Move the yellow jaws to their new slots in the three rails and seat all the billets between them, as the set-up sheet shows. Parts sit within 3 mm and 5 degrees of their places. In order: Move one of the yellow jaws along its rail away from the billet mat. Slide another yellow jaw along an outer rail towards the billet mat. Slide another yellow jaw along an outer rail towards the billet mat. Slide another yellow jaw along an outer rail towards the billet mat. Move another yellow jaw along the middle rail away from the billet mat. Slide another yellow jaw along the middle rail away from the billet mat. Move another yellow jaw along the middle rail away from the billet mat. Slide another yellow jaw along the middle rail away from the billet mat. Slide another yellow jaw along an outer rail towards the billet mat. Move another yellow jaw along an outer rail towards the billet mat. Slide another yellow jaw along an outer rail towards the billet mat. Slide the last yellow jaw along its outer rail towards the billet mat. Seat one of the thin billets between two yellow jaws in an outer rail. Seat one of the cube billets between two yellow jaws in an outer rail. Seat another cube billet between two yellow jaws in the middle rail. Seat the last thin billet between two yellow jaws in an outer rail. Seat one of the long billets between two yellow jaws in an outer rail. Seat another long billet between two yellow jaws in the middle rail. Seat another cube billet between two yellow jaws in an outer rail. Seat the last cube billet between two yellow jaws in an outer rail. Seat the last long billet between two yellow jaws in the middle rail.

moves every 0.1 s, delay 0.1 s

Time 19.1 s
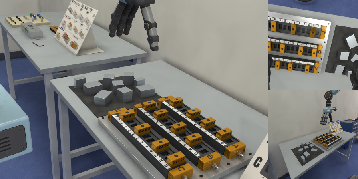C526 R505568485500600499438501579152t500408676i530590678m500590678r470590678e455434405

hold
R499506499500505500500t500503500i500497500m500497500r500497500
R498516497500514500500t500507500i500493500m500493500r500493500
R497526496500522500500t500510500i500490500m500490500r500490500
R496533496500527500500t500510499i500490499m500490499r500490499
R496536496500530500500t500509499i500490499m500490499r500490499
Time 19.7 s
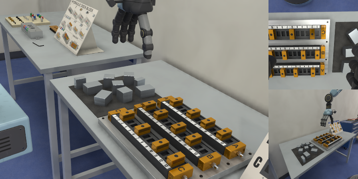C526 R504575484500600499457501590141t500416677i530581679m500581679r470581679e456435407

R495537496500531500500t500507500i500490500m500490500r500490500
R496536496500531500500t500507500i500490500m500490500r500490500
R496537495500531500500t500507500i500489500m500489500r500489500
R497537496501531499500t500507500i500489500m500489500r500489500
R496537497501531499500t500508499i500489500m500489500r500489500
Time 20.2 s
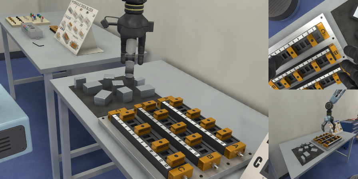C526 R502594482500600499510501599114t500428676i530565678m500565678r470565678e459439417

R496537497500531500500t500508499i500489500m500489500r500489500
R498537497500531500500t500509499i500489500m500489500r500489500
R499538497500531500500t500509500i500488500m500488500r500488500
R498537497501531499500t500510500i500489500m500489500r500489500
R498536498501530499500t500511500i500495500m500495500r500495500
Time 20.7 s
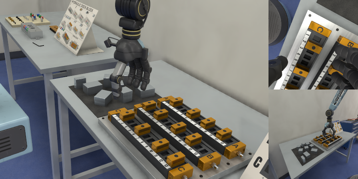C526 R501613481499600499561501579085t500439676i530548678m500548678r470548678e462447430

R499536499500528499500t500510500i500496500m500496500r500496500
R500532499500521500500t500510500
R499525500t500501500i500499500m500499500r500499500
R500515499t500507500i500495500m500495500r500495500
R500508500t500502500i500499500m500499500r500499500
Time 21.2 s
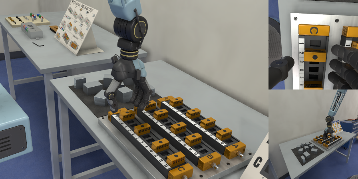C526 R500629481500600500585500553069t500450676i530543678m500543678r470543678e465456442

Rt500505500
R500501500t500507500i500498500m500498500r500498500
Rt500515498i500493499m500493499r500493499
Rt500501500i500501500m500501500r500501500
hold
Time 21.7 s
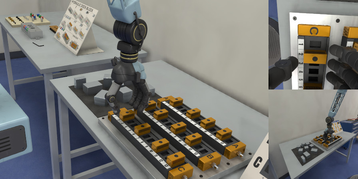C526 R500630481500600500585500553053t500461675i530537678m500537678r470537678e466458443

hold
R500506499t500504500i500496500m500496500r500496500
R500513499t500505500i500493500m500493500r500493500
R500515500i500495500m500495500r500495500
R500512500t500505500i500495500m500499500r500495500
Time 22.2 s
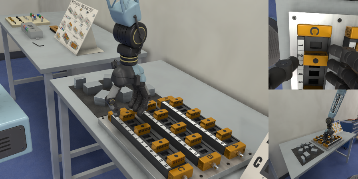C526 R500633481500600500584500553053t500461676i530536678m500537678r470536678e467459444

R499508499t500505500i500495500m500501500r500495500
R500504499t500505500m500499500
R500501500t500501500i500501500m500497500r500501500
Rt500503499i500500499m500496499r500500499
Rm500496499
Rt500505499i500497500m500494499r500497500
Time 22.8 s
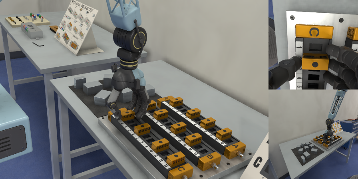C526 R500636481500600500584500553048t500466675i530532677m500538678r470532677e469462446

R500495500
R500490500
R500488500i500498500m500493499r500498500
R501491499t500504499
R504496494m500493499
R507499489500500499500
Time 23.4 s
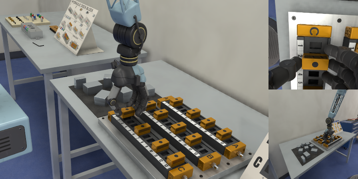C526 R500632481500600500584500554047t500467675i530529678m500538678r470529678e467459444

R508501487501500499500
R506501490501500499500
R504501493
R503500496
R501499498
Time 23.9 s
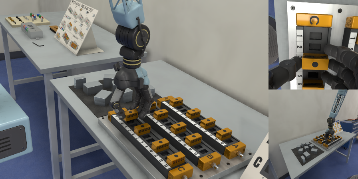C526 R503633476501600501585498553047t500467675i530529678m500537678r470529678e469459442

hold
hold
hold
R500501500
R501503500501500502500
R501504500
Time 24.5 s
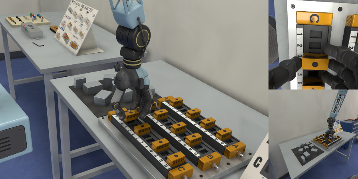C526 R504633475501600501585498553047t500467675i530529678m500537678r470529678e470459441

R501505499
R499505499
R499506500
R501505500
hold
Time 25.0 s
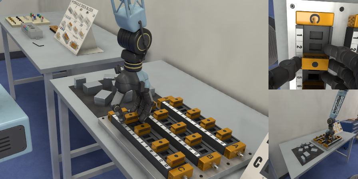C526 R504635475500600502585499553047t500467675i530529678m500537678r470529678e473460441

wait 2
Rm500495500
R500499499t500501500m500498500
Rt500499500m500501500
R500498500i500501500r500501500
R501493499t500499500i500502500r500502500
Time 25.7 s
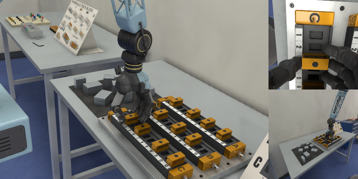C526 R504636475500600502585499553048t500467675i530529678m500538679r470529678e473461441

R503487495t500499500m500501500
R510487483t500497500i500504500m500503500r500504500
R518491471499500500500t500493500i500509500m500506500r500509500
R522497467t500491500i500510500m500507499r500510500
R519501470498500500500i500508500m500504499r500508500
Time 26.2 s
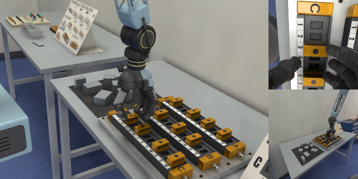C526 R508631469500600502585499553055t500463675i530534678m500541678r470533678e474457436

R513505479m500501500
R508507487m500498500
R504506493m500497500
R502504497m500497500
hold
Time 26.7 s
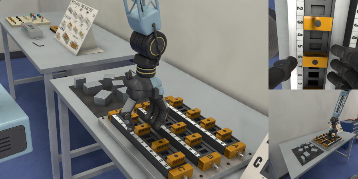C526 R514633459500600500585500553064t500457675i530541678m500544678r470541678e479458432

hold
hold
hold
R500503501t500503500i500497500m500497500r500497500
R501507501t500507500i500493500m500493500r500493500
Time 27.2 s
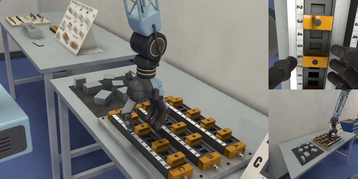C526 R514634459500600500585500553062t500457675i530541678m500542678r470541678e479458432

R501507501t500510500i500490500m500490500r500490500
R500504500t500504500i500495500m500495500r500495500
R499501500t500504500i500496500m500501500r500496500
Rt500501500i500501500m500499500r500501500
Rt500504500i500499500m500496500r500499500
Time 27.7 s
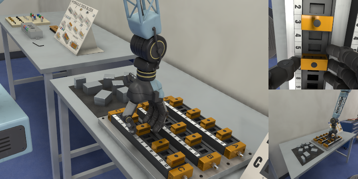C526 R514636460500600500585500553050t500464676i530533678m500537678r470533678e481460433

Rt500505499i500499500m500495499r500499500
hold
Rt500505499i500497500m500494499r500497500
R500495500
R500490500
R500489500t500505499m500493499
R500491501i500499500r500499500
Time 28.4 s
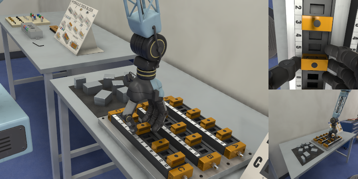C526 R514634460500600500585500553047t500466675i530530678m500536678r470530678e480459432

R497496506500500499500
R493499510501500499500
R491501512
R494501510
R496500507
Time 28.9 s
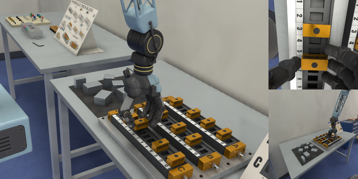C526 R512633463501600501585499553047t500466675i530529678m500536678r470529678e477457433

R498500504
hold
hold
hold
R499500500
R499502500501500500500
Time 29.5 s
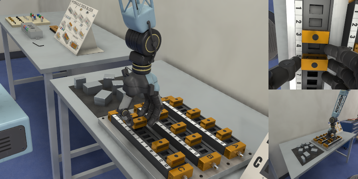C526 R511633465501600501585499553047t500466675i530529678m500536678r470529678e476458435

R500504500
R500505500
R500505500
R500506500
R500505500
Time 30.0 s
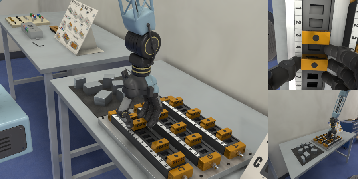C526 R510635465501600502585498553047t500466675i530529678m500536678r470529678e477459435

hold
hold
hold
Rt500504499m500494499
R500499500t500501500m500498500
Rt500499500m500501500
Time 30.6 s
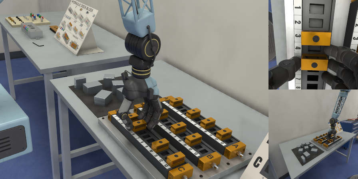C526 R511636465501600502585498553047t500466675i530529678m500536679r470529678e478460436

R500498499i500501500r500501500
R501492497t500499500i500502500m500501500r500502500
R504486493t500499500m500501500
R513487481t500497500i500504500m500503500r500504500
R522492468t500493500i500509500m500506500r500509500
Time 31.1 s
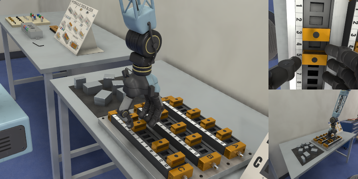C526 R512632463501600502584498553050t500464676i530531678m500538679r470531678e477458434

R527498459499500501500t500493500i500510500m500506499r500510500
R527499457t500494500m500503499
R524500461m500500499
R521501467m500498500
R516505476499500500500
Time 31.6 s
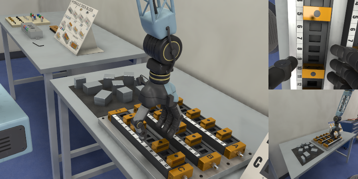C526 R524631444500600501584499553062t500457676i530541678m500543678r470541678e486456420

R510507485
R504507493
R501504497
R500502499
hold
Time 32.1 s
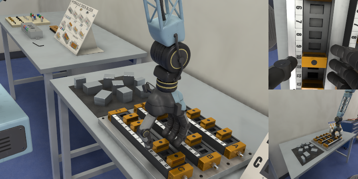C526 R527634438500600500584500554061t500457676i530541678m500542678r470541678e490458417

hold
hold
R500503500t500503500i500497500m500497500r500497500
R499507500t500507500i500493500m500493500r500493500
R499507500t500510500i500490500m500490500r500490500
R500504500t500502500i500499500m500499500r500499500
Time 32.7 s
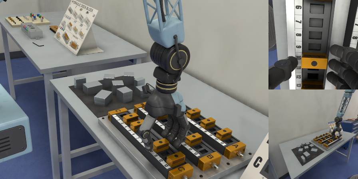C526 R527635438500600500584500554057t500459676i530538678m500539678r470538678e491459417

R500501500t500503499i500501500m500499500r500501500
Rt500502499i500501500m500499499r500501500
Rt500506499i500497500m500495499r500497500
hold
hold
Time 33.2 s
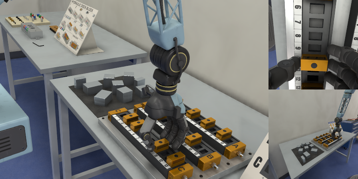C526 R527636438500600500584500554048t500465675i530534678m500536678r470534678e492459418

R500499500i500498500m500495500r500498500
R500494500i500498500m500494500r500498500
R500490500t500504500
R500489500
R499492501t500505500i500499500m500493499r500499500
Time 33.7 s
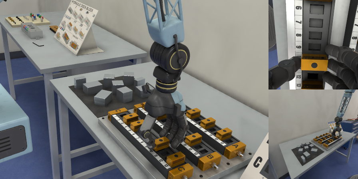C526 R527634438500600500584500554047t500466675i530531678m500536679r470531678e490458417

R497496506t500505499i500498500r500498500
R493499511500500499500t500506499
R492500512
R493501510501500499500i500499500m500492499r500499500
R496500506
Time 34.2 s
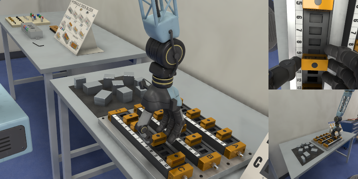C526 R525633442501600500584499553047t500467676i530529678m500536679r470529678e487457419

R498500504
Rt500505499m500492498
Rt500504499
Rm500493498
Rt500503499i500501500r500501500
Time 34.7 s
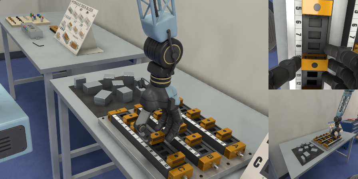C526 R524633444501600501584498553047t500466676i530529678m500536679r470529678e487457420

hold
R499501500t500505499i500500499m500492499
R499502500t500506499i500499500r500499500
R499504500
R500505500m500492498
R500506499m500491498
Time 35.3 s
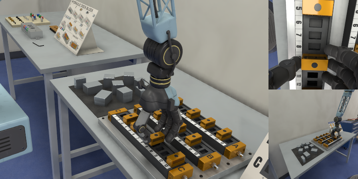C526 R524634444501600501584498554046t500467676i530529677m500536679r470529678e487457421

R500506500t500505499m500492498
R500504500t500504499i500501500m500493499r500501500
hold
Rt500503499
hold
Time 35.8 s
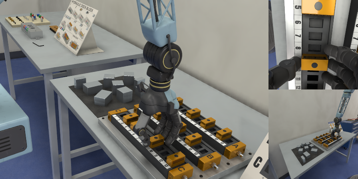C526 R524636444501600501584498554048t500466676i530529678m500537679r470529678e489459421

Rt500504499m500492498
Rm500494499
Rt500501500m500498500
R500499500t500499500m500501500
Ri500501500r500501500
R500498499t500499500i500502500m500501500r500502500
R502492496t500499500i500502500m500501500r500502500
R506485491t500497500i500504500m500503500r500504500
R515486477500500501500t500493500i500508500m500506499r500508500
R524493463t500492500i500509500m500506499r500510500
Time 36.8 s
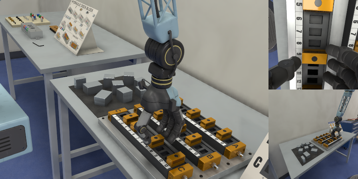C526 R525632441501600501584498554053t500463676i530533678m500539679r470533678e488457419

R528499457499501501500i500507500m500503499
R526501461i500504500m500499500
R517504473m500498500
R511507482
R506508491
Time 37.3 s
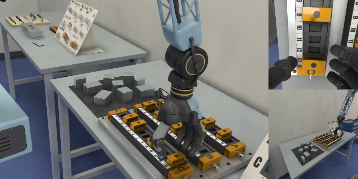C526 R536632424500600500585500553062t500457676i530541678m500542678r470541678e494457406

R502505497
hold
R500500501
hold
hold
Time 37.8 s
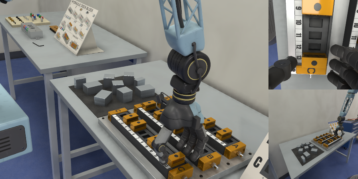C526 R537634422500600500585500553062t500456676i530541678m500542678r470541678e497458405

hold
R500503500t500504500i500497501m500496500r500497501
R500506500t500507500i500493501m500493500r500494501
R500507500t500506500i500495500m500490500r500490500
Rt500505500i500494500m500494500r500494500
Rt500505500i500495500m500499500r500495500
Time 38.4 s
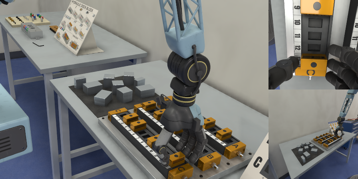C526 R537636422500600500585500553051t500461676i530536679m500536678r470536678e498460406

R499500499t500502500i500499500m500498500r500499500
Rt500504499i500499499m500496499r500499499
Rt500504499i500499499m500495499r500499499
hold
Rt500505499i500498500m500493499r500497500
R500495500
R500490500
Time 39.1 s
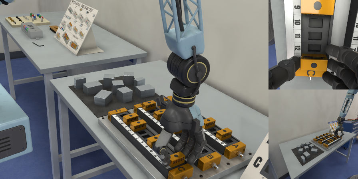C526 R537636422500600500585500553047t500465676i530531678m500535679r470530678e498460406

R500489500t500505499i500499500m500492499
R499492502i500499500r500499500
R493496512
R486499522
R483500526500500499500
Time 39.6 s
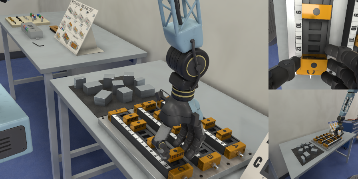C526 R536632425500600500585500553047t500465676i530530678m500535679r470528678e495457406

R486501522
R491500513501499499500
R495500506
hold
hold
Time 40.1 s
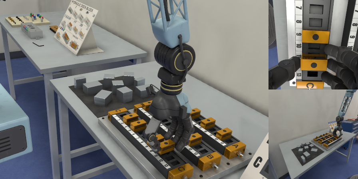C526 R531633433502600501584498554047t500465676i530530678m500535679r470528678e491457412

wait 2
R500501500
R500504500501501500500
R500505500
R500505500
R500505501
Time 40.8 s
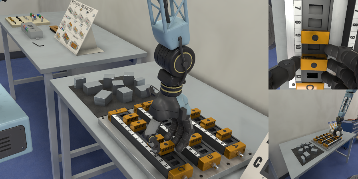C526 R531634433502600502585498553047t500465676i530530678m500535679r470528678e493458412

R500505501
R500503500
hold
hold
Rt500503500m500496499
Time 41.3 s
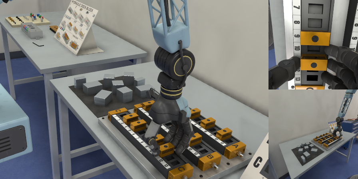C526 R531636433502600502585498553046t500465676i530530678m500535679r470528678e494459413

R500499500t500499500m500499500
Ri500501500m500501500r500501500
R500498500t500499500
R500490500t500499500i500502500m500501500r500502500
R502482501t500499500i500502500m500501500r500502500
R514478509t500495500i500506500m500505500r500506500
R529481519499500501500t500492500i500509500m500507499r500511500
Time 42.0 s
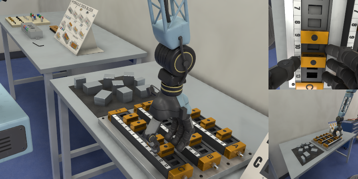C526 R531632433502600502585497553050t500463676i530532678m500537679r470530678e492456411

R541489526t500494500i500508500m500505499r500510500
R543497528499500501500m500502499
R539506525499500501500
R533511521
R521516514i500501500r500501500
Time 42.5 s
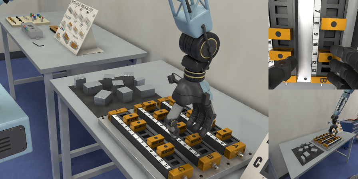C526 R549628444500600500585500553062t500457676i530540678m500542678r470540678e495461416

R511515507
R503511502
R501505500
hold
hold
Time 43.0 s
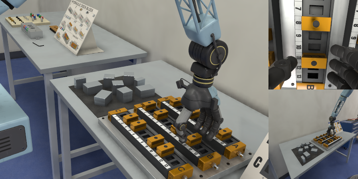C526 R555634448500600500585500553062t500457676i530541678m500542678r470541678e500468419

R500500500
hold
hold
R500503500t500504500i500497501m500496500r500497501
R500506499t500507500i500494501m500493500r500494501
R500507499t500505500i500490500m500490500r500490500
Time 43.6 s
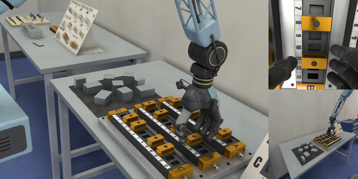C526 R555635448500600500585500553059t500458676i530540678m500540678r470540678e500468419

Rt500505500i500494500m500495500r500495500
R500501500t500505500i500495500m500501500r500495500
Rt500502500i500499500m500499500r500499500
Rt500504499i500499499m500497499r500498499
Rt500504498i500499499m500495499
hold
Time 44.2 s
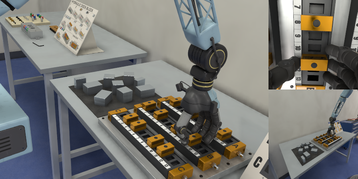C526 R555636448500600500585500553048t500465676i530531678m500536678r470531678e501469419

R500499500t500505499i500497500m500494499r500498500
R500494500
R500490500
R500489500r500499500
R501492498m500493499r500499500
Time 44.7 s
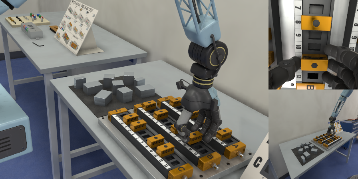C526 R555634448500600500585500553047t500466675i530528678m500536678r470529677e500468419

R508496488
R514499478500499499500
R517500474
R514500478501500499500
R509500487
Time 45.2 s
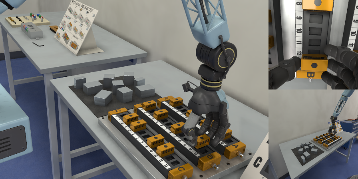C526 R560633440501600500584499554047t500466675i530528678m500536678r470529677e502467414

R504500493
hold
hold
hold
R500501500
R500503500501500500500
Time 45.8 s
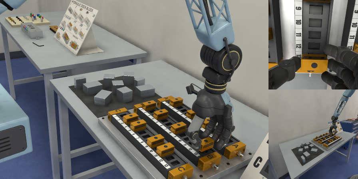C526 R562633437501600501585498553047t500466675i530528678m500536678r470529677e503467411

R500505500502500500500
R500506499
R499506500
R500506500
R500505500
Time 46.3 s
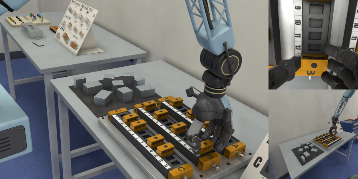C526 R562635437501600503585497553047t500466675i530528678m500536678r470529677e505469410

hold
hold
R500500500
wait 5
Rt500503500m500496500
R500499500t500501500m500499500
Rt500499500i500501500m500501500r500501500
R500498500
R499492502t500499500i500502500m500501500r500502500
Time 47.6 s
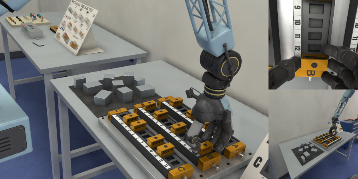C526 R562636437501600503585497553049t500465676i530529678m500537679r470529677e505469410

R496486506t500499500i500502500m500501500r500502500
R487486520499500500500t500495500i500505500m500504500r500505500
R479492533t500491499i500511500m500507499r500510500
R473497543499500501500t500493500m500505499r500510500
R472500543498500501500i500507500
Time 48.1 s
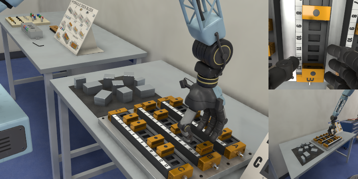C526 R556631446501600502585498553060t500459675i530537678m500542678r470537678e500466414

R475500538m500499500
R478502533
R485504524500500501500
R490507515
R496507507
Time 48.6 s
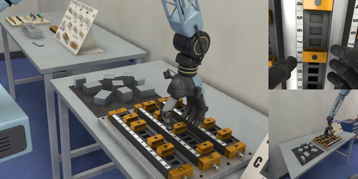C526 R546632463500600500585500553062t500457676i530541678m500542678r470541677e493467427

R498504503
hold
R500500500
hold
hold
R500503499t500503500i500497500m500497500r500497500
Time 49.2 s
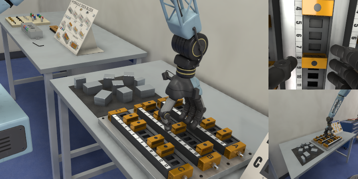C526 R545634464500600500585500553062t500457676i530541678m500542678r470541677e493468429

R501507499t500507500i500494500m500493500r500494500
R501507500t500510500i500490500m500490500r500491500
R500504500t500505500i500496500m500495500r500496500
Rt500505500i500496500m500501500r500496500
Rt500501500i500501500m500499500r500501500
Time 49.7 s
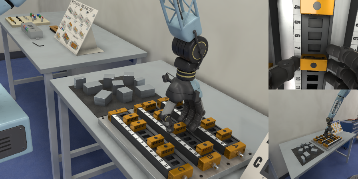C526 R545636464500600500585500553049t500464676i530533678m500536678r470534678e495469429

Rt500504499i500499500m500496499r500499500
Rt500505499i500498500m500495499r500499500
R500500500
R500499500t500505499i500498500m500494499r500498500
R500495500i500498500r500498500
R500490500t500505499
R500489500
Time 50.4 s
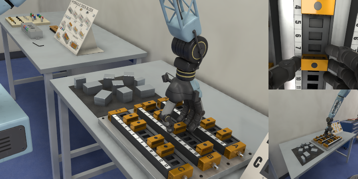C526 R545636464500600500585500553047t500466676i530531678m500536678r470532677e494469429

R501491499m500493499r500499500
R504496495500500499500
R507499489
R507501487
R507501489
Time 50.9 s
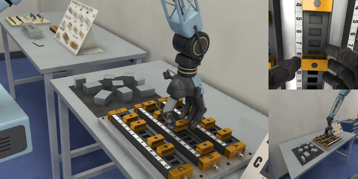C526 R546632462501600500585499553047t500466676i530530678m500536678r470531677e493467427

R505500493
R502500496500500499500
hold
R500499500
hold
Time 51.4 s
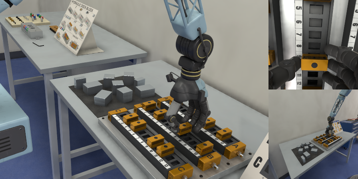C526 R548633459502600500585498553047t500466676i530530678m500536678r470531677e495467426

hold
hold
R499501500
R499503499501499501500
R499505499
R501506499501500501500
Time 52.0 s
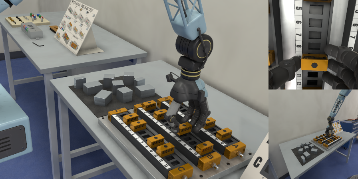C526 R548633459501600501584499553047t500466676i530530678m500536678r470531677e495467425

R500505500
R500505500
R500504500
hold
hold
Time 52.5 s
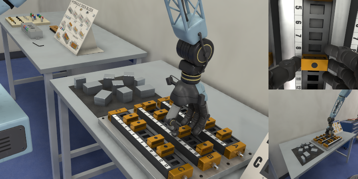C526 R548636459500600502584499553047t500466676i530530678m500536678r470531677e497469425

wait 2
Rt500503500m500496500
Rt500501500m500500501
R500499500t500499500i500501500m500501500r500501500
R500498500
R499492502t500499500i500502500m500501499r500502500
R496486506t500498500i500502500r500502500
R487487519t500494500i500506500m500505500r500506500
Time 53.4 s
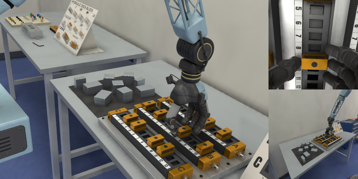C526 R548634459500600502584499554050t500465676i530531678m500538678r470532677e497468425

R479492532t500492500i500510500m500507500r500509500
R473497542499500500500m500505500
R473499543m500501500
R475500539499500500500m500499500
R479502533m500498500
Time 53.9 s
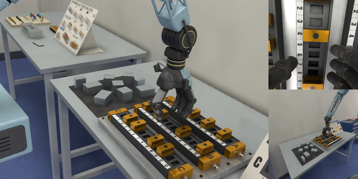C526 R537631476501600501585499553063t500457676i530541678m500543678r470541677e488466434

R485504524
R490507515r500501501
R496506507500500501500
R499505502
R500502500500500500500
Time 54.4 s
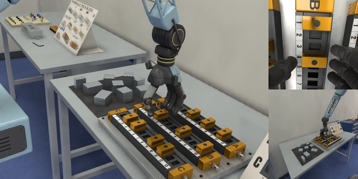C526 R532634486500600500585500553062t500457676i530541678m500542678r470542678e484469442

hold
hold
hold
R501503499t500502500i500499501m500498500r500498500
R500506499t500505500i500495501m500495500r500494500
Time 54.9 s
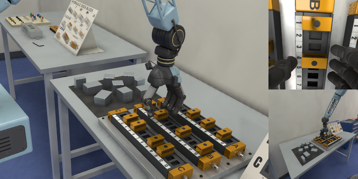C526 R532634486500600500585500553062t500457676i530541678m500542678r470542678e484469442

R500506500t500509500i500492500m500491500r500491500
R500503500t500505500i500495500m500495500r500494500
R500501500t500505500i500494500m500499500r500494500
Rt500501500i500499500m500499500r500499500
Rt500504499i500499499m500497499r500498499
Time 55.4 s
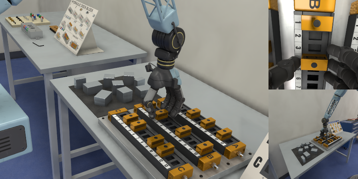C526 R532636486500600500585500553050t500464676i530533678m500537678r470533678e485471443

Rt500505499i500499499m500496499
Rm500496499
R500499500t500505499i500498500m500494499r500498500
R500494500i500498500
R500490500i500498500r500498500
R500488500t500505499
R501491497i500499500m500493499r500499500
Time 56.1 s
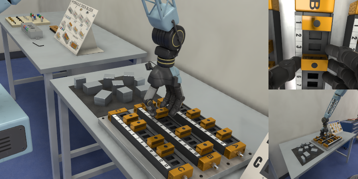C526 R532634486500600500585500553047t500466676i530531677m500536678r470530678e484470442

R508496488i500499500
R515500477
R517501474501500499500
R514501478
R508500487
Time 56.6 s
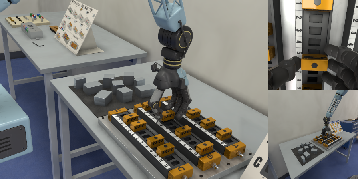C526 R537633477501600501585499553047t500466676i530530677m500536678r470529678e486468437

R504500494
hold
R500499499
hold
hold
hold
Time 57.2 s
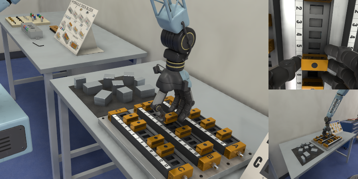C526 R538633475501600501585499553047t500466676i530530677m500536678r470529678e488467435

R500501501
R500503500
R500505500500500501500
R499505499
R500505500
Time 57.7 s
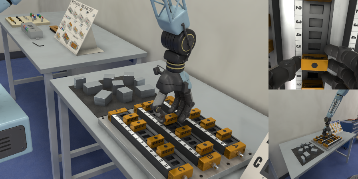C526 R538634475500600501585499553047t500466676i530530677m500536678r470529678e489468435

R500506500
R500505500
hold
hold
Rt500504499m500495499r500499500
R500499500t500501500m500498500r500499500
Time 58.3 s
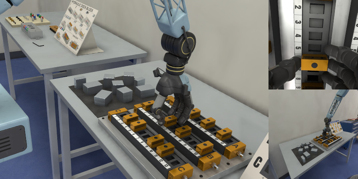C526 R538636475500600501585499553047t500466676i530530677m500536678r470529678e490470436

Rt500499500m500501500r500501500
R500498500i500501500
R499492502t500499500i500502500m500501500r500502500
R496486506t500499500r500502500
R487486519t500497500i500504500m500503500r500504500
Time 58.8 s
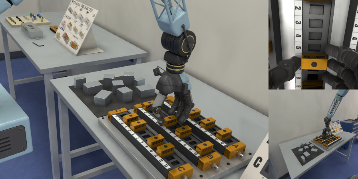C526 R538634475500600501585499553050t500465676i530531677m500538679r470530678e489469435

R478492533t500493500i500508500m500506500r500509500
R473497543t500492500i500509500r500510500
R473499543
R476500538m500500499
R479502532499500500500
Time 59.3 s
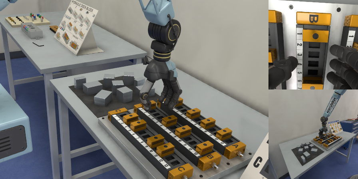C526 R527631493500600501585499553062t500457676i530540677m500543678r470541678e481468443

R485505524i500501501m500499500
R490507515
R496506507
R498504502
hold
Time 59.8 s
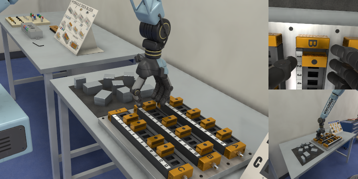C526 R522633502500600500585500553062t500456676i530541678m500542678r470541678e476471451

R500501500
hold
hold
hold
R500503499t500503500i500496500m500496500r500497500
R500506499t500507500i500493500m500493500r500494500
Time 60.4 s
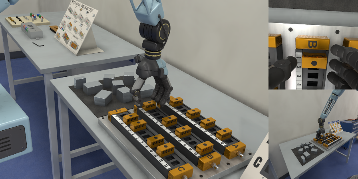C526 R522634502500600500585500553062t500456676i530541678m500542678r470541678e476472451

R500507500t500510500i500494500m500490500r500490500
R501504500t500505500i500494500m500495500r500496500
Rt500505500i500495500m500501500r500496500
Rt500501499i500499499m500498499r500501500
Rt500504499i500499499m500496499r500499500
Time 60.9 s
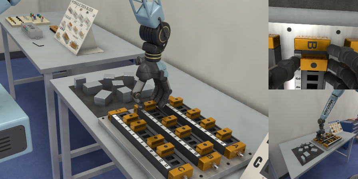C526 R522636502500600500585500553049t500464676i530533678m500536678r470534678e477473452

R500500500t500504499i500499499m500495499r500499500
Rt500505499i500498500m500495499r500498500
R500499500m500495499r500498500
R500494500m500494499
R500489500t500505499i500499500r500499500
R500488500r500499500
R500492499i500499500
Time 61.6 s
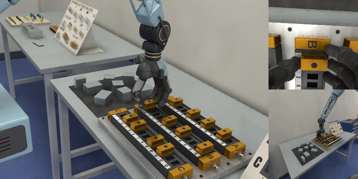C526 R522634502500600500585500553047t500466675i530531678m500536678r470531678e476472451

R504497494m500493499r500499500
R507499489501500500500
R508500487
R506500490
R504501493500500499500
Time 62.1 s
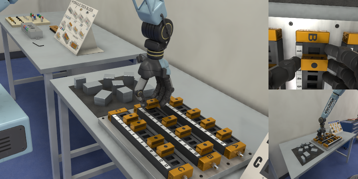C526 R524632498500600501585499553047t500466675i530530678m500536678r470530678e478470448

R503500496
hold
hold
hold
R499500500
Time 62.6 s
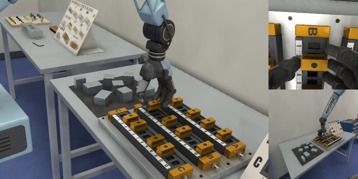C526 R525633496501600501585498553047t500466675i530530678m500536678r470530678e478470447

R500502499
R500504499501500501500
R500506500
R500505500
R500505500
R500505500
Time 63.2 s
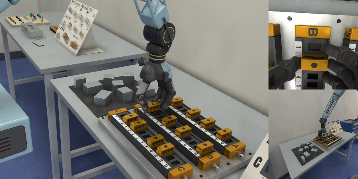C526 R525635496500600502585499553047t500466675i530530678m500536678r470530678e480471448

hold
hold
hold
Rt500503500m500496500
R500499499t500499500m500499500
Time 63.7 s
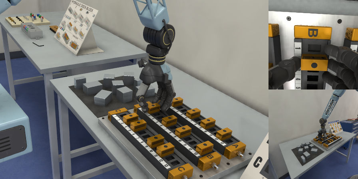C526 R525636496500600502585499553047t500466675i530530678m500536678r470530678e480472448

Ri500501500m500501500r500501500
R500498500
R500490500t500499500i500502500m500501500r500502500
R502481502t500499500i500502500m500501500r500502500
R514477509t500495500i500506500m500505500r500506500
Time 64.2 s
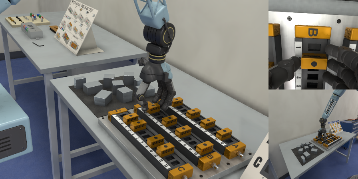C526 R525634496500600502585499553050t500464676i530531678m500537679r470532678e480471447

R529480518499500500500t500492500i500509500m500507499r500509500
R540489525i500508500m500505499r500508500
R543497528499500501500m500501499
R540505525i500503500m500499500
R534512521
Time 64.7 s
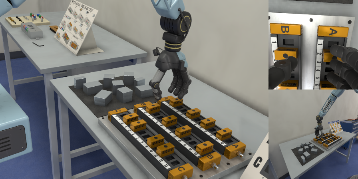C526 R541627507500600500585500553063t500457676i530540678m500543678r470540678e483475448

R522516514
R511515507
R504510502
R501506500
hold
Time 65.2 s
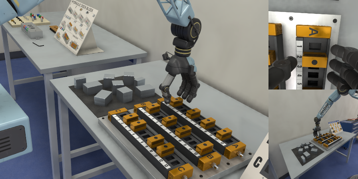C526 R549633512500600500585500553062t500456676i530541678m500542678r470541678e490486452

hold
hold
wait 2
R500503500t500503500i500497500m500497500r500497500
R500506500t500507500i500494500m500493500r500494500
R500506499t500510500i500490500m500490500r500490500
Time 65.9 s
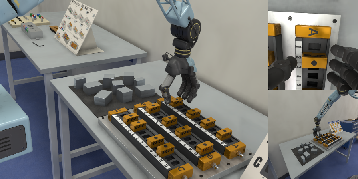C526 R549634512500600501585500553061t500457676i530541678m500542678r470540678e490486452

R500503499t500505500i500496500m500495500r500496500
R499501499t500505500i500496500m500501500r500496500
R499501500t500501500i500501500m500499500r500501500
Rt500504499i500499500m500496499r500499500
Rt500504499i500498500r500499500
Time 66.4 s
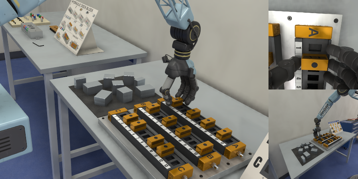C526 R549636511500600501585500553049t500465676i530533678m500537678r470533678e490487453

Ri500498500
R500499500t500505499i500498500m500495500r500498500
R500494500i500498500r500498500
R500490500m500494499r500498500
R500489499m500493499r500498500
R499492500t500505499i500499500
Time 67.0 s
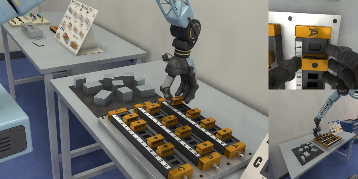C526 R549634512500600501585500553047t500466675i530531678m500537679r470530678e490486452

R497496505
R493499511m500493499
R492500513500500499500
R493501511
R496500507
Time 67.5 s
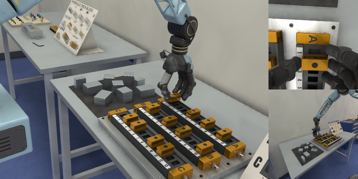C526 R547632515501600501585499553047t500467675i530530678m500537679r470529678e488486454

R498500503
hold
R499499501
hold
hold
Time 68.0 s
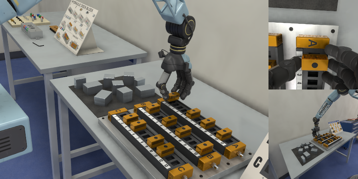C526 R546633517501600501585499553047t500467675i530530678m500537679r470529678e487486455

hold
R500500499501500500500
R500502499
R500504499501500500500
R499505500
R500505500
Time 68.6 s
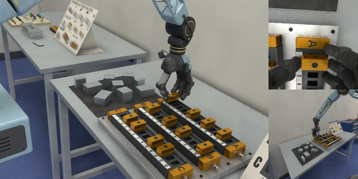C526 R546633517501600502585498553047t500467675i530530678m500537679r470529678e487486455

R500505500
R500504499
hold
R500500500
R500500500
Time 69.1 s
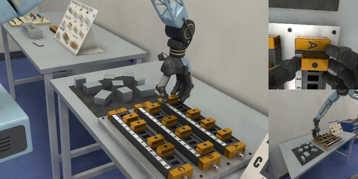C526 R546636517501600502585498553047t500467675i530530678m500537679r470529678e488487455

hold
Rt500503500m500494499
Rt500501500m500498500
R500499500t500499500m500501500
Ri500501500r500501500
R500498499t500499500i500502500m500501500r500502500
R501492497t500499500m500501500
R504486493t500497500i500504500m500503500r500504500
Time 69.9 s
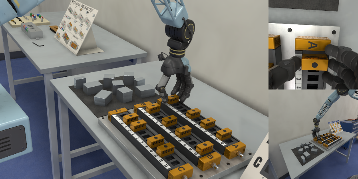C526 R546636517501600502584498553050t500465676i530531678m500538679r470530678e487487455

R513486481t500493500i500508500m500506499r500509500
R522492467t500492500i500509500r500510500
R527498459499500501500m500503499
R528499458m500499500
R524500462m500498500
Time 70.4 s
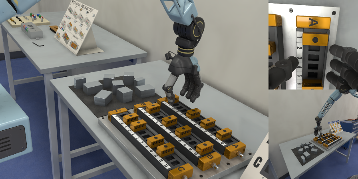C526 R553631505501600502584499553062t500458676i530540678m500544678r470540678e491483448

R521501467499500500500
R515505476
R509508485
R504507493
R502504497
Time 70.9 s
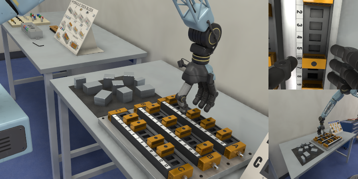C526 R562633491500600501584500554062t500457676i530541678m500542678r470541678e498482440

hold
hold
hold
hold
R500503500t500503500i500497500m500497500r500497500
R500506500t500507500i500494500m500493500r500494500
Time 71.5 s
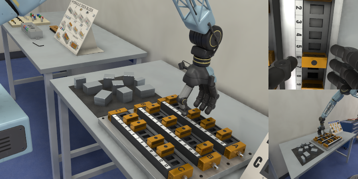C526 R563634490500600500584500554062t500457676i530541678m500542678r470541678e498483440

R500507500t500506500i500490500m500490500r500490500
R500504500t500505500i500496500m500495500r500496500
Rt500505500i500496500m500499500r500496500
Rt500501500i500501500m500499500r500501500
Rt500503499i500499500m500497499r500499500
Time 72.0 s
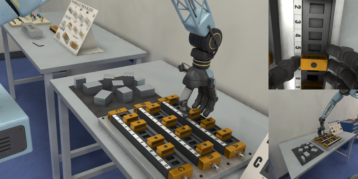C526 R563636490500600500584500554049t500464676i530533678m500536678r470533678e499484441

Rt500504499i500498500m500495499r500498500
hold
R500499500t500505499i500497500m500495499r500497500
R500494500m500494499
R500490500
R500489500i500499500r500499500
R498492502t500505499r500499500
R492495512m500493499
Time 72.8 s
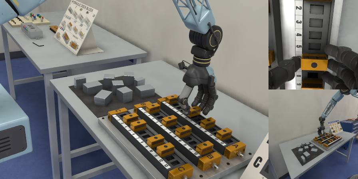C526 R563633490500600500584499554047t500465675i530530678m500536678r470530678e498483440

R486499522i500499500
R483500526500500499500
R486501522
R492500513
R496500506501500500500
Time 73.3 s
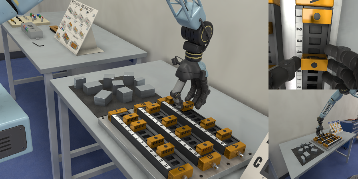C526 R557632499501600500584499554047t500466675i530529678m500536678r470529678e494483445

hold
hold
hold
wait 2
R500501499
R501503499501500501500
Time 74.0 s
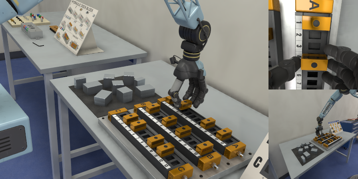C526 R556633501501600501584498554047t500466675i530529678m500536678r470529678e493483446

R501505500
R501505500
R499506501
R500499500
R500497500
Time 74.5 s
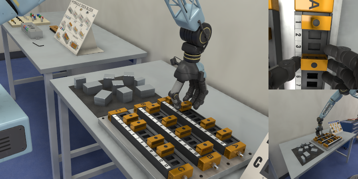C526 R556634501500600502585499553047t500466675i530529678m500536678r470529678e495484446

hold
hold
hold
hold
hold
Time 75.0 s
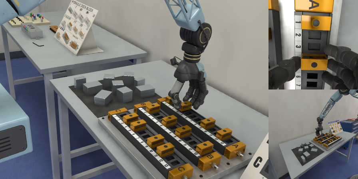C526 R556634501500600502584499553047t500466675i530529678m500536678r470529678e495484445

R500498500
R500497500
R500495500501500499500
R499496500501500498500
R499499500
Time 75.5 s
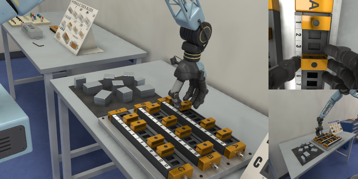C526 R556633501501600502584498553047t500466675i530529678m500536678r470529678e494483445

R499503499
R500505499
R500505499
R500505500
R500505500
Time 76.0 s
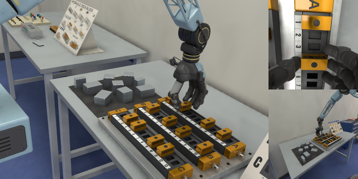C526 R556634501502600503584497553047t500466675i530529678m500536678r470529678e494483445

hold
hold
hold
Rt500502500m500496500
Rt500499500m500499500
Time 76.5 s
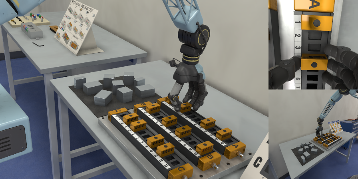C526 R556636501502600503584497553047t500466675i530529678m500536678r470529678e494484446

R500499500i500501500m500501500r500501500
R500498500
R501492498t500499500i500502500m500501500r500502500
R504486493t500499500i500502500m500501500r500502500
R513486480t500495500i500506500m500505500r500506500
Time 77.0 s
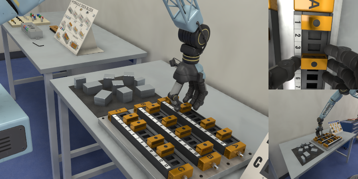C526 R556635501502600503584497554050t500464676i530529678m500537679r470530678e494483445

R521492467499500501500t500492500i500511500m500507499r500510500
R527498458t500494500m500505499
R527499458498500502500t500496500m500501499
R525500462m500499500r500503500
R521502468
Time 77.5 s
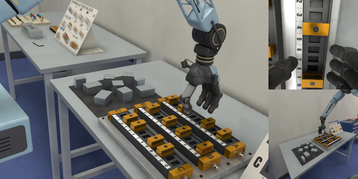C526 R566631485501600502584499554062t500458676i530540678m500543678r470540678e499480436

R515505476499501500500
R509507484
R504506493499500500500
R502505498
hold
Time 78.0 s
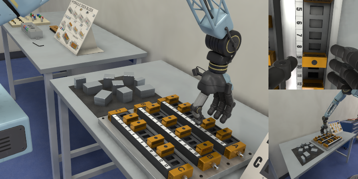C526 R573633474500600500585500553062t500457676i530541678m500542678r470541678e504482431

hold
hold
R499503500t500502500i500499500m500499500r500499500
R499506500t500505500i500495500m500495500r500495500
R499506500t500508500i500492500m500492500r500492500
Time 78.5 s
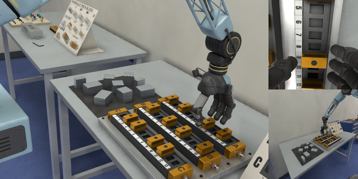C526 R573634474500600500585500553060t500458676i530541678m500541678r470541678e504483431

R500503500t500505500i500496500m500490500r500495500
R500501500t500505500i500496500m500495500r500496500
Rt500504500i500496500m500501500r500496500
Rt500501500i500501500m500499500r500501500
Rt500502499i500501500m500497499r500501500
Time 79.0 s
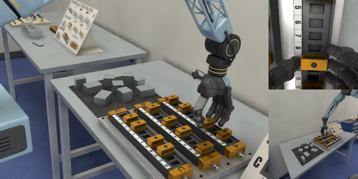C526 R573636474500600500585500553049t500465676i530533678m500537678r470533678e505484432

Rt500504499i500499500m500494499r500499500
R500499500i500498500
R500495500t500504499
R500490500t500505499i500498500m500494499r500498500
R500488500
R499491501
R492497511m500493499r500499500
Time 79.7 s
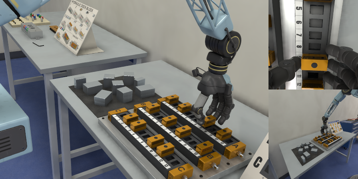C526 R573633474500600500585500553047t500466675i530532678m500536678r470532678e504482431

R486500522501500499500
R483500527
R486500522
R491500513
R496500506
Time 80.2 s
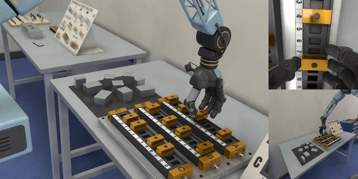C526 R567632483501600501585499553047t500466675i530531678m500536678r470531678e500481436

hold
hold
hold
R500501500
R500503500501500500500
R500505500
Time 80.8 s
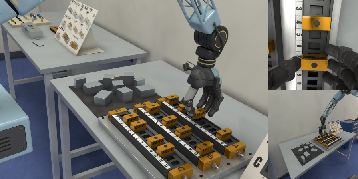C526 R566632485501600501585499553047t500466675i530531678m500536678r470531678e500481437

R500505499
R499505500
R500505500
R500504500
hold
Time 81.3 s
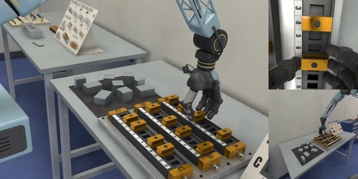C526 R566635485501600502585498553047t500466675i530531678m500536678r470531678e501483437

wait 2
Rt500504500m500495499
R500499500t500501500m500498500
Rt500499500m500501500
R500498499i500501500r500501500
R502492497t500499500i500502500m500501500r500502500
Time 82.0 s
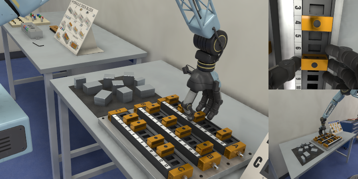C526 R566636485501600502585498553049t500465676i530531678m500537679r470531678e501483437

R504486493t500499500m500501500
R512487480t500497500i500504500m500503500r500504500
R520493467499500501500t500493500i500508500m500506500r500508500
R527498458t500493500i500508500r500508500
R528499458t500494500m500502499
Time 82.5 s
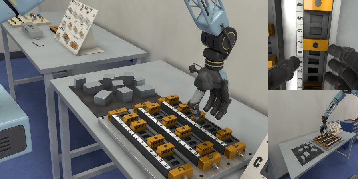C526 R572631475501600501585499553057t500461676i530537678m500541679r470537678e502480432

R524500462
R521502467499500500500
R515505477m500499500
R510507485
R504506493
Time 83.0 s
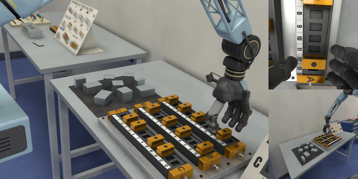C526 R582632459500600500585500553062t500457676i530541678m500542678r470541678e509481422

R501504497
R500502500
hold
hold
hold
R500503499t500503500i500497500m500497500r500497500
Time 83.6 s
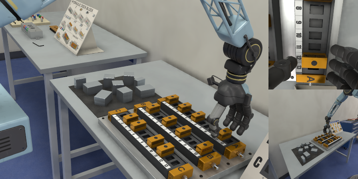C526 R583634458500600500585500553061t500457676i530541678m500541678r470541678e510483422

R500506499t500507500i500494500m500493500r500494500
R500507499t500510500i500490500m500490500r500490500
Rt500502500i500499500m500499500r500499500
R500501500t500503499i500501500m500499500r500501500
Rt500502499i500502500r500502500
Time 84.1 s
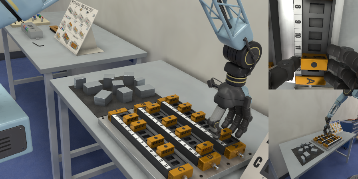C526 R583636458500600500585500553050t500463676i530535678m500537678r470535678e511484422

Rt500505499i500497500m500496499r500497500
hold
hold
R500499500t500504500i500498500m500495500r500498500
R500495500i500498500r500498500
R500490500
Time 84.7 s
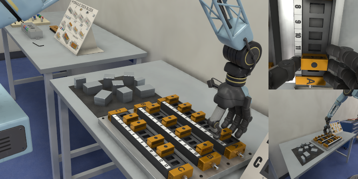C526 R583636458500600500585500553047t500466675i530533678m500536678r470532678e511484422

R500489500t500505499i500498500m500494499r500498500
R499491502m500493499
R492496512
R485499523501500500500t500505499i500499500r500499500
R482501526501500499500
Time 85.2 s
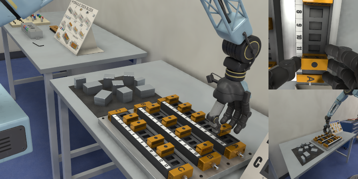C526 R581632460500600500585500553047t500466675i530530678m500536679r470530678e509482422

R486500522
R492500513
R496500507
hold
hold
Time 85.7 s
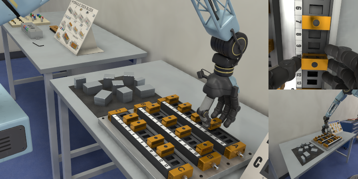C526 R576633469501600501585498553047t500466675i530530678m500536679r470530678e506481428

hold
R499500500
R499502499501500501500
R500504499
R501505498
R500505499
R499505500
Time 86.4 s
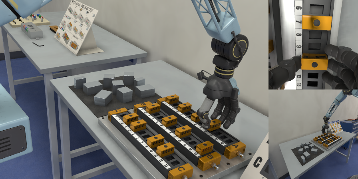C526 R576634468500600502585499553047t500466675i530530678m500536679r470530678e507482427

R500504500
R500502500
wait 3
Rt500502499m500496499
R500499500t500501500m500500501
Rt500499500i500501500m500501500r500501500
R500497500
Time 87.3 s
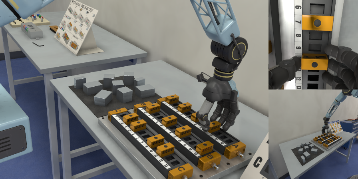C526 R576636468500600502585499553048t500466675i530530678m500537679r470530678e507483427

R500489500t500499500i500502500m500501499r500502500
R498480503t500498500i500502500r500502500
R490476516500499500500t500494500i500506500m500505500r500506500
R480480532500498500500t500491500i500510500m500507500r500510500
R473489544500497500500m500505500r500509500
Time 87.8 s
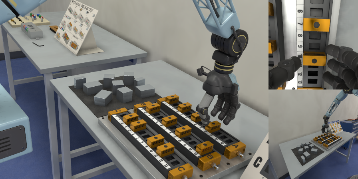C526 R575629470500600502585498553052t500463676i530533678m500539678r470533678e505479427

R470496548m500501499
R470500548499498500500
R471500549499497500500
R470500549500497500500m500499500
R470500549500497500500
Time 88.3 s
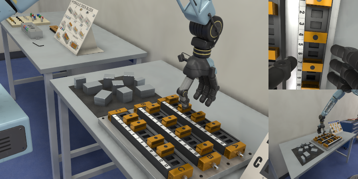C526 R561626494501600501582499557063t500456676i530541678m500543678r470541678e495479440

R470500548
R470500549500498500500
R470500549500497500500
R470500548500497501500
R471500549500497500500
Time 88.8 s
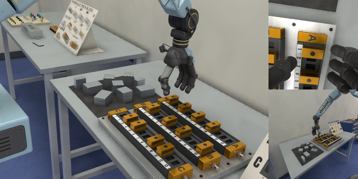C526 R546626519500600501580499561062t500456676i530541678m500542678r470541678e486483453

R471500548
R470500548500498500500
R470499548501497500500
R471500548501497500500
R471501549500497500500
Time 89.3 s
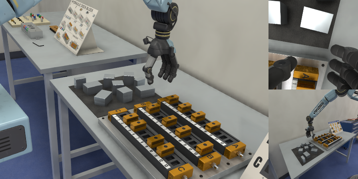C526 R531626543500600500577500564062t500456676i530541678m500542678r470541678e478491465

R471503548
R471507547500498500500
R474513541501498500500
R479519533
R488521521
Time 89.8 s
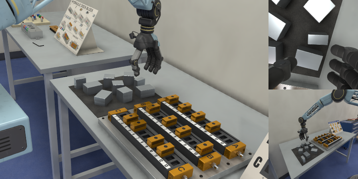C526 R517629567500600500574500567062t500456676i530541678m500542678r470541678e470506477

R494519511
R499512503
R500506500
hold
hold
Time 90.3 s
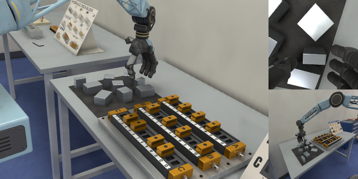C526 R514637573500600500574500567062t500456676i530541678m500542678r470541678e469515481

hold
hold
R499507500t500503500i500497500m500497500r500497500
R499513500t500507500i500494500m500493500r500494500
R499516500t500510500i500490500m500490500r500490500
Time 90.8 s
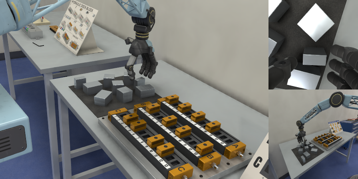C526 R514638573500600500574500567060t500457676i530540678m500541678r470540678e469515481

R500512500t500507500i500495500m500494500r500495500
R500508499t500501500i500501500m500500499r500501500
R500505499t500502499i500502500m500500499r500502500
Rt500504499i500500499m500498500r500500499
Ri500498500m500497500r500498500
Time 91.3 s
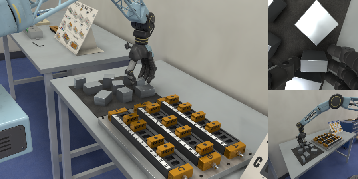C526 R514643573500600500574500567049t500464675i530535678m500537677r470535678e469519482

Rt500507499i500496500m500494500r500496500
Ri500496500m500493499r500496500
Rt500507499i500496500m500493499r500496500
R500497500i500497500m500492499r500497500
R500488500t500507499i500497500m500491499r500497500
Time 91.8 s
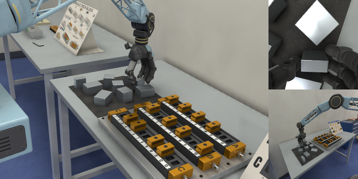C526 R514643573500600501574500567046t500467675i530530677m500536678r470530677e469519482

R500475500
R500457498i500498500m500489499r500498500
R501447494499500500500t500507498m500489498
R503450479499501499500
R504463461498502499500
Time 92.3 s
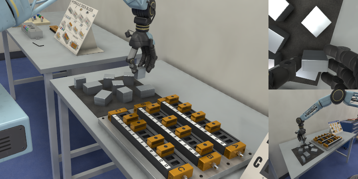C526 R514626572500600500574500567046t500467675i530528677m500537679r470528677e468509479

R506479447498502499500
R506490442498502499500
R506499440497502498500
R505499441497503498500
R506499440
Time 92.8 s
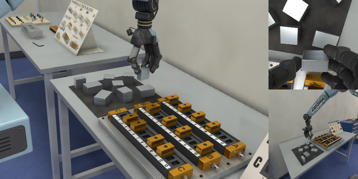C526 R516619545503600498576499565046t500467675i530527677m500537679r470527677e466484467

R507499439498502499500
R507499439497502499500
R505499441497503498500
R506499441
R506499440498502499500
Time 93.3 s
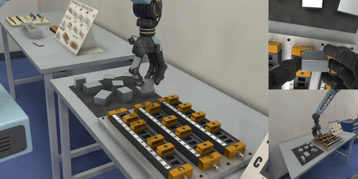C526 R519619514506600495579498561046t500467675i530527677m500537679r470527677e466469455

R507498439497502499500
R506499440497503498500i500499500m500488498r500499500
R506499440497503498500
R507499440
R507499440498502499500
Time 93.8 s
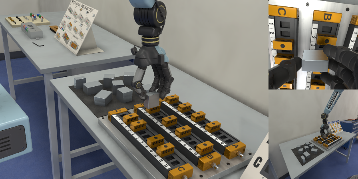C526 R522619484508599491581498558046t500467675i530527677m500537679r470527677e466458444

R506500440498502498500
R506499440497502498500
R506499440497503498500
R507500444
R505503450498502499500
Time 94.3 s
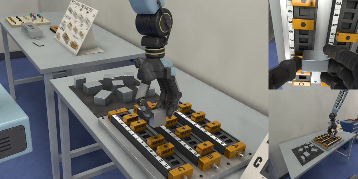C526 R525619453511599488584497555046t500467675i530526677m500537679r470526677e467451433

R504507464
R502510478
R501508490
R500504496
R500501499
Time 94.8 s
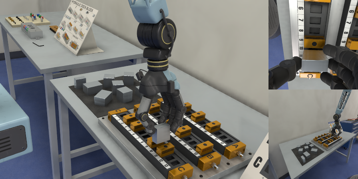C526 R526622440511599487584498554046t500467675i530526677m500537679r470526677e471451429

hold
hold
hold
Rt500507499m500487497
R499502501499500499500
R499504501499501499500
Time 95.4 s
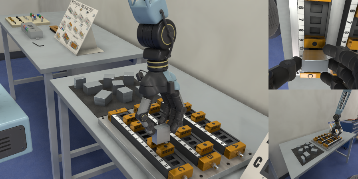C526 R526623440511598487584498554046t500467675i530526677m500537679r470526677e471451430

R498504502
R499502502
R500502500502500501500
R501503498505500503500
R503504495508500504500
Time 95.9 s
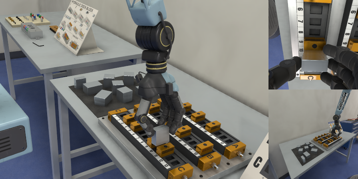C526 R525624440511598486585498553046t500467676i530526677m500536679r470526677e471453432

R504503494509500504500e527498466
R503503494509500504500e526499465
R501503496508500503500e521500471
R500504496506500500500e513501481
R499505498504500498500e506501492
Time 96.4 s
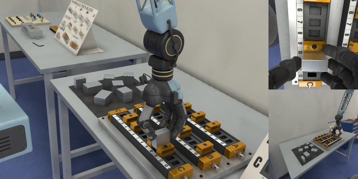C526 R527627438506600499585496553046t500467676i530526677m500536679r470526677e482452417

R498505499503500497500
R499505499502500497500
R499504498
hold
R499501500
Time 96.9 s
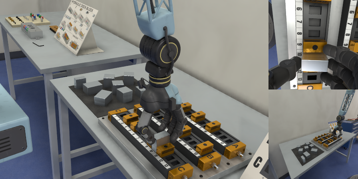C526 R526629438509599504584490553046t500467676i530526677m500536679r470526677e484453416

R500501500499500502500
R502502501497500505500
R504502502496500506500
hold
hold
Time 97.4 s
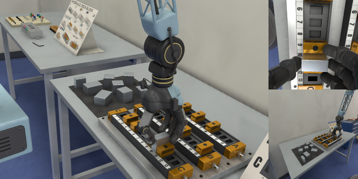C526 R527630438504600501585496553046t500467676i530526677m500536679r470526677e486454417

hold
R500501500t500504499m500493498
R500500500t500501500m500499500
Rt500499500i500501500m500501500r500501500
hold
R500498500t500499500i500502500r500502500
R500495500t500499500i500502500m500501500r500502500
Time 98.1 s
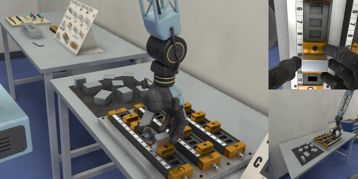C526 R527630438503600500585497553049t500466676i530527677m500538679r470527677e486455417

R500487500t500495500i500505500m500504500r500505500
R498479503t500491499i500510500m500507499r500510500
R489475517500500501500t500490500i500512501m500507499r500512501
R478478533t500494500m500504499
R471487545i500506500m500500499r500506500
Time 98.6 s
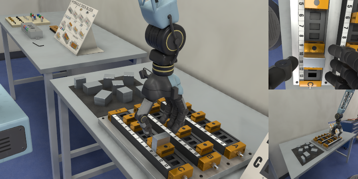C526 R524622442503600500585497553064t500457676i530538678m500545678r470538678e480450415

R469496548m500498500
R469500548i500501500m500497500r500501500
R468500549
R467500549
R467500548
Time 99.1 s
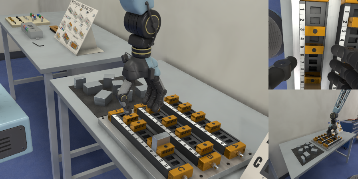C526 R509619466503600500585498553063t500456676i530542678m500543678r470542678e468449429

R469500548500499501500
R468500549
R468500549501500501500
R468500548
R468500548
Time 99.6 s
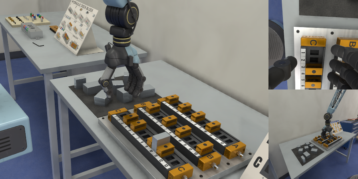C526 R493620491502600500585499553063t500456676i530542678m500542678r470542678e456452442

R468500549
R467500549
R468500548
R468500548500500501500
R468500548
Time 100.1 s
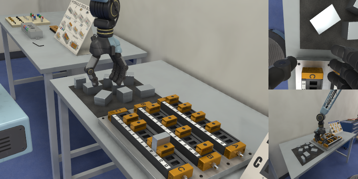C526 R477619516502600500585499553063t500456676i530542678m500542678r470542678e445457454

R469500549
R468500548
R468500548
R468500548501499501500
R469501548
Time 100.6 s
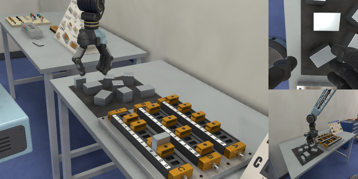C526 R461620541501600499585500553063t500456676i530542678m500542678r470542678e436466465

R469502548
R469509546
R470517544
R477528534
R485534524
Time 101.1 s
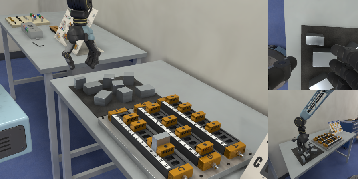C526 R446624564500600499584500554063t500456676i530542678m500542678r470542678e428480477

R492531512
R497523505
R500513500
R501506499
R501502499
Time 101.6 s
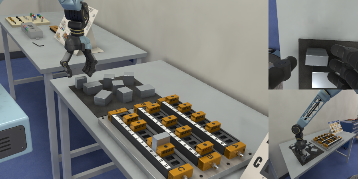C526 R443636569500600500584500554063t500456676i530542678m500542678r470542678e426492484

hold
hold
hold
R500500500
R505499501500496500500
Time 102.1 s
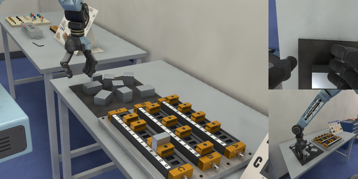C526 R443636569500600500584500554063t500456676i530542678m500542678r470542678e426492484

R515497504500487500500
R527496506500477500500
R536498508500470500500
R540499510500466501500
R541500510500464501500
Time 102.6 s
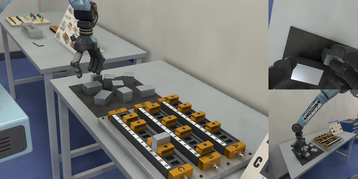C526 R454636572501600500562500579063t500456676i530542678m500542678r470542678e435494484

R541500510500464500500
R540500510501465500500
R536500509501470500500
R530501506501478500500
R519502504500488500500
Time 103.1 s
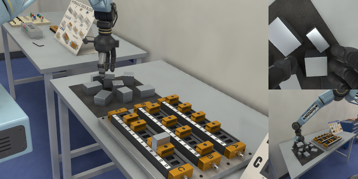C526 R474636577500600500508500600063t500456676i530542678m500542678r470542678e453502483

R508502502500495500500
R503501501
hold
hold
hold
R500507500t500504500i500497500m500497500r500497500
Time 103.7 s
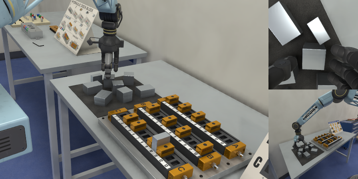C526 R477636577500600500500500600063t500456676i530542678m500542678r470542678e457505482

R500514500t500507500i500493500m500493500r500493500
R500517499t500510500i500490500m500490500r500490500
R501513500t500501500i500499500m500499500r500499500
R501507500t500504499i500499500m500499500r500499500
R500504499t500507498i500498499m500497499r500497499
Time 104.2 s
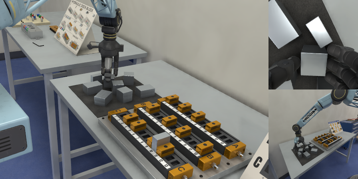C526 R478642578500600500500500600050t500463676i530534678m500536678r470535678e457509484

R500502500t500513497i500494499m500493499r500493499
Rt500513497i500493499m500492499r500492499
Ri500494499m500492499r500492499
Rt500513497i500494499m500491498r500491498
hold
R500498499i500495499
R500488499
R500475500
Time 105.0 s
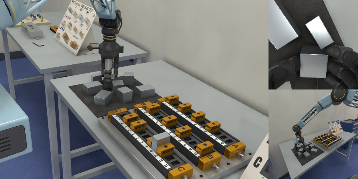C526 R478643577500600500500500600046t500466675i530532678m500535678r470534678e457510484

R501456500
R502444498500501500500
R508441491500505499500
R516447483500509499500
R527464471499512499500
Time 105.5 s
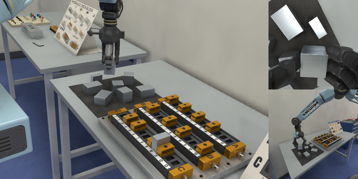C526 R479623576500600500503500600046t500466675i530532678m500535678r470534678e456496479

R536479463499512499500
R541492458499512499500
R542496457499512499500
R542498456499513499500
R542499456499513499500
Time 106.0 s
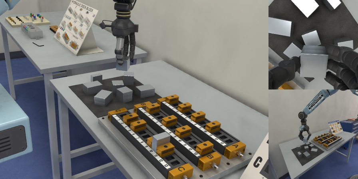C526 R496613558503600500523500597046t500466675i530532678m500535678r470534678e461481468

R542498456499512499500
R542499456499512499500
R541498457499512499500
R541499456499512499500
R542498457499512499500
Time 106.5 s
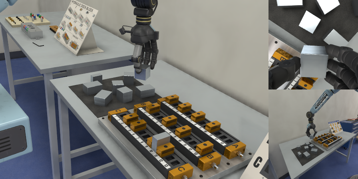C526 R517613536504600498544500590046t500466675i530532678m500535678r470534678e469474458

R542498456499513499500
R542499457499512499500
R541499456499512499500
R542498457499512499500
R541498456499512498500
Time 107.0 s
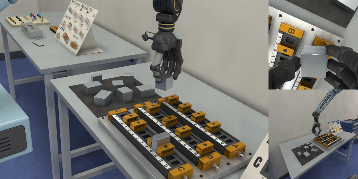C526 R537613514505600496562500578046t500466675i530532678m500535678r470534678e477470449

R542499456499512498500
R541499457499513499500
R542499457499513499500
R541501457499512498500
R537508461499510498500
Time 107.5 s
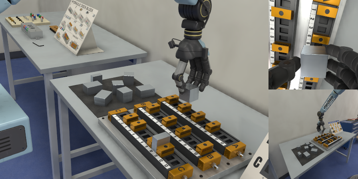C526 R558613491505600494578500562046t500466675i530532678m500535678r470534678e485470441

R530515468499508499500
R519520480
R509520490
R502512498
R499506500
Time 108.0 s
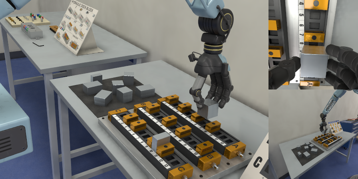C526 R571620478506600492585500553046t500466675i530532678m500535678r470534678e493475438

hold
hold
hold
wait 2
R500498500501500501500
R499498501
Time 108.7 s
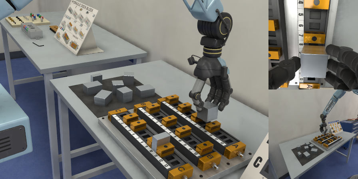C526 R571622478506599492584499554046t500466675i530532678m500535678r470534678e494476439

R499500500501500501500
R499503501
R499503501
R499502501
R500501500502500501500
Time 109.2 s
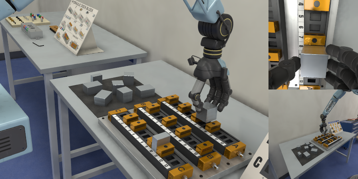C526 R571623478505600493584500554046t500466675i530532678m500535678r470534678e495477438

R501503498503500502500
R502504496504500502500
R501505496505500502500
R500504497506500501500
R500504497505500499500
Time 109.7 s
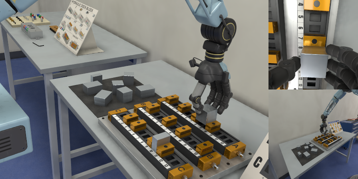C526 R571626478502600498584499554046t500466675i530532678m500535678r470534678e498477434

R499504498503500498500
R498504499502500497500
R499504499502500497500
R499503498
R499501499501500499500
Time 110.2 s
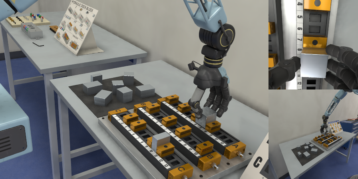C526 R570629477505600504584494554046t500466675i530532678m500535678r470534678e500476432

hold
R499500500499500501500
R502501501497500504500
R504502502496500506500
R503501502497500505500
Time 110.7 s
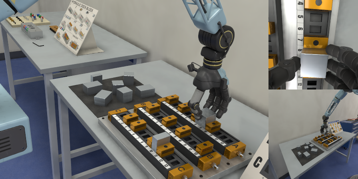C526 R570629477504600503584495554046t500466675i530532678m500535678r470534678e500478432

R501500500
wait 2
Rt500509498i500497499m500494499r500495499
Rt500503500i500499500m500498500r500498500
Rt500499500i500501500m500501500r500501500
R500499500
R500498500t500499500i500501500m500501500r500501500
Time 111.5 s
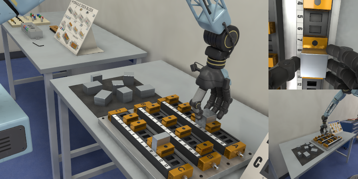C526 R571630477500600500584500554048t500464676i530533678m500536678r470535678e502480433

R500495500i500501500m500501500r500501500
R499486500t500497500i500504500m500503500r500503500
R496478503t500492500i500509500m500507500r500507500
R484476514t500492500i500508500m500505500r500506500
R469481526500499500500i500505500
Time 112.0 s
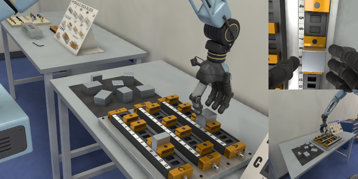C526 R570624478500600501584500554058t500460676i530539678m500541678r470540678e500477432

R459489536r500501500
R456495538499499500500t500499500
R455499538499499500500
R455500539500498500500
R455500539
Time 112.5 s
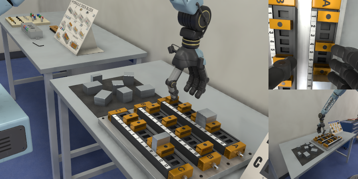C526 R550620496500600500583500555063t500456676i530542678m500542678r470542678e488471440

R455500538
R455500538500499501500
R455500539
R456500539500499500500
R455500538500499500500
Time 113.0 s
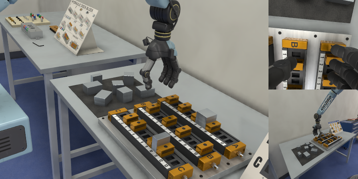C526 R525620518500600500582500557063t500456676i530542678m500542678r470542678e473471453

R455500538
R455502538500499500500
R457508537500498500500
R459517535
R468527528
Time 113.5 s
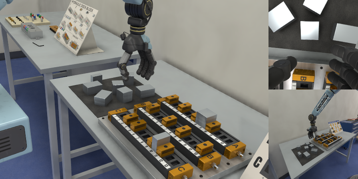C526 R505622535500600500581500559063t500456676i530542678m500542678r470542678e463474461

R477534519
R488531510
R495523504
R499513501
R499506500
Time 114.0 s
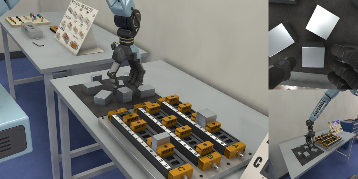C526 R497636542500600500581500559063t500456676i530542678m500542678r470542678e459484471

R500502499
hold
hold
R500500500
hold
R500504500500499500500t500503500i500497500m500496500r500497500
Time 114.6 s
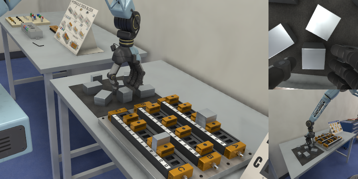C526 R497637542500600500581500559063t500456676i530542678m500542678r470542678e460485471

R500510499500498500500t500507500i500493500m500493500r500493500
R500515499500498500500t500510500i500490500m500490500r500490500
R500514500t500501500i500500501m500499500r500499500
R500510500t500504499i500499500m500498500r500498500
R500506499t500508498i500498499m500496499r500497499
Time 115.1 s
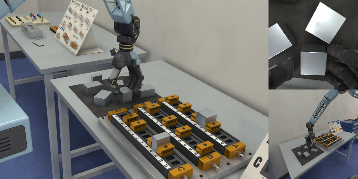C526 R497642542500600500580500561051t500462676i530536678m500536678r470536678e461488472

R500503500t500513496i500493498m500493498r500493498
hold
R500500500t500512497i500494499m500491498r500493499
Rm500491499
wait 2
R500494500
R500483500
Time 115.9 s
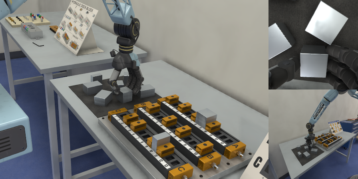C526 R497643542500600500580500561046t500465675i530533677m500534678r470534678e461489473

R501466500
R501450498
R504442494
R509443485499501500500
R517454474498501499500
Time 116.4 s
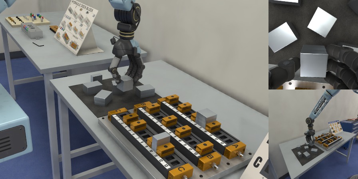C526 R497626542500600500580499560046t500465675i530533677m500534678r470534678e458478467

R525471461498502499500
R530487453498502499500
R533496449
R533498450498501499500
R532498449498502499500
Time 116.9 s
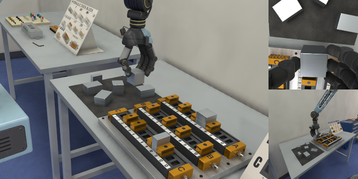C526 R509613522502600499581499558046t500465675i530533677m500534678r470534678e461465454

R532498450498502499500
R532499449498502499500e511491483
R532499449498502499500
R532499450498502498500
R532499449
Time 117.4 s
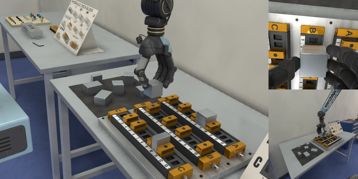C526 R525613497504600496583499556046t500465675i530533677m500534678r470534678e468459444

R532499449499501499500
R530503452498502499500
R527512458
R519519470498501499500
R511521483
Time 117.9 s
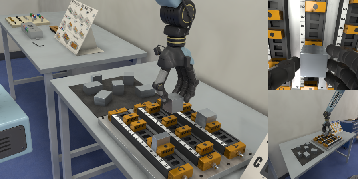C526 R540615472505600493584499554046t500465675i530533677m500534678r470534678e476458435

R503515494
R500509499
R500503500
hold
hold
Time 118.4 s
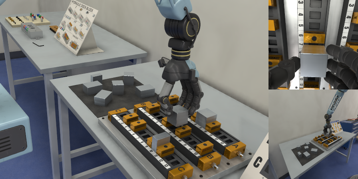C526 R543622468506600492585499553046t500465675i530533677m500534678r470534678e480462436

hold
R500498500501500500500
hold
R499499500
R499502501
R499503501
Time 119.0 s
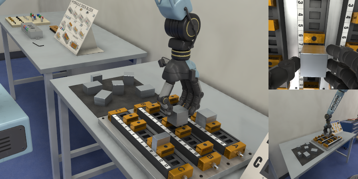C526 R543622468506600493585499553046t500465675i530533677m500534678r470534678e481462436

R499502501
R499502501501500501500
R500503500502500502500
R502504497504500502500
R502504496505500502500
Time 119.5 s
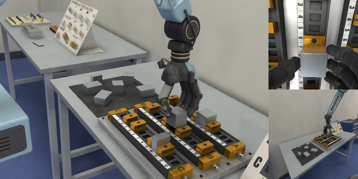C526 R543624468505600494585499553046t500465675i530533677m500534678r470534678e482463435

R501504496506500502500
R501504497505500500500
R500505497504500498500
R498504499503500497500
R498504499502500497500
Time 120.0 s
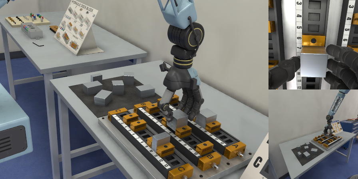C526 R544627467504600502584496553046t500465675i530533677m500534678r470534678e487463429

R499503499502500497500
R499503498
R499501499
R499500499499500501500
R500501501498500503500
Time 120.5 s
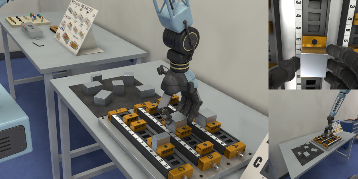C526 R543629467508600505584491553046t500465675i530533677m500534678r470534678e488463429

R503502502496500506500
R504501502496500506500
hold
hold
Rt500510498i500496500m500492498
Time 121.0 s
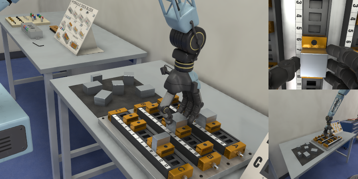C526 R544630467500600500585500553046t500465675i530533677m500534678r470534678e490466431

Rt500505499i500498499m500497499r500497499
Rt500500499i500501500m500501500r500501500
Rt500499500
R500498500i500501500m500501500r500501500
R500495500i500501500m500501500r500501500
R499486500t500499500i500502500m500502500r500502500
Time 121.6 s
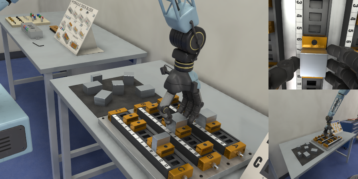C526 R544630467501600500585499553049t500463675i530534677m500536678r470535678e490465431

R497477504t500494500i500506500m500506500r500506500
R487474518t500492500i500507500r500506500
R475479534t500494500r500505500
R466489545t500497501
R464496548500499500500i500502501
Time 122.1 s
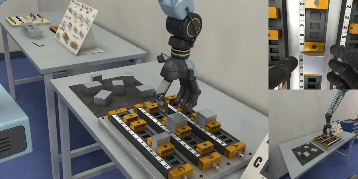C526 R539620474501600501585499553061t500457675i530540677m500541678r470541678e482460431

R463500548
R463500548
R462501549500499500500
R464500549
R464500548
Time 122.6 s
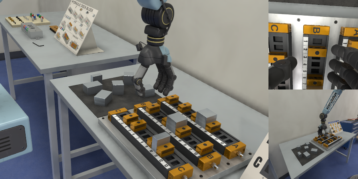C526 R521619498501600500584499554062t500456676i530542678m500542678r470542678e471461444

R464499548500499501500
R463500548
R464500548
R464500548
R464500548501499500500
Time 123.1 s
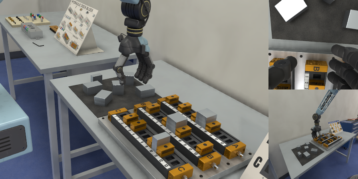C526 R503619523500600500583500555062t500456676i530542678m500542678r470542678e460467457

R464500548
R463501547500499500500
R463500548
R463500548
R464500548501499500500
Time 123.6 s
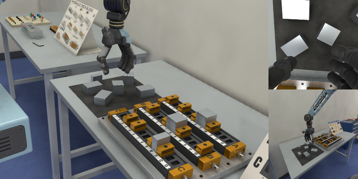C526 R485620547500600499583500556062t500456676i530542678m500542678r470542678e449475468

R464501548
R465508547
R467516544501499500500
R473527535
R480534525
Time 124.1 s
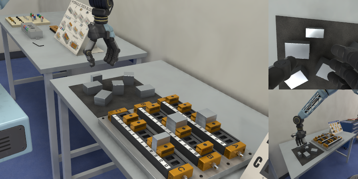C526 R467622572500600500582500557062t500456676i530542678m500542678r470542678e439489480

R490532514
R496525506
R500514501
R501506499
R501502499
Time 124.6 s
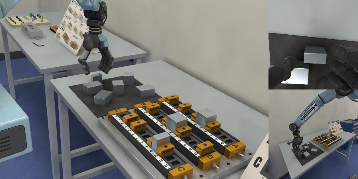C526 R461636579500600500582500558062t500456676i530542678m500542678r470542678e437502487

hold
R500500500
hold
hold
R500507500t500504500i500496500m500496500r500497500
R500514500t500507500i500493500m500493500r500493500
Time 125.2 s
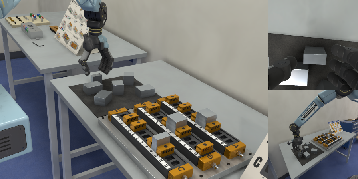C526 R462636579500600501582499558062t500456676i530542678m500542678r470542678e437502487

R500517500499501500500t500510500i500490500m500490500r500490500
R500513500t500503500i500499500m500499500r500499500
R500508499t500502499i500500499m500499499r500501500
R500505499t500503498i500500499m500499499r500501499
Rt500504498m500497499
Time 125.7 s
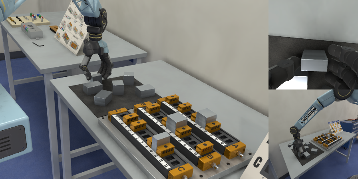C526 R462643579500600500582500557050t500463676i530536678m500537678r470536678e438507488

Rt500507499i500496500m500494500r500496500
Ri500496500r500496500
Rt500506499m500494499
Rt500507499i500496500m500492499r500497500
R500498500r500497500
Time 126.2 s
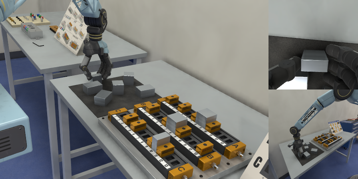C526 R462643579500600500582500557047t500466675i530532678m500536678r470532677e438507489

R500489500t500507499
R500477500t500507499i500498500m500490499r500498500
R501461500m500489498r500498500
R501449498t500507499i500498500
R504444492
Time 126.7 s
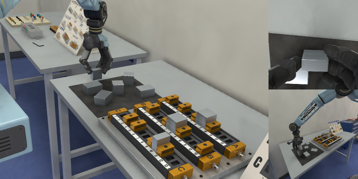C526 R462633579500600500582500557046t500467676i530528677m500537679r470529677e437502487

R507448482499500499500
R514462468498500499500t500508498i500499500m500488498r500499500
R518476458497500499500
R522489450497501499500
R522495448497501498500
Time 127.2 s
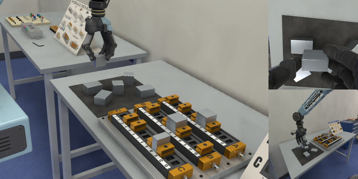C526 R468613565502600498582499557046t500467676i530527677m500537679r470527677e437482476

R522499447
R522499448498500498500
R523499448497501498500
R523499447
R522500448497501499500
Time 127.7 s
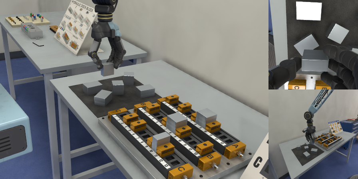C526 R479613538505600495583499556046t500468676i530527677m500537679r470527677e440467465

R522499447
R522499448498501498500
R523499447497501498500
R523499447497500498500
R522499448497500498500
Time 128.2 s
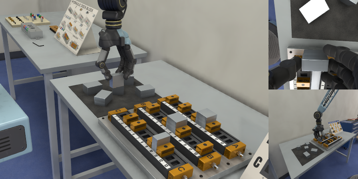C526 R490613512507599492584498555046t500468676i530527677m500537679r470527677e444458455

R522499447498501498500
R522499448498501498500
R523500448498501499500
R522501449497501499500
R520509454
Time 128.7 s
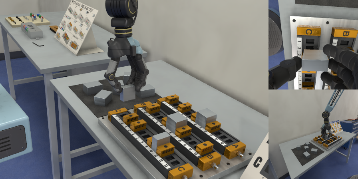C526 R500613485510599489584498554046t500468676i530527677m500537679r470527677e448451445

R515517464498500499500
R509521477499500499500
R504518490
R501512497
R501506499
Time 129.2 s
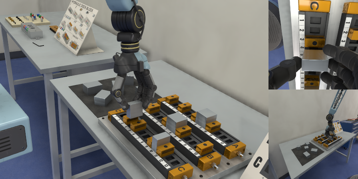C526 R506621472511599487584498554046t500468676i530527677m500537679r470527677e454453444

Rm500487497
hold
R499500500
hold
hold
R500500500499500500500
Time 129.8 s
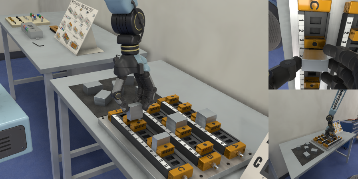C526 R506623472511599487584498554046t500467676i530527677m500537679r470527677e455454445

R500502500498500499500
R499504501
R499503502
R500502501501500501500
R501502498504501503500
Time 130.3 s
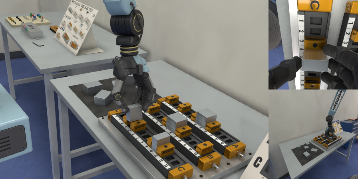C526 R506624472512598485584498554046t500467676i530527677m500537679r470527677e454455448

R502503496507501504500
R503503495508500504500e523496481
R503503495508500504500e523497481
R503504495508500504500e523497480
R502504495507500502500e516498485
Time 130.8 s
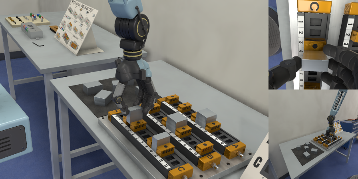C526 R506626471506600495585497553046t500467676i530527677m500537679r470527677e463454441

R500504496505500499500e507499493
R498504499503500497500
R498505500502500496500
R499505499
R499503499501500499500
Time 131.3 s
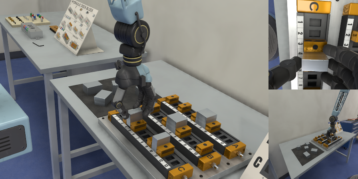C526 R506628470508600503584492553046t500467676i530527677m500537679r470527677e466454438

R499502499
R499501499500500501500
R501501500498500503500
R504502502496500506500
R504502502497500505500
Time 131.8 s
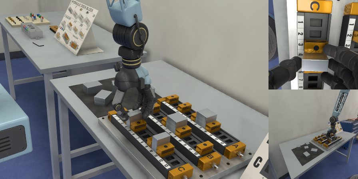C526 R506630470507600503585493553046t500468676i530527677m500537679r470527677e467455438

hold
R499500500500500501500
hold
hold
Rt500504499m500492498
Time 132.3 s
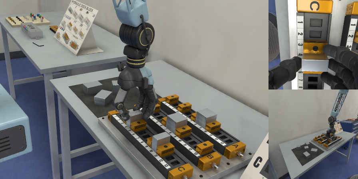C526 R507630470502600500585499553046t500468676i530527677m500536679r470527677e470456438

R500499500t500501500m500499500
Rt500499500i500501500m500501500r500501500
hold
R500498500t500499500i500502500m500501500r500502500
R501495500t500499500i500502500r500502500
R500487500t500496500i500505500m500504500r500505500
R499480502500501500500t500491499i500511500m500506499r500510500
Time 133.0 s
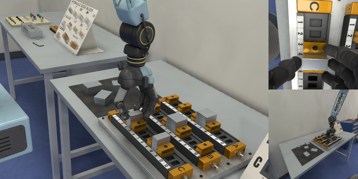C526 R507629470502600500585498553050t500465676i530529677m500539679r470529677e469456438

R492477514500507500500t500490499i500512500m500507499r500511500
R485479529500513500500t500493500m500503499
R479487541500517500500m500500499r500505501
R478495545500519501500m500498500
R478500544500519501500m500498500
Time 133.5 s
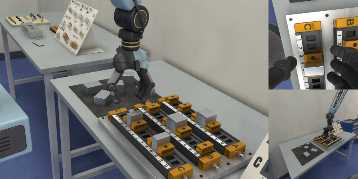C526 R501620482502600500593498536065t500456676i530541678m500544678r470541678e459451439

R478500545500519501500m500498500
R476500545500518500500i500501501
R476500545500519500500
R477500545501519500500
R478500545501519500500
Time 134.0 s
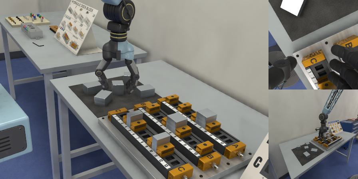C526 R490620505501600499600499503063t500456676i530542678m500542678r470542678e446457453

R478502545501518500500
R477504544500518500500
R478511543501518500500
R480518540501516500500
R485528530501510500500
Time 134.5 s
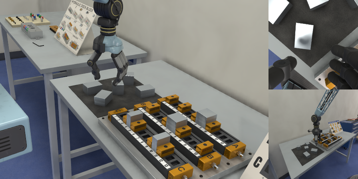C526 R479622528500600499596499471063t500456676i530542678m500542678r470542678e433466465

R490532521
R494530510
R498521505
R500512500
R500506499
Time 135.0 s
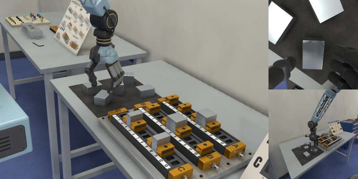C526 R475636536500600500594499465063t500456676i530542678m500542678r470542678e431478475

hold
hold
hold
R500510500t500503500i500496500m500497500r500496500
R500520500t500507500i500493500m500493500r500493500
R500524499t500510500i500490500m500490500r500490500
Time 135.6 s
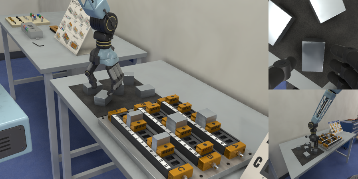C526 R475639536500600500594500465061t500457676i530540678m500541678r470540678e432480476

R500519500t500511500i500494500m500490500r500494500
R500511500t500505500i500494500m500495500r500494500
R500507500i500498499m500499499r500498499
R500504499t500507498i500495499m500497499r500495499
Rt500513496i500492498m500494498r500493498
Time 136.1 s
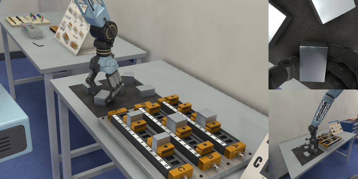C526 R475646536501600500594499465048t500463676i530534678m500534678r470534678e434485479

Rt500515496m500493499r500492498
Rt500515496i500491498m500492499r500491498
hold
R500499499
R500490499
R500478499
R500460500
R501449499500499501500
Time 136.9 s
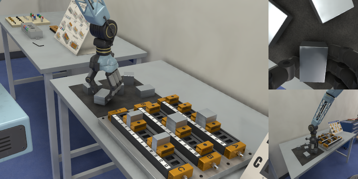C526 R475643536501600500594499465046t500464676i530533678m500533678r470533678e433483478

R504443494499495500500
R509447485499490500500
R516459472499486500500
R523474460498485500500
R527488453498484500500
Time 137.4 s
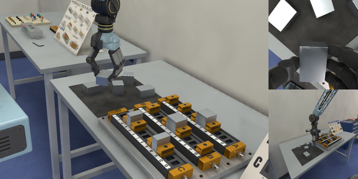C526 R478619530501600500597499477046t500464676i530533678m500533678r470533678e432466465

R526495451498484500500
R526498450498485500500
R527499450498485500500
R527499450498485500500
R527499450498484500500
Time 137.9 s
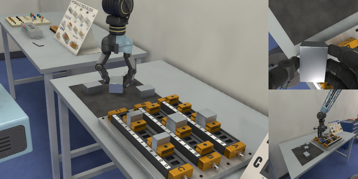C526 R491616505501600497600499504046t500464676i530533678m500533678r470533678e443456453

R528498450498484500500
R527498450498485500500
R527498450499485500500
R527498450499485499500
R527499450498485499500
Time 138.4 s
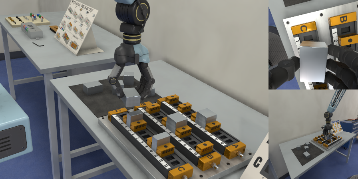C526 R504616480502600496595499531046t500464676i530533678m500533678r470533678e455451441

R526501452498486500500
R523509458498488500500
R519517466499491500500
R511520478
R505518490
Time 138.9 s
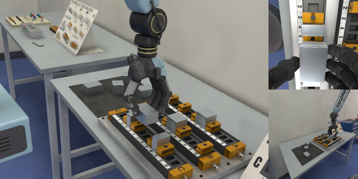C526 R516620457504600494585500552046t500464676i530533678m500533678r470533678e467450431

R501511498
R500505500
R500500500
hold
hold
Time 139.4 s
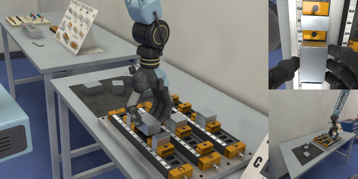C526 R517625455504600494585500553046t500464676i530533678m500533678r470533678e471453432

hold
hold
R500498501501499500500
R500500501
R500502500
R500503500
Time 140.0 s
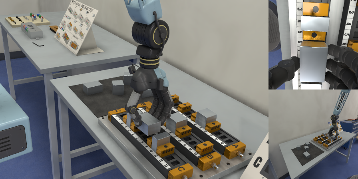C526 R517626455504600495584500554046t500464676i530533678m500533678r470533678e472453432

R499502501
R499501501501501501500
R500503500502501501500
R501504498503500502500
R500505498504500502500
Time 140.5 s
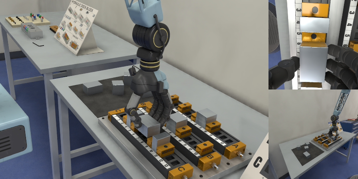C526 R517628455503600497585499553046t500464676i530533678m500533678r470533678e474454431

R501505497504500501500
R500505498504500499500
R499504498503500497500
R498504499502500496500
R499503499502500496500
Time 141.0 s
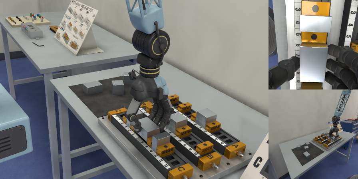C526 R517631455504600502585495553046t500464676i530533678m500533678r470533678e479455427

R499503499
R499502499
R499501499
R499500500499500501500
R501501500498500504500
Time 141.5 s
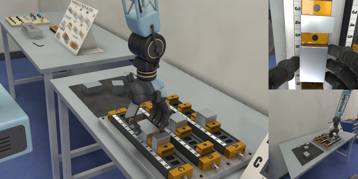C526 R517633454507600504585492553046t500464676i530533678m500533678r470533678e479456428

R503501502496500506500
R503501501497500505500
hold
hold
hold
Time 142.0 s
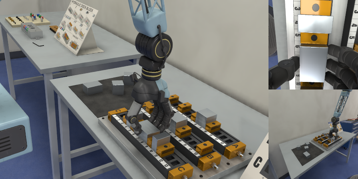C526 R518633455500600500585500553046t500464676i530533678m500533678r470533678e481458429

hold
R500500500t500508498i500496499m500496499r500496499
R500499500t500501500i500499500m500499500r500500501
Rt500499500i500501500m500501500r500501500
hold
R500498500t500499500i500501500m500501500r500501500
R500495500i500501500m500501500r500501500
R500486500t500495500i500505500m500505500r500505500
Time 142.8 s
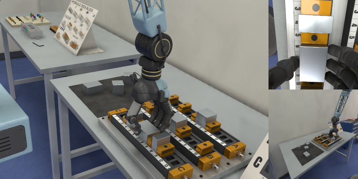C526 R518633455500600500585500553049t500462676i530535678m500535678r470535678e481457429

R499477502500501500500t500492500i500507500m500507500r500507500
R493470513500506500500t500494500
R485470526500513500500t500497500
R477480540500518501500
R473492548499521501500
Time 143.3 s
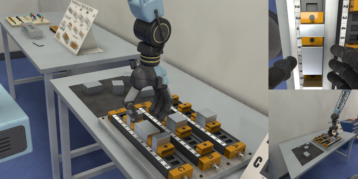C526 R515622460501600501589499546062t500456676i530541678m500541678r470541678e472451428

R471499551499522500500
R471500552500522500500
R470500551500522500500
R472500551500522500500
R471500552500521500500
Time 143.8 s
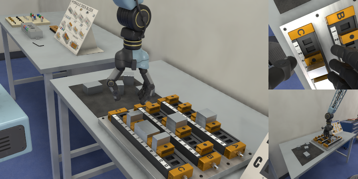C526 R501619485500600500600500509062t500456676i530542678m500542678r470542678e456453444

R470500551501521500500
R471500551501522500500
R472501550500522500500
R471501552500522500500
R470500551501522500500
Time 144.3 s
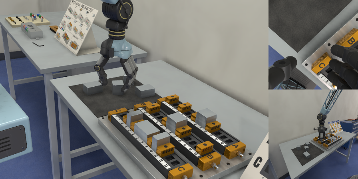C526 R487619511500600499595500470062t500456676i530542678m500542678r470542678e439460458

R471499551501522500500
R472500550501522500500
R471502551500522500500e466526524
R471503551500522500500
R471508550501521500500
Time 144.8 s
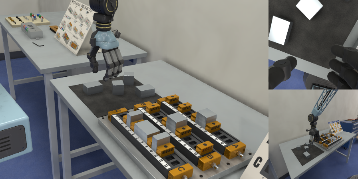C526 R473620537500600499577500436062t500456676i530542678m500542678r470542678e423471471

R474516546501520499500
R480527536501513500500
R486534526501506500500
R493532514
R497524505
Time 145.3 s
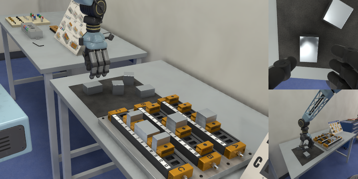C526 R461629558500600499556499417062t500456676i530542678m500542678r470542678e413488482

R500513500
R501506499
R501502500
hold
R500500499
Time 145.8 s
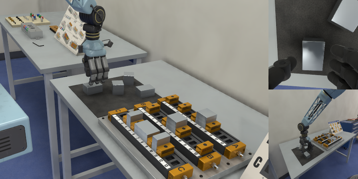C526 R460636560500600500556500417062t500456676i530542678m500542678r470542678e414493485

hold
hold
hold
R500510500t500502500i500498500m500498500r500498500
R500520499t500506500i500495500m500495500r500494500
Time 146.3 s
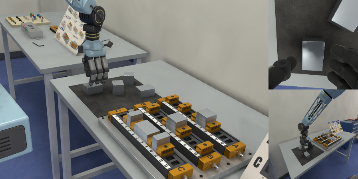C526 R460637560500600500556500417062t500456676i530542678m500542678r470542678e414493485

R500524499t500509500i500491500m500491500r500491500
R500519500t500511500i500490500m500490500r500494500
R500511500500500500500t500505500i500494500m500495500r500494500
R501507499t500501500i500499500m500499500r500499500
Rt500506498i500497499m500497499r500497499
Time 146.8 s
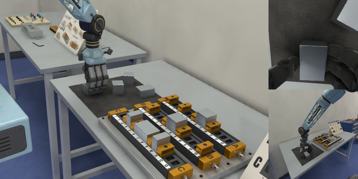C526 R460645559500600500556500417048t500463676i530534679m500534678r470534679e415499487

Rt500512496i500494498m500495498r500494498
Rt500517495i500492498m500493498r500493498
Rt500516496
R500499500m500493499r500493499
R500497500
R500489500
R500477500
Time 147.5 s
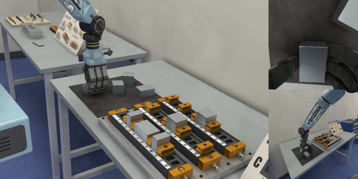C526 R460646560500600500556500417046t500464676i530533678m500533678r470533678e415499488

R501460500
R502450498500499500500
R506444494500492500500
R511447488499484500500
R523459478499479500500
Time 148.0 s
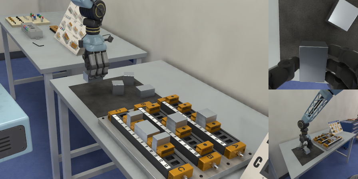C526 R461628559500600500559500420046t500464676i530533678m500533678r470533678e414487482

R532474468498478500500
R539488462498477500500e526479484
R540494461498477500500e528483486
R540498460498477500500e531485486
R540498460499477500500e532485485
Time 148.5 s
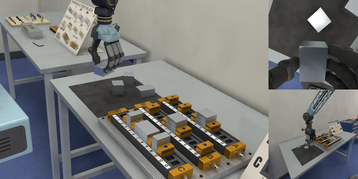C526 R477616543501600498585498448046t500464676i530533678m500533678r470533678e425473472

R540499459499477501500
R539498460499477500500
R540498460498477500500
R540498460498477500500
R540498460498477500500
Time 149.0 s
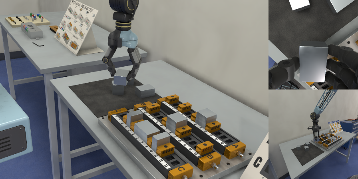C526 R496616523501600496599498487046t500464676i530533678m500533678r470533678e441466463

R540499459499477500500
R540498460499477500500
R540498459499478500500
R540499461499478500500
R538502461498478500500
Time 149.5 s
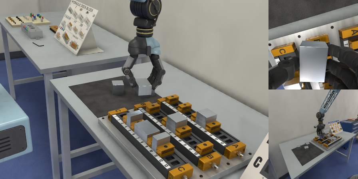C526 R516616502503600495596499527046t500464676i530533678m500533678r470533678e458462453

R534508466499482500500
R527516472499487500500
R516520483499493500500
R507518492
R501511499
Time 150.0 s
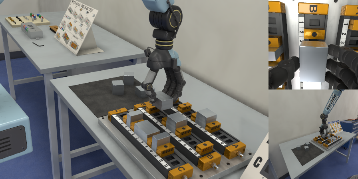C526 R532622486504600494585500553046t500464676i530533678m500533678r470533678e472463446

R500505499
hold
hold
hold
hold
R500501500
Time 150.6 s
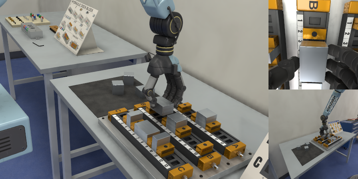C526 R532625486504600494585500553046t500464676i530533678m500533678r470533678e473466447

R500503501500500499500
R500503501
R499502502
R499502501501500501500
R500503500502500501500
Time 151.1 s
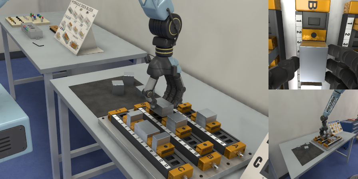C526 R532627487505600494585499553046t500464676i530533678m500533678r470533678e473467448

R501504498504500501500
R501504497504500501500
R501504497504500500500
R500504498504500498500
R499504499503500497500
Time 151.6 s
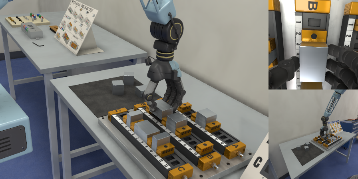C526 R532630486503600499585498553046t500464676i530533678m500533678r470533678e477467445

R498504499502500497500
R499504499502500497500
R499503499
R499501499
R499500499
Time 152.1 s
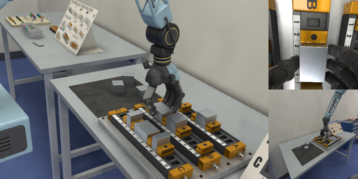C526 R532632486508600503584491553046t500464676i530533678m500533678r470533678e477467445

R500500500499500502500
R502501501497500505500
R503501502496500506500
R502501501497500504500
hold
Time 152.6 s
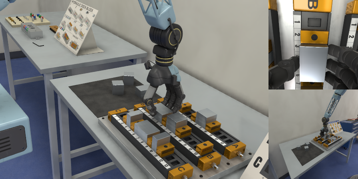C526 R532633486503600500585497553046t500464676i530533678m500533678r470533678e479469446

hold
R500499500
R500500500t500511497i500494498m500494498r500493498
Rt500504499i500498499m500498499r500497499
R500499500t500499500i500501500m500501500r500501500
hold
Ri500501500m500501500r500501500
R500498499t500499500i500501500m500501500r500501500
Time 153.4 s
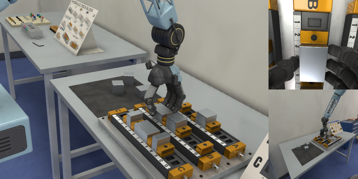C526 R532633486502600499585499553049t500462676i530534678m500535678r470535678e480470446

R500495500t500498500i500503500m500503500r500503500
R500487500t500493500i500506500m500506500r500507500
R499477501t500493500i500507500m500506500
R493470511500502500500t500495500i500505500
R485468525500504500500t500498500
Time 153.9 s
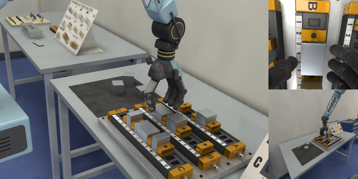C526 R532627486502600499585499553060t500457676i530541678m500540678r470541678e478466444

R476479540500506501500
R471491548500508501500m500501500
R470499551500508501500
R469500552500508500500
R469500552500508500500
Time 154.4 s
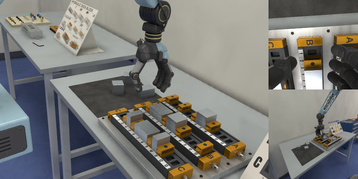C526 R520619508501600499591500542062t500456676i530542678m500542678r470542678e466465451

R469501551500508500500
R470500551501508500500
R468500551501508500500
R468500551501508500500
R469502551501508500500
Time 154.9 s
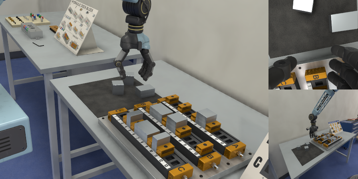C526 R504619534501600499596500528062t500456676i530542678m500542678r470542678e454472464

R471507550501508501500
R471514548501507501500e481530526
R477526539501505500500
R482534529
R491533515
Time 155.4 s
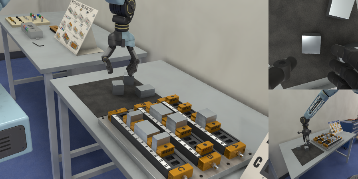C526 R491627557500600499599500517063t500456676i530542678m500542678r470542678e445486477

R497526506501500500500
R500515500
R500507499
hold
hold
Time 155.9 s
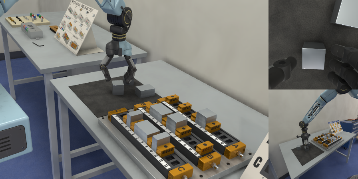C526 R489636560500600500599500517063t500456676i530542678m500542678r470542678e445495482

R501500500
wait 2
R500507499t500503500i500497500m500497500r500497500
R501514499500499500500t500507500i500493500m500493500r500493500
R501517499t500510500i500490500m500490500r500490500
R501513500t500503500i500499500m500499500r500499500
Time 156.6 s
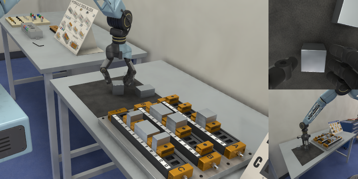C526 R489640560500600500598500518055t500459676i530538678m500538678r470538678e445497483

R499508499t500504499i500498499m500498499r500497499
R500505499t500508498i500497499m500497499r500496499
R500502500t500513497i500493499m500493499r500493499
Rt500512497r500494499
Rt500513497i500494499m500492499r500494499
Ri500494499r500494499
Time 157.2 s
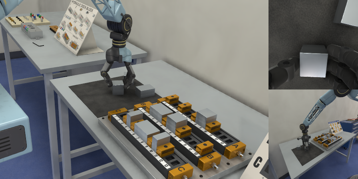C526 R489643560500600500598500518046t500465675i530533678m500534678r470532678e446499484

hold
R500498500
R500490500
R500478500
R501460500
R502448499500499500500
R507443495499497500500
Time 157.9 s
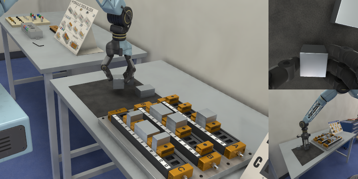C526 R489633560500600500598500518046t500465675i530533678m500534678r470532678e445494482

R513447489499495500500
R526460480498494500500
R536474472498493499500
R543488467498493499500
R544495466498493499500
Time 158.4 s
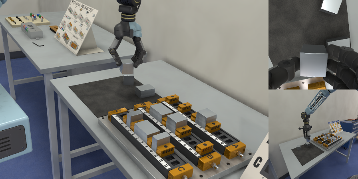C526 R501613551501600498596499527046t500465675i530533678m500534678r470532678e448480472

R544498464498493500500
R544499465498492500500
R544499465498493499500
R544499465498493499500
R544498465498493499500
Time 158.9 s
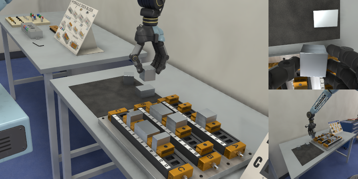C526 R522613533503600496592499539046t500465675i530533678m500534678r470532678e460476465

R545498465499493499500
R544499465499493499500
R543501466499493499500
R538509469498494499500
R530517475499496499500
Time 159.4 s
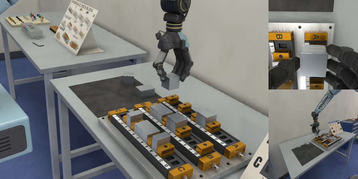C526 R545613515504600494586499551046t500465675i530533678m500534678r470532678e473476457

R517520485499498499500
R508518494
R501511499
R500505500
hold
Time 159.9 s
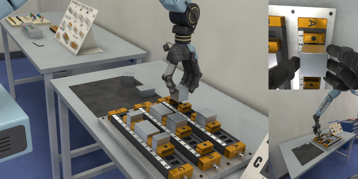C526 R551622510505600493585499553046t500465675i530533678m500534678r470532678e479481456

hold
R500499500
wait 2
R500500500e498501502
R500502500e498502503
R499504500
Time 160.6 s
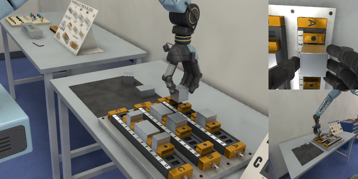C526 R551622510505600493585499553046t500465675i530533678m500534678r470532678e479481457

R499503500
R499502500
R500501499502500501500
R501503498503500502500
R503504496505500503500
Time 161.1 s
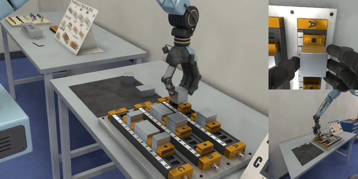C526 R551624510505600494585499553046t500465675i530533678m500534678r470532678e480482457

R501505497506500502500
R501504496505500500500
R499503497504500498500
R499504498503500497500
R499504499503500497500
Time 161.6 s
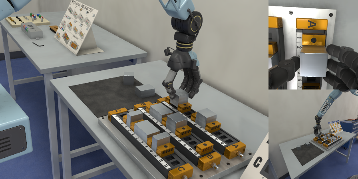C526 R551627509504600501585496553046t500465675i530533678m500534678r470532678e484481453

R499503499
R499502499501500498500
R499501500500500499500
R498500499
R500500500499500503500
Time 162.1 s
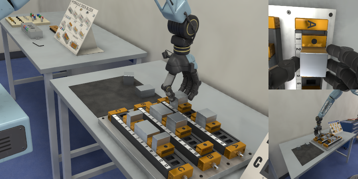C526 R551629509507600504584492553046t500465675i530533678m500534678r470532678e483480453

R503502501497500506500
R504502502496500506500
hold
hold
hold
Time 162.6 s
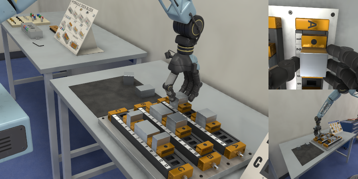C526 R552630509501600500585499553046t500465675i530533678m500534678r470532678e486484454

hold
R500500500t500509499i500495499m500493499r500495499
Rt500503500i500498500m500498500r500498500
R500499500t500499500i500501500m500501500r500501500
hold
R500498500i500501500m500501500r500501500
R500495500t500499500i500501500m500501500r500501500
R500487500t500497500i500503500m500503500r500503500
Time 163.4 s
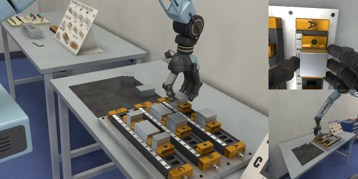C526 R552630509501600500585499553049t500463676i530535678m500536678r470534678e486484454

R498479502t500493500i500507500m500506500r500508500
R490475515500503500500t500493500
R480478530500507501500t500495500
R473486543500509501500
R470495546499510500500
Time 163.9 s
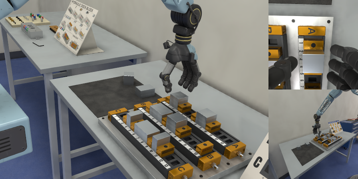C526 R548621515501600501587499549061t500457676i530541678m500541678r470541678e481479454

R469500547499510500500
R468501547500510500500
R468500547501509500500
R469500547501509500500
R469500547500509500500
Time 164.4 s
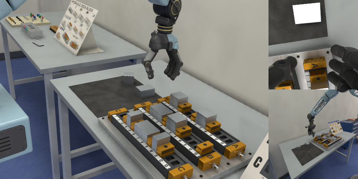C526 R533619538500600500594500533062t500456676i530541678m500541678r470542678e470486467

R470501547500510500500
R469500547500510500500
R469500547501510500500
R469501547501509500500
R469503546501509500500
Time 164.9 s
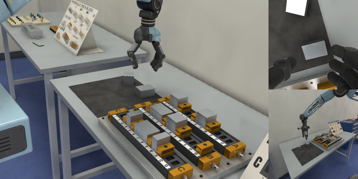C526 R517619563500600500599500517062t500456676i530541678m500541678r470542678e460498478

R470510545501509500500
R472518543501509500500
R479529533
R486534522
R493530510
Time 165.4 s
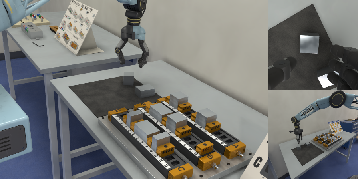C526 R503626585501600500600499502062t500456676i530541678m500541678r470542678e454518488

R497522504501500501500
R500512501
R501506500
R501502500
hold
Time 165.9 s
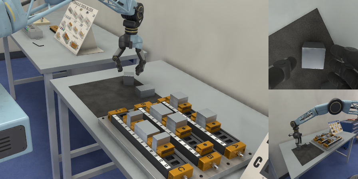C526 R502636588500600500600500502062t500456676i530541678m500541678r470542678e455528490

hold
hold
hold
hold
R500507500t500501500i500498500m500498500r500498500
R499513500t500505500i500495500m500495500r500495500
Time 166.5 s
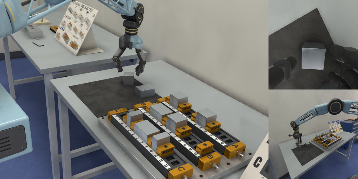C526 R502636588500600500600500502062t500456676i530541678m500541678r470542678e455528490

R500517499500501500500t500508500i500492500m500491500r500491500
R500513500t500511500i500490500m500490500r500489500
R500507500t500505500i500495500m500495500r500495500
R500504500t500501500i500495500m500500499r500496500
Rt500504499i500499499m500497499r500498499
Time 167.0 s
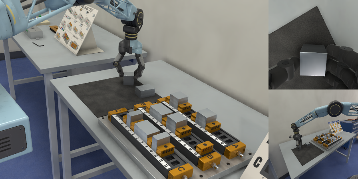C526 R502642588500600500600500501048t500463676i530533678m500534678r470533678e455532490

Rt500510498i500496499m500494499r500495499
Rt500514496i500495498m500492498r500494498
Rm500492499
Rt500514497i500494499r500493499
R500498500t500513497r500493499
R500489500m500491498
R500476500i500493499
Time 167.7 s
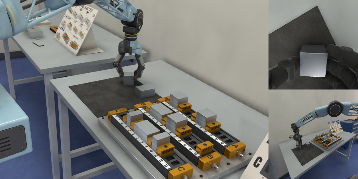C526 R502643588500600500600500501046t500465675i530533678m500534678r470532678e455532490

R501457499500499500500
R502444496500498499500
R507441489499496499500
R512447480498494500500e498456488
R522463468498492500500
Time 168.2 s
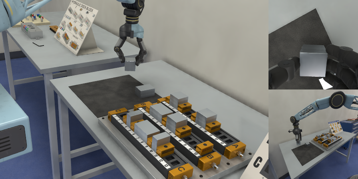C526 R503620585501600500600499505046t500465675i530532678m500534678r470532678e454517487

R528478458498492500500
R533491451498492500500
R533496450499492500500
R533498450498492499500
R532498450498492499500
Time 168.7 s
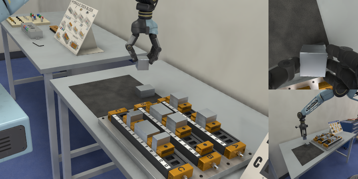C526 R518613563501600498598499519046t500465675i530532678m500534678r470532678e458496478

R532498450498492499500
R532498450498492499500
R533498450498492499500
R532498450498493500500
R533499450499493500500
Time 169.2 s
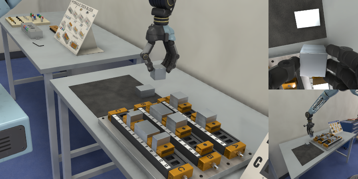C526 R533613537503600496594498533046t500465675i530532678m500534678r470532678e466484468

R533498450499492499500
R532498450498492499500
R532498451498492499500
R532499450498492500500e517491480
R532501450499493500500
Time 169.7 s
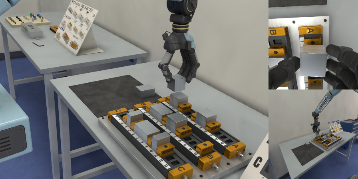C526 R550613512505600494589498546046t500465675i530532678m500534678r470532678e475477456

R528507455499494500500
R523516464499495499500
R514521477
R507519490
R502511497
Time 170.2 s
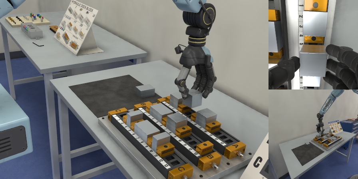C526 R561620494505600494585499553046t500465675i530532678m500534678r470532678e484476449

R501505499
hold
hold
hold
hold
R500500500500500501500
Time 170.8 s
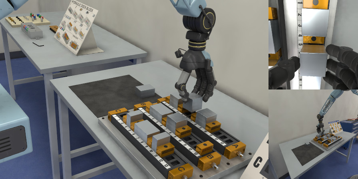C526 R561622494506600493585499553046t500465675i530532678m500534678r470532678e485478449

R500502501
R499502501
R499501502
R499501500501501501500
R501503499503501502500
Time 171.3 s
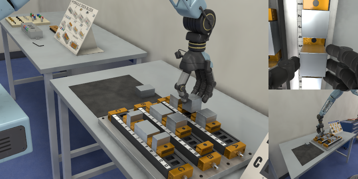C526 R561623494505600493585500553046t500465675i530532678m500534678r470532678e486479450

R502504497505500502500
R502504496506500502500
R501503496505500501500
R500504497504500499500
R498505498503500497500
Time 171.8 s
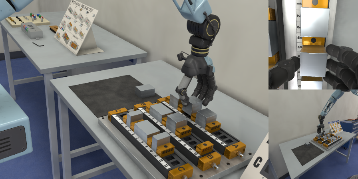C526 R562626493502600501585498553046t500465675i530532678m500534678r470532678e490479445

R498504499503500497500
R498504499502500497500
R500503499
R498502499
R499500499
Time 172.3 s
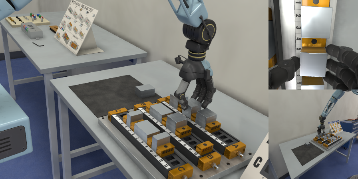C526 R561629493506600504585492553046t500465675i530532678m500534678r470532678e490478444

R499500499499500502500
R502501501498500504500
R504502503497500506500
R503501502497500505500
hold
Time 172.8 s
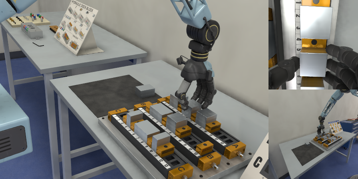C526 R562630493501600501585499553046t500465675i530532678m500534678r470532678e492481445

hold
hold
Rt500512497m500492498r500493498
R500499500t500506499i500497499m500496499r500497499
Rt500499500i500501500m500500501r500500501
Rm500501500r500501500
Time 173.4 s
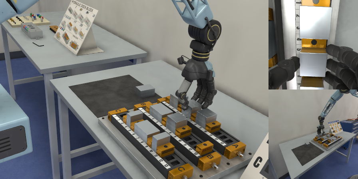C526 R562630493500600500585500553048t500463676i530533678m500534679r470533679e493482445

Ri500501500r500501500
R500498500t500500499i500501500m500501500
R500495500t500499500i500502500m500502500r500502500
R500486500t500495500i500506500m500505500r500506500
R497477504500497500500t500492500i500508500m500507500r500508500
R488475518500485500500t500493500
R477481535500473500500t500497500
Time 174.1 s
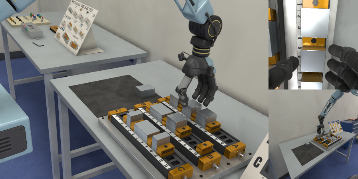C526 R561625493500600500584500554057t500459676i530538678m500539678r470538679e491479444

R469491546500466500500
R467496550500464499500
R467499549500464500500
R468500549500464500500
R468501549500465500500
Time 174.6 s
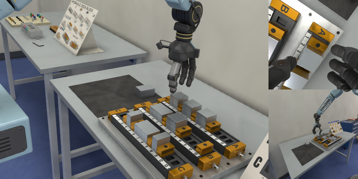C526 R548619515500600500543500590063t500456675i530542678m500542678r470542678e487479448

R467500549500465500500
R467500550501465500500
R467502549501464500500
R469508548501464499500
R470516545501467499500
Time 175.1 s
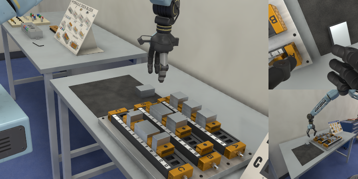C526 R531620540499600500482500598063t500456675i530542678m500542678r470542678e484487457

R475527536500478500500
R483534525500490500500
R491532514
R496524506
R499513501
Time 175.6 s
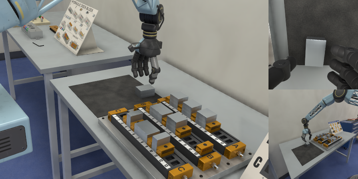C526 R521633557500600499450501587063t500456675i530542678m500542678r470542678e482502468

R500507499
hold
hold
hold
hold
R500510500500501500500t500501501i500498500m500498500r500498500
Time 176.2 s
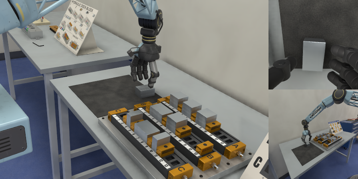C526 R521636557500600500450500587063t500456675i530542678m500542678r470542678e483504468

R500520500500502500500t500505501i500495500m500494500r500494500
R500525499t500508500i500491500m500491500r500491500
R500519500t500511500i500489500m500489500r500494500
R500511499t500506500i500495500m500494500r500494500
R500506499t500505500i500501500m500500499r500500499
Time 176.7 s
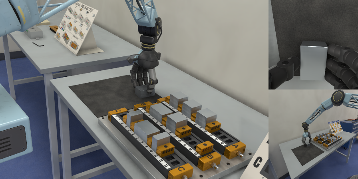C526 R520645557500600500452500588048t500463676i530534678m500534679r470535679e483510470

Rt500505499i500497499m500497499r500497499
Rt500511497i500493498m500493498r500494498
R500501499t500515496i500490498m500490498r500490498
Rt500514496
Rt500514496m500490498
R500499499
R500490499
R500478499500501500500
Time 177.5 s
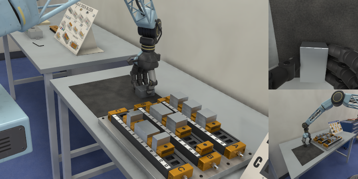C526 R520646557500600500452500588046t500465676i530534678m500534678r470534678e483510470

R501460499500503500500
R502447496500506500500
R504443490500512500500
R506447482500517499500
R510460469499519499500
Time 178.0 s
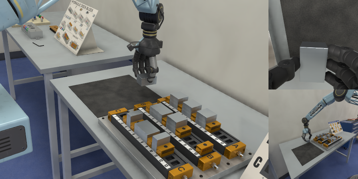C526 R521627555500600500460500592045t500465676i530534678m500533678r470533678e481497466

R514474458499519499500
R517487450499520500500e497468479
R518494448499520500500e498472480
R517498447499520499500
R517499447499519499500
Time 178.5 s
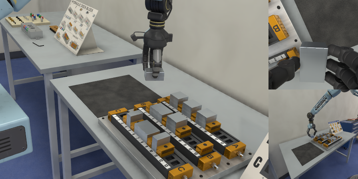C526 R528616534502600500493501600045t500465676i530534678m500533678r470533678e479478455

R518498446499519499500
R518498447499519499500
R518498448499520499500
R518499447499520499500
R518498447499519499500
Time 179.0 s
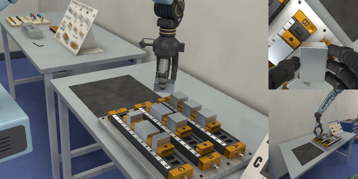C526 R536616508504600498527501596045t500465676i530533678m500533678r470533678e479468445

R518498447499519499500
R517498447500520499500
R517499447499520499500
R517499447499519499500
R517499448499519500500
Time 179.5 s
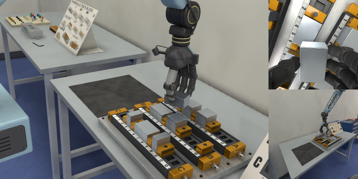C526 R545616481504600497559500581045t500465676i530533678m500533678r470533678e480462436

R518499447499519499500
R518501448499519499500
R515508454499516499500
R512516462500512499500
R508520476500506500500
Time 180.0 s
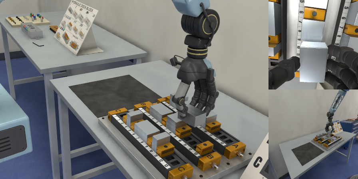C526 R553617455504600495582500558045t500465676i530533678m500533678r470533678e484459428

R504518489
R501511498
R499505500
R499501500
hold
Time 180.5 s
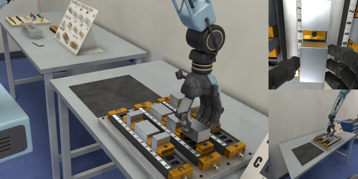C526 R555625449504600494585500553045t500464676i530533678m500533678r470533678e489463428

hold
R500498500
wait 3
R500498501
R500498502
R499500502
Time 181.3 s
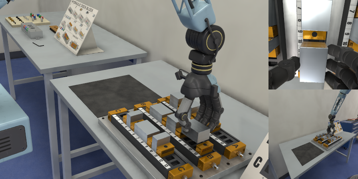C526 R555625449504600494584500554045t500464676i530533678m500533678r470533678e489463428

R499502501
R499503501
R499501501
R499502501501500501500
R500503499503500502500
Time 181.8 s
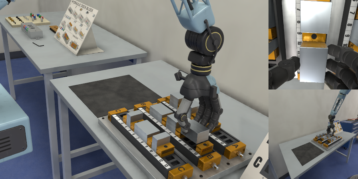C526 R555627449504600494584500554045t500464676i530533678m500533678r470533678e490464429

R501505497504500502500
R501505497504500501500
R500504498504500499500
R500504499503500498500
R499504499503500497500
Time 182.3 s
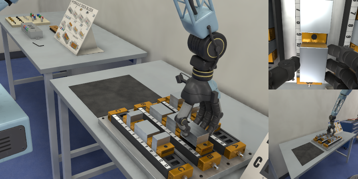C526 R555629449502600500584498554045t500464676i530533678m500533678r470533678e494465424

R498504498502500497500
R499503498502500497500
R499502499
R499502500
R499501500t500515496i500491498m500492499r500493499
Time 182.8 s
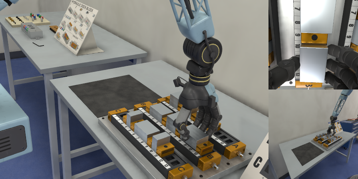C526 R555632448507600503584493553045t500464676i530533678m500533678r470533678e495465422

R500500500499500502500
R502501501497500505500
R503501502496500506500
hold
R500499500
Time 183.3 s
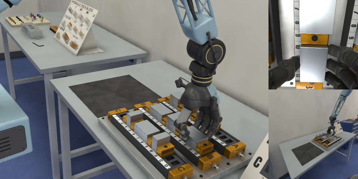C526 R555633449501600500584499554046t500465676i530533678m500533678r470534678e496467424

hold
hold
Rt500511497i500493499m500493499r500494499
Rt500504500i500498500m500498500r500498500
Rt500499500i500501500m500501500r500501500
hold
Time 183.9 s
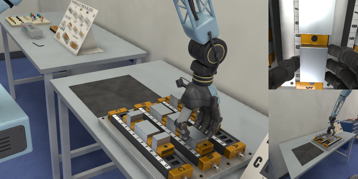C526 R555633449501600500584500554046t500464676i530534678m500534679r470534678e496468424

R500498500i500501500m500501500r500501500
R500495500t500500499i500501500m500501500r500501500
R500489500t500497500i500503500m500503500r500503500
R500481500t500493500i500506500m500507500r500506500
R500469500t500490500i500509500m500509500r500509500
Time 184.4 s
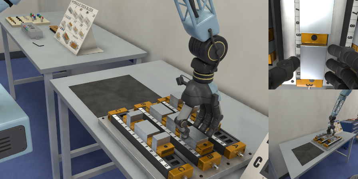C526 R555630449501600500584500554052t500461676i530537678m500537679r470537678e495466424

R499459499t500489500i500511500m500511500r500511500
R497453498
R493454496
R487462494
R482471491
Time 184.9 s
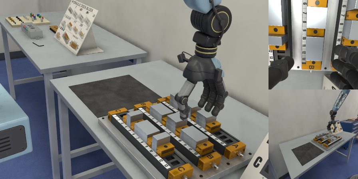C526 R553609448501600500584499553075t500450676i530548678m500548679r470548678e485454418

R482483490
R486493491
R492499495
hold
hold
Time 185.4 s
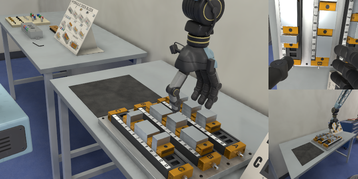C526 R547603444501600500584499553075t500450676i530548678m500548679r470548678e477447414

hold
hold
hold
hold
hold
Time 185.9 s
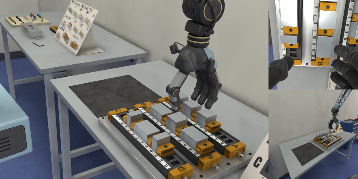C526 R546603444501600500584500553075t500450676i530548678m500548679r470548678e477447414

hold
hold
hold
hold
hold
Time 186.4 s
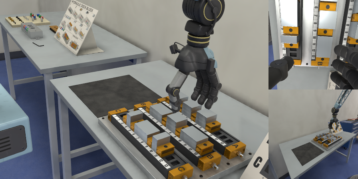C526 R546603444501600500584500553075t500450676i530548678m500548679r470548678e477447414

done
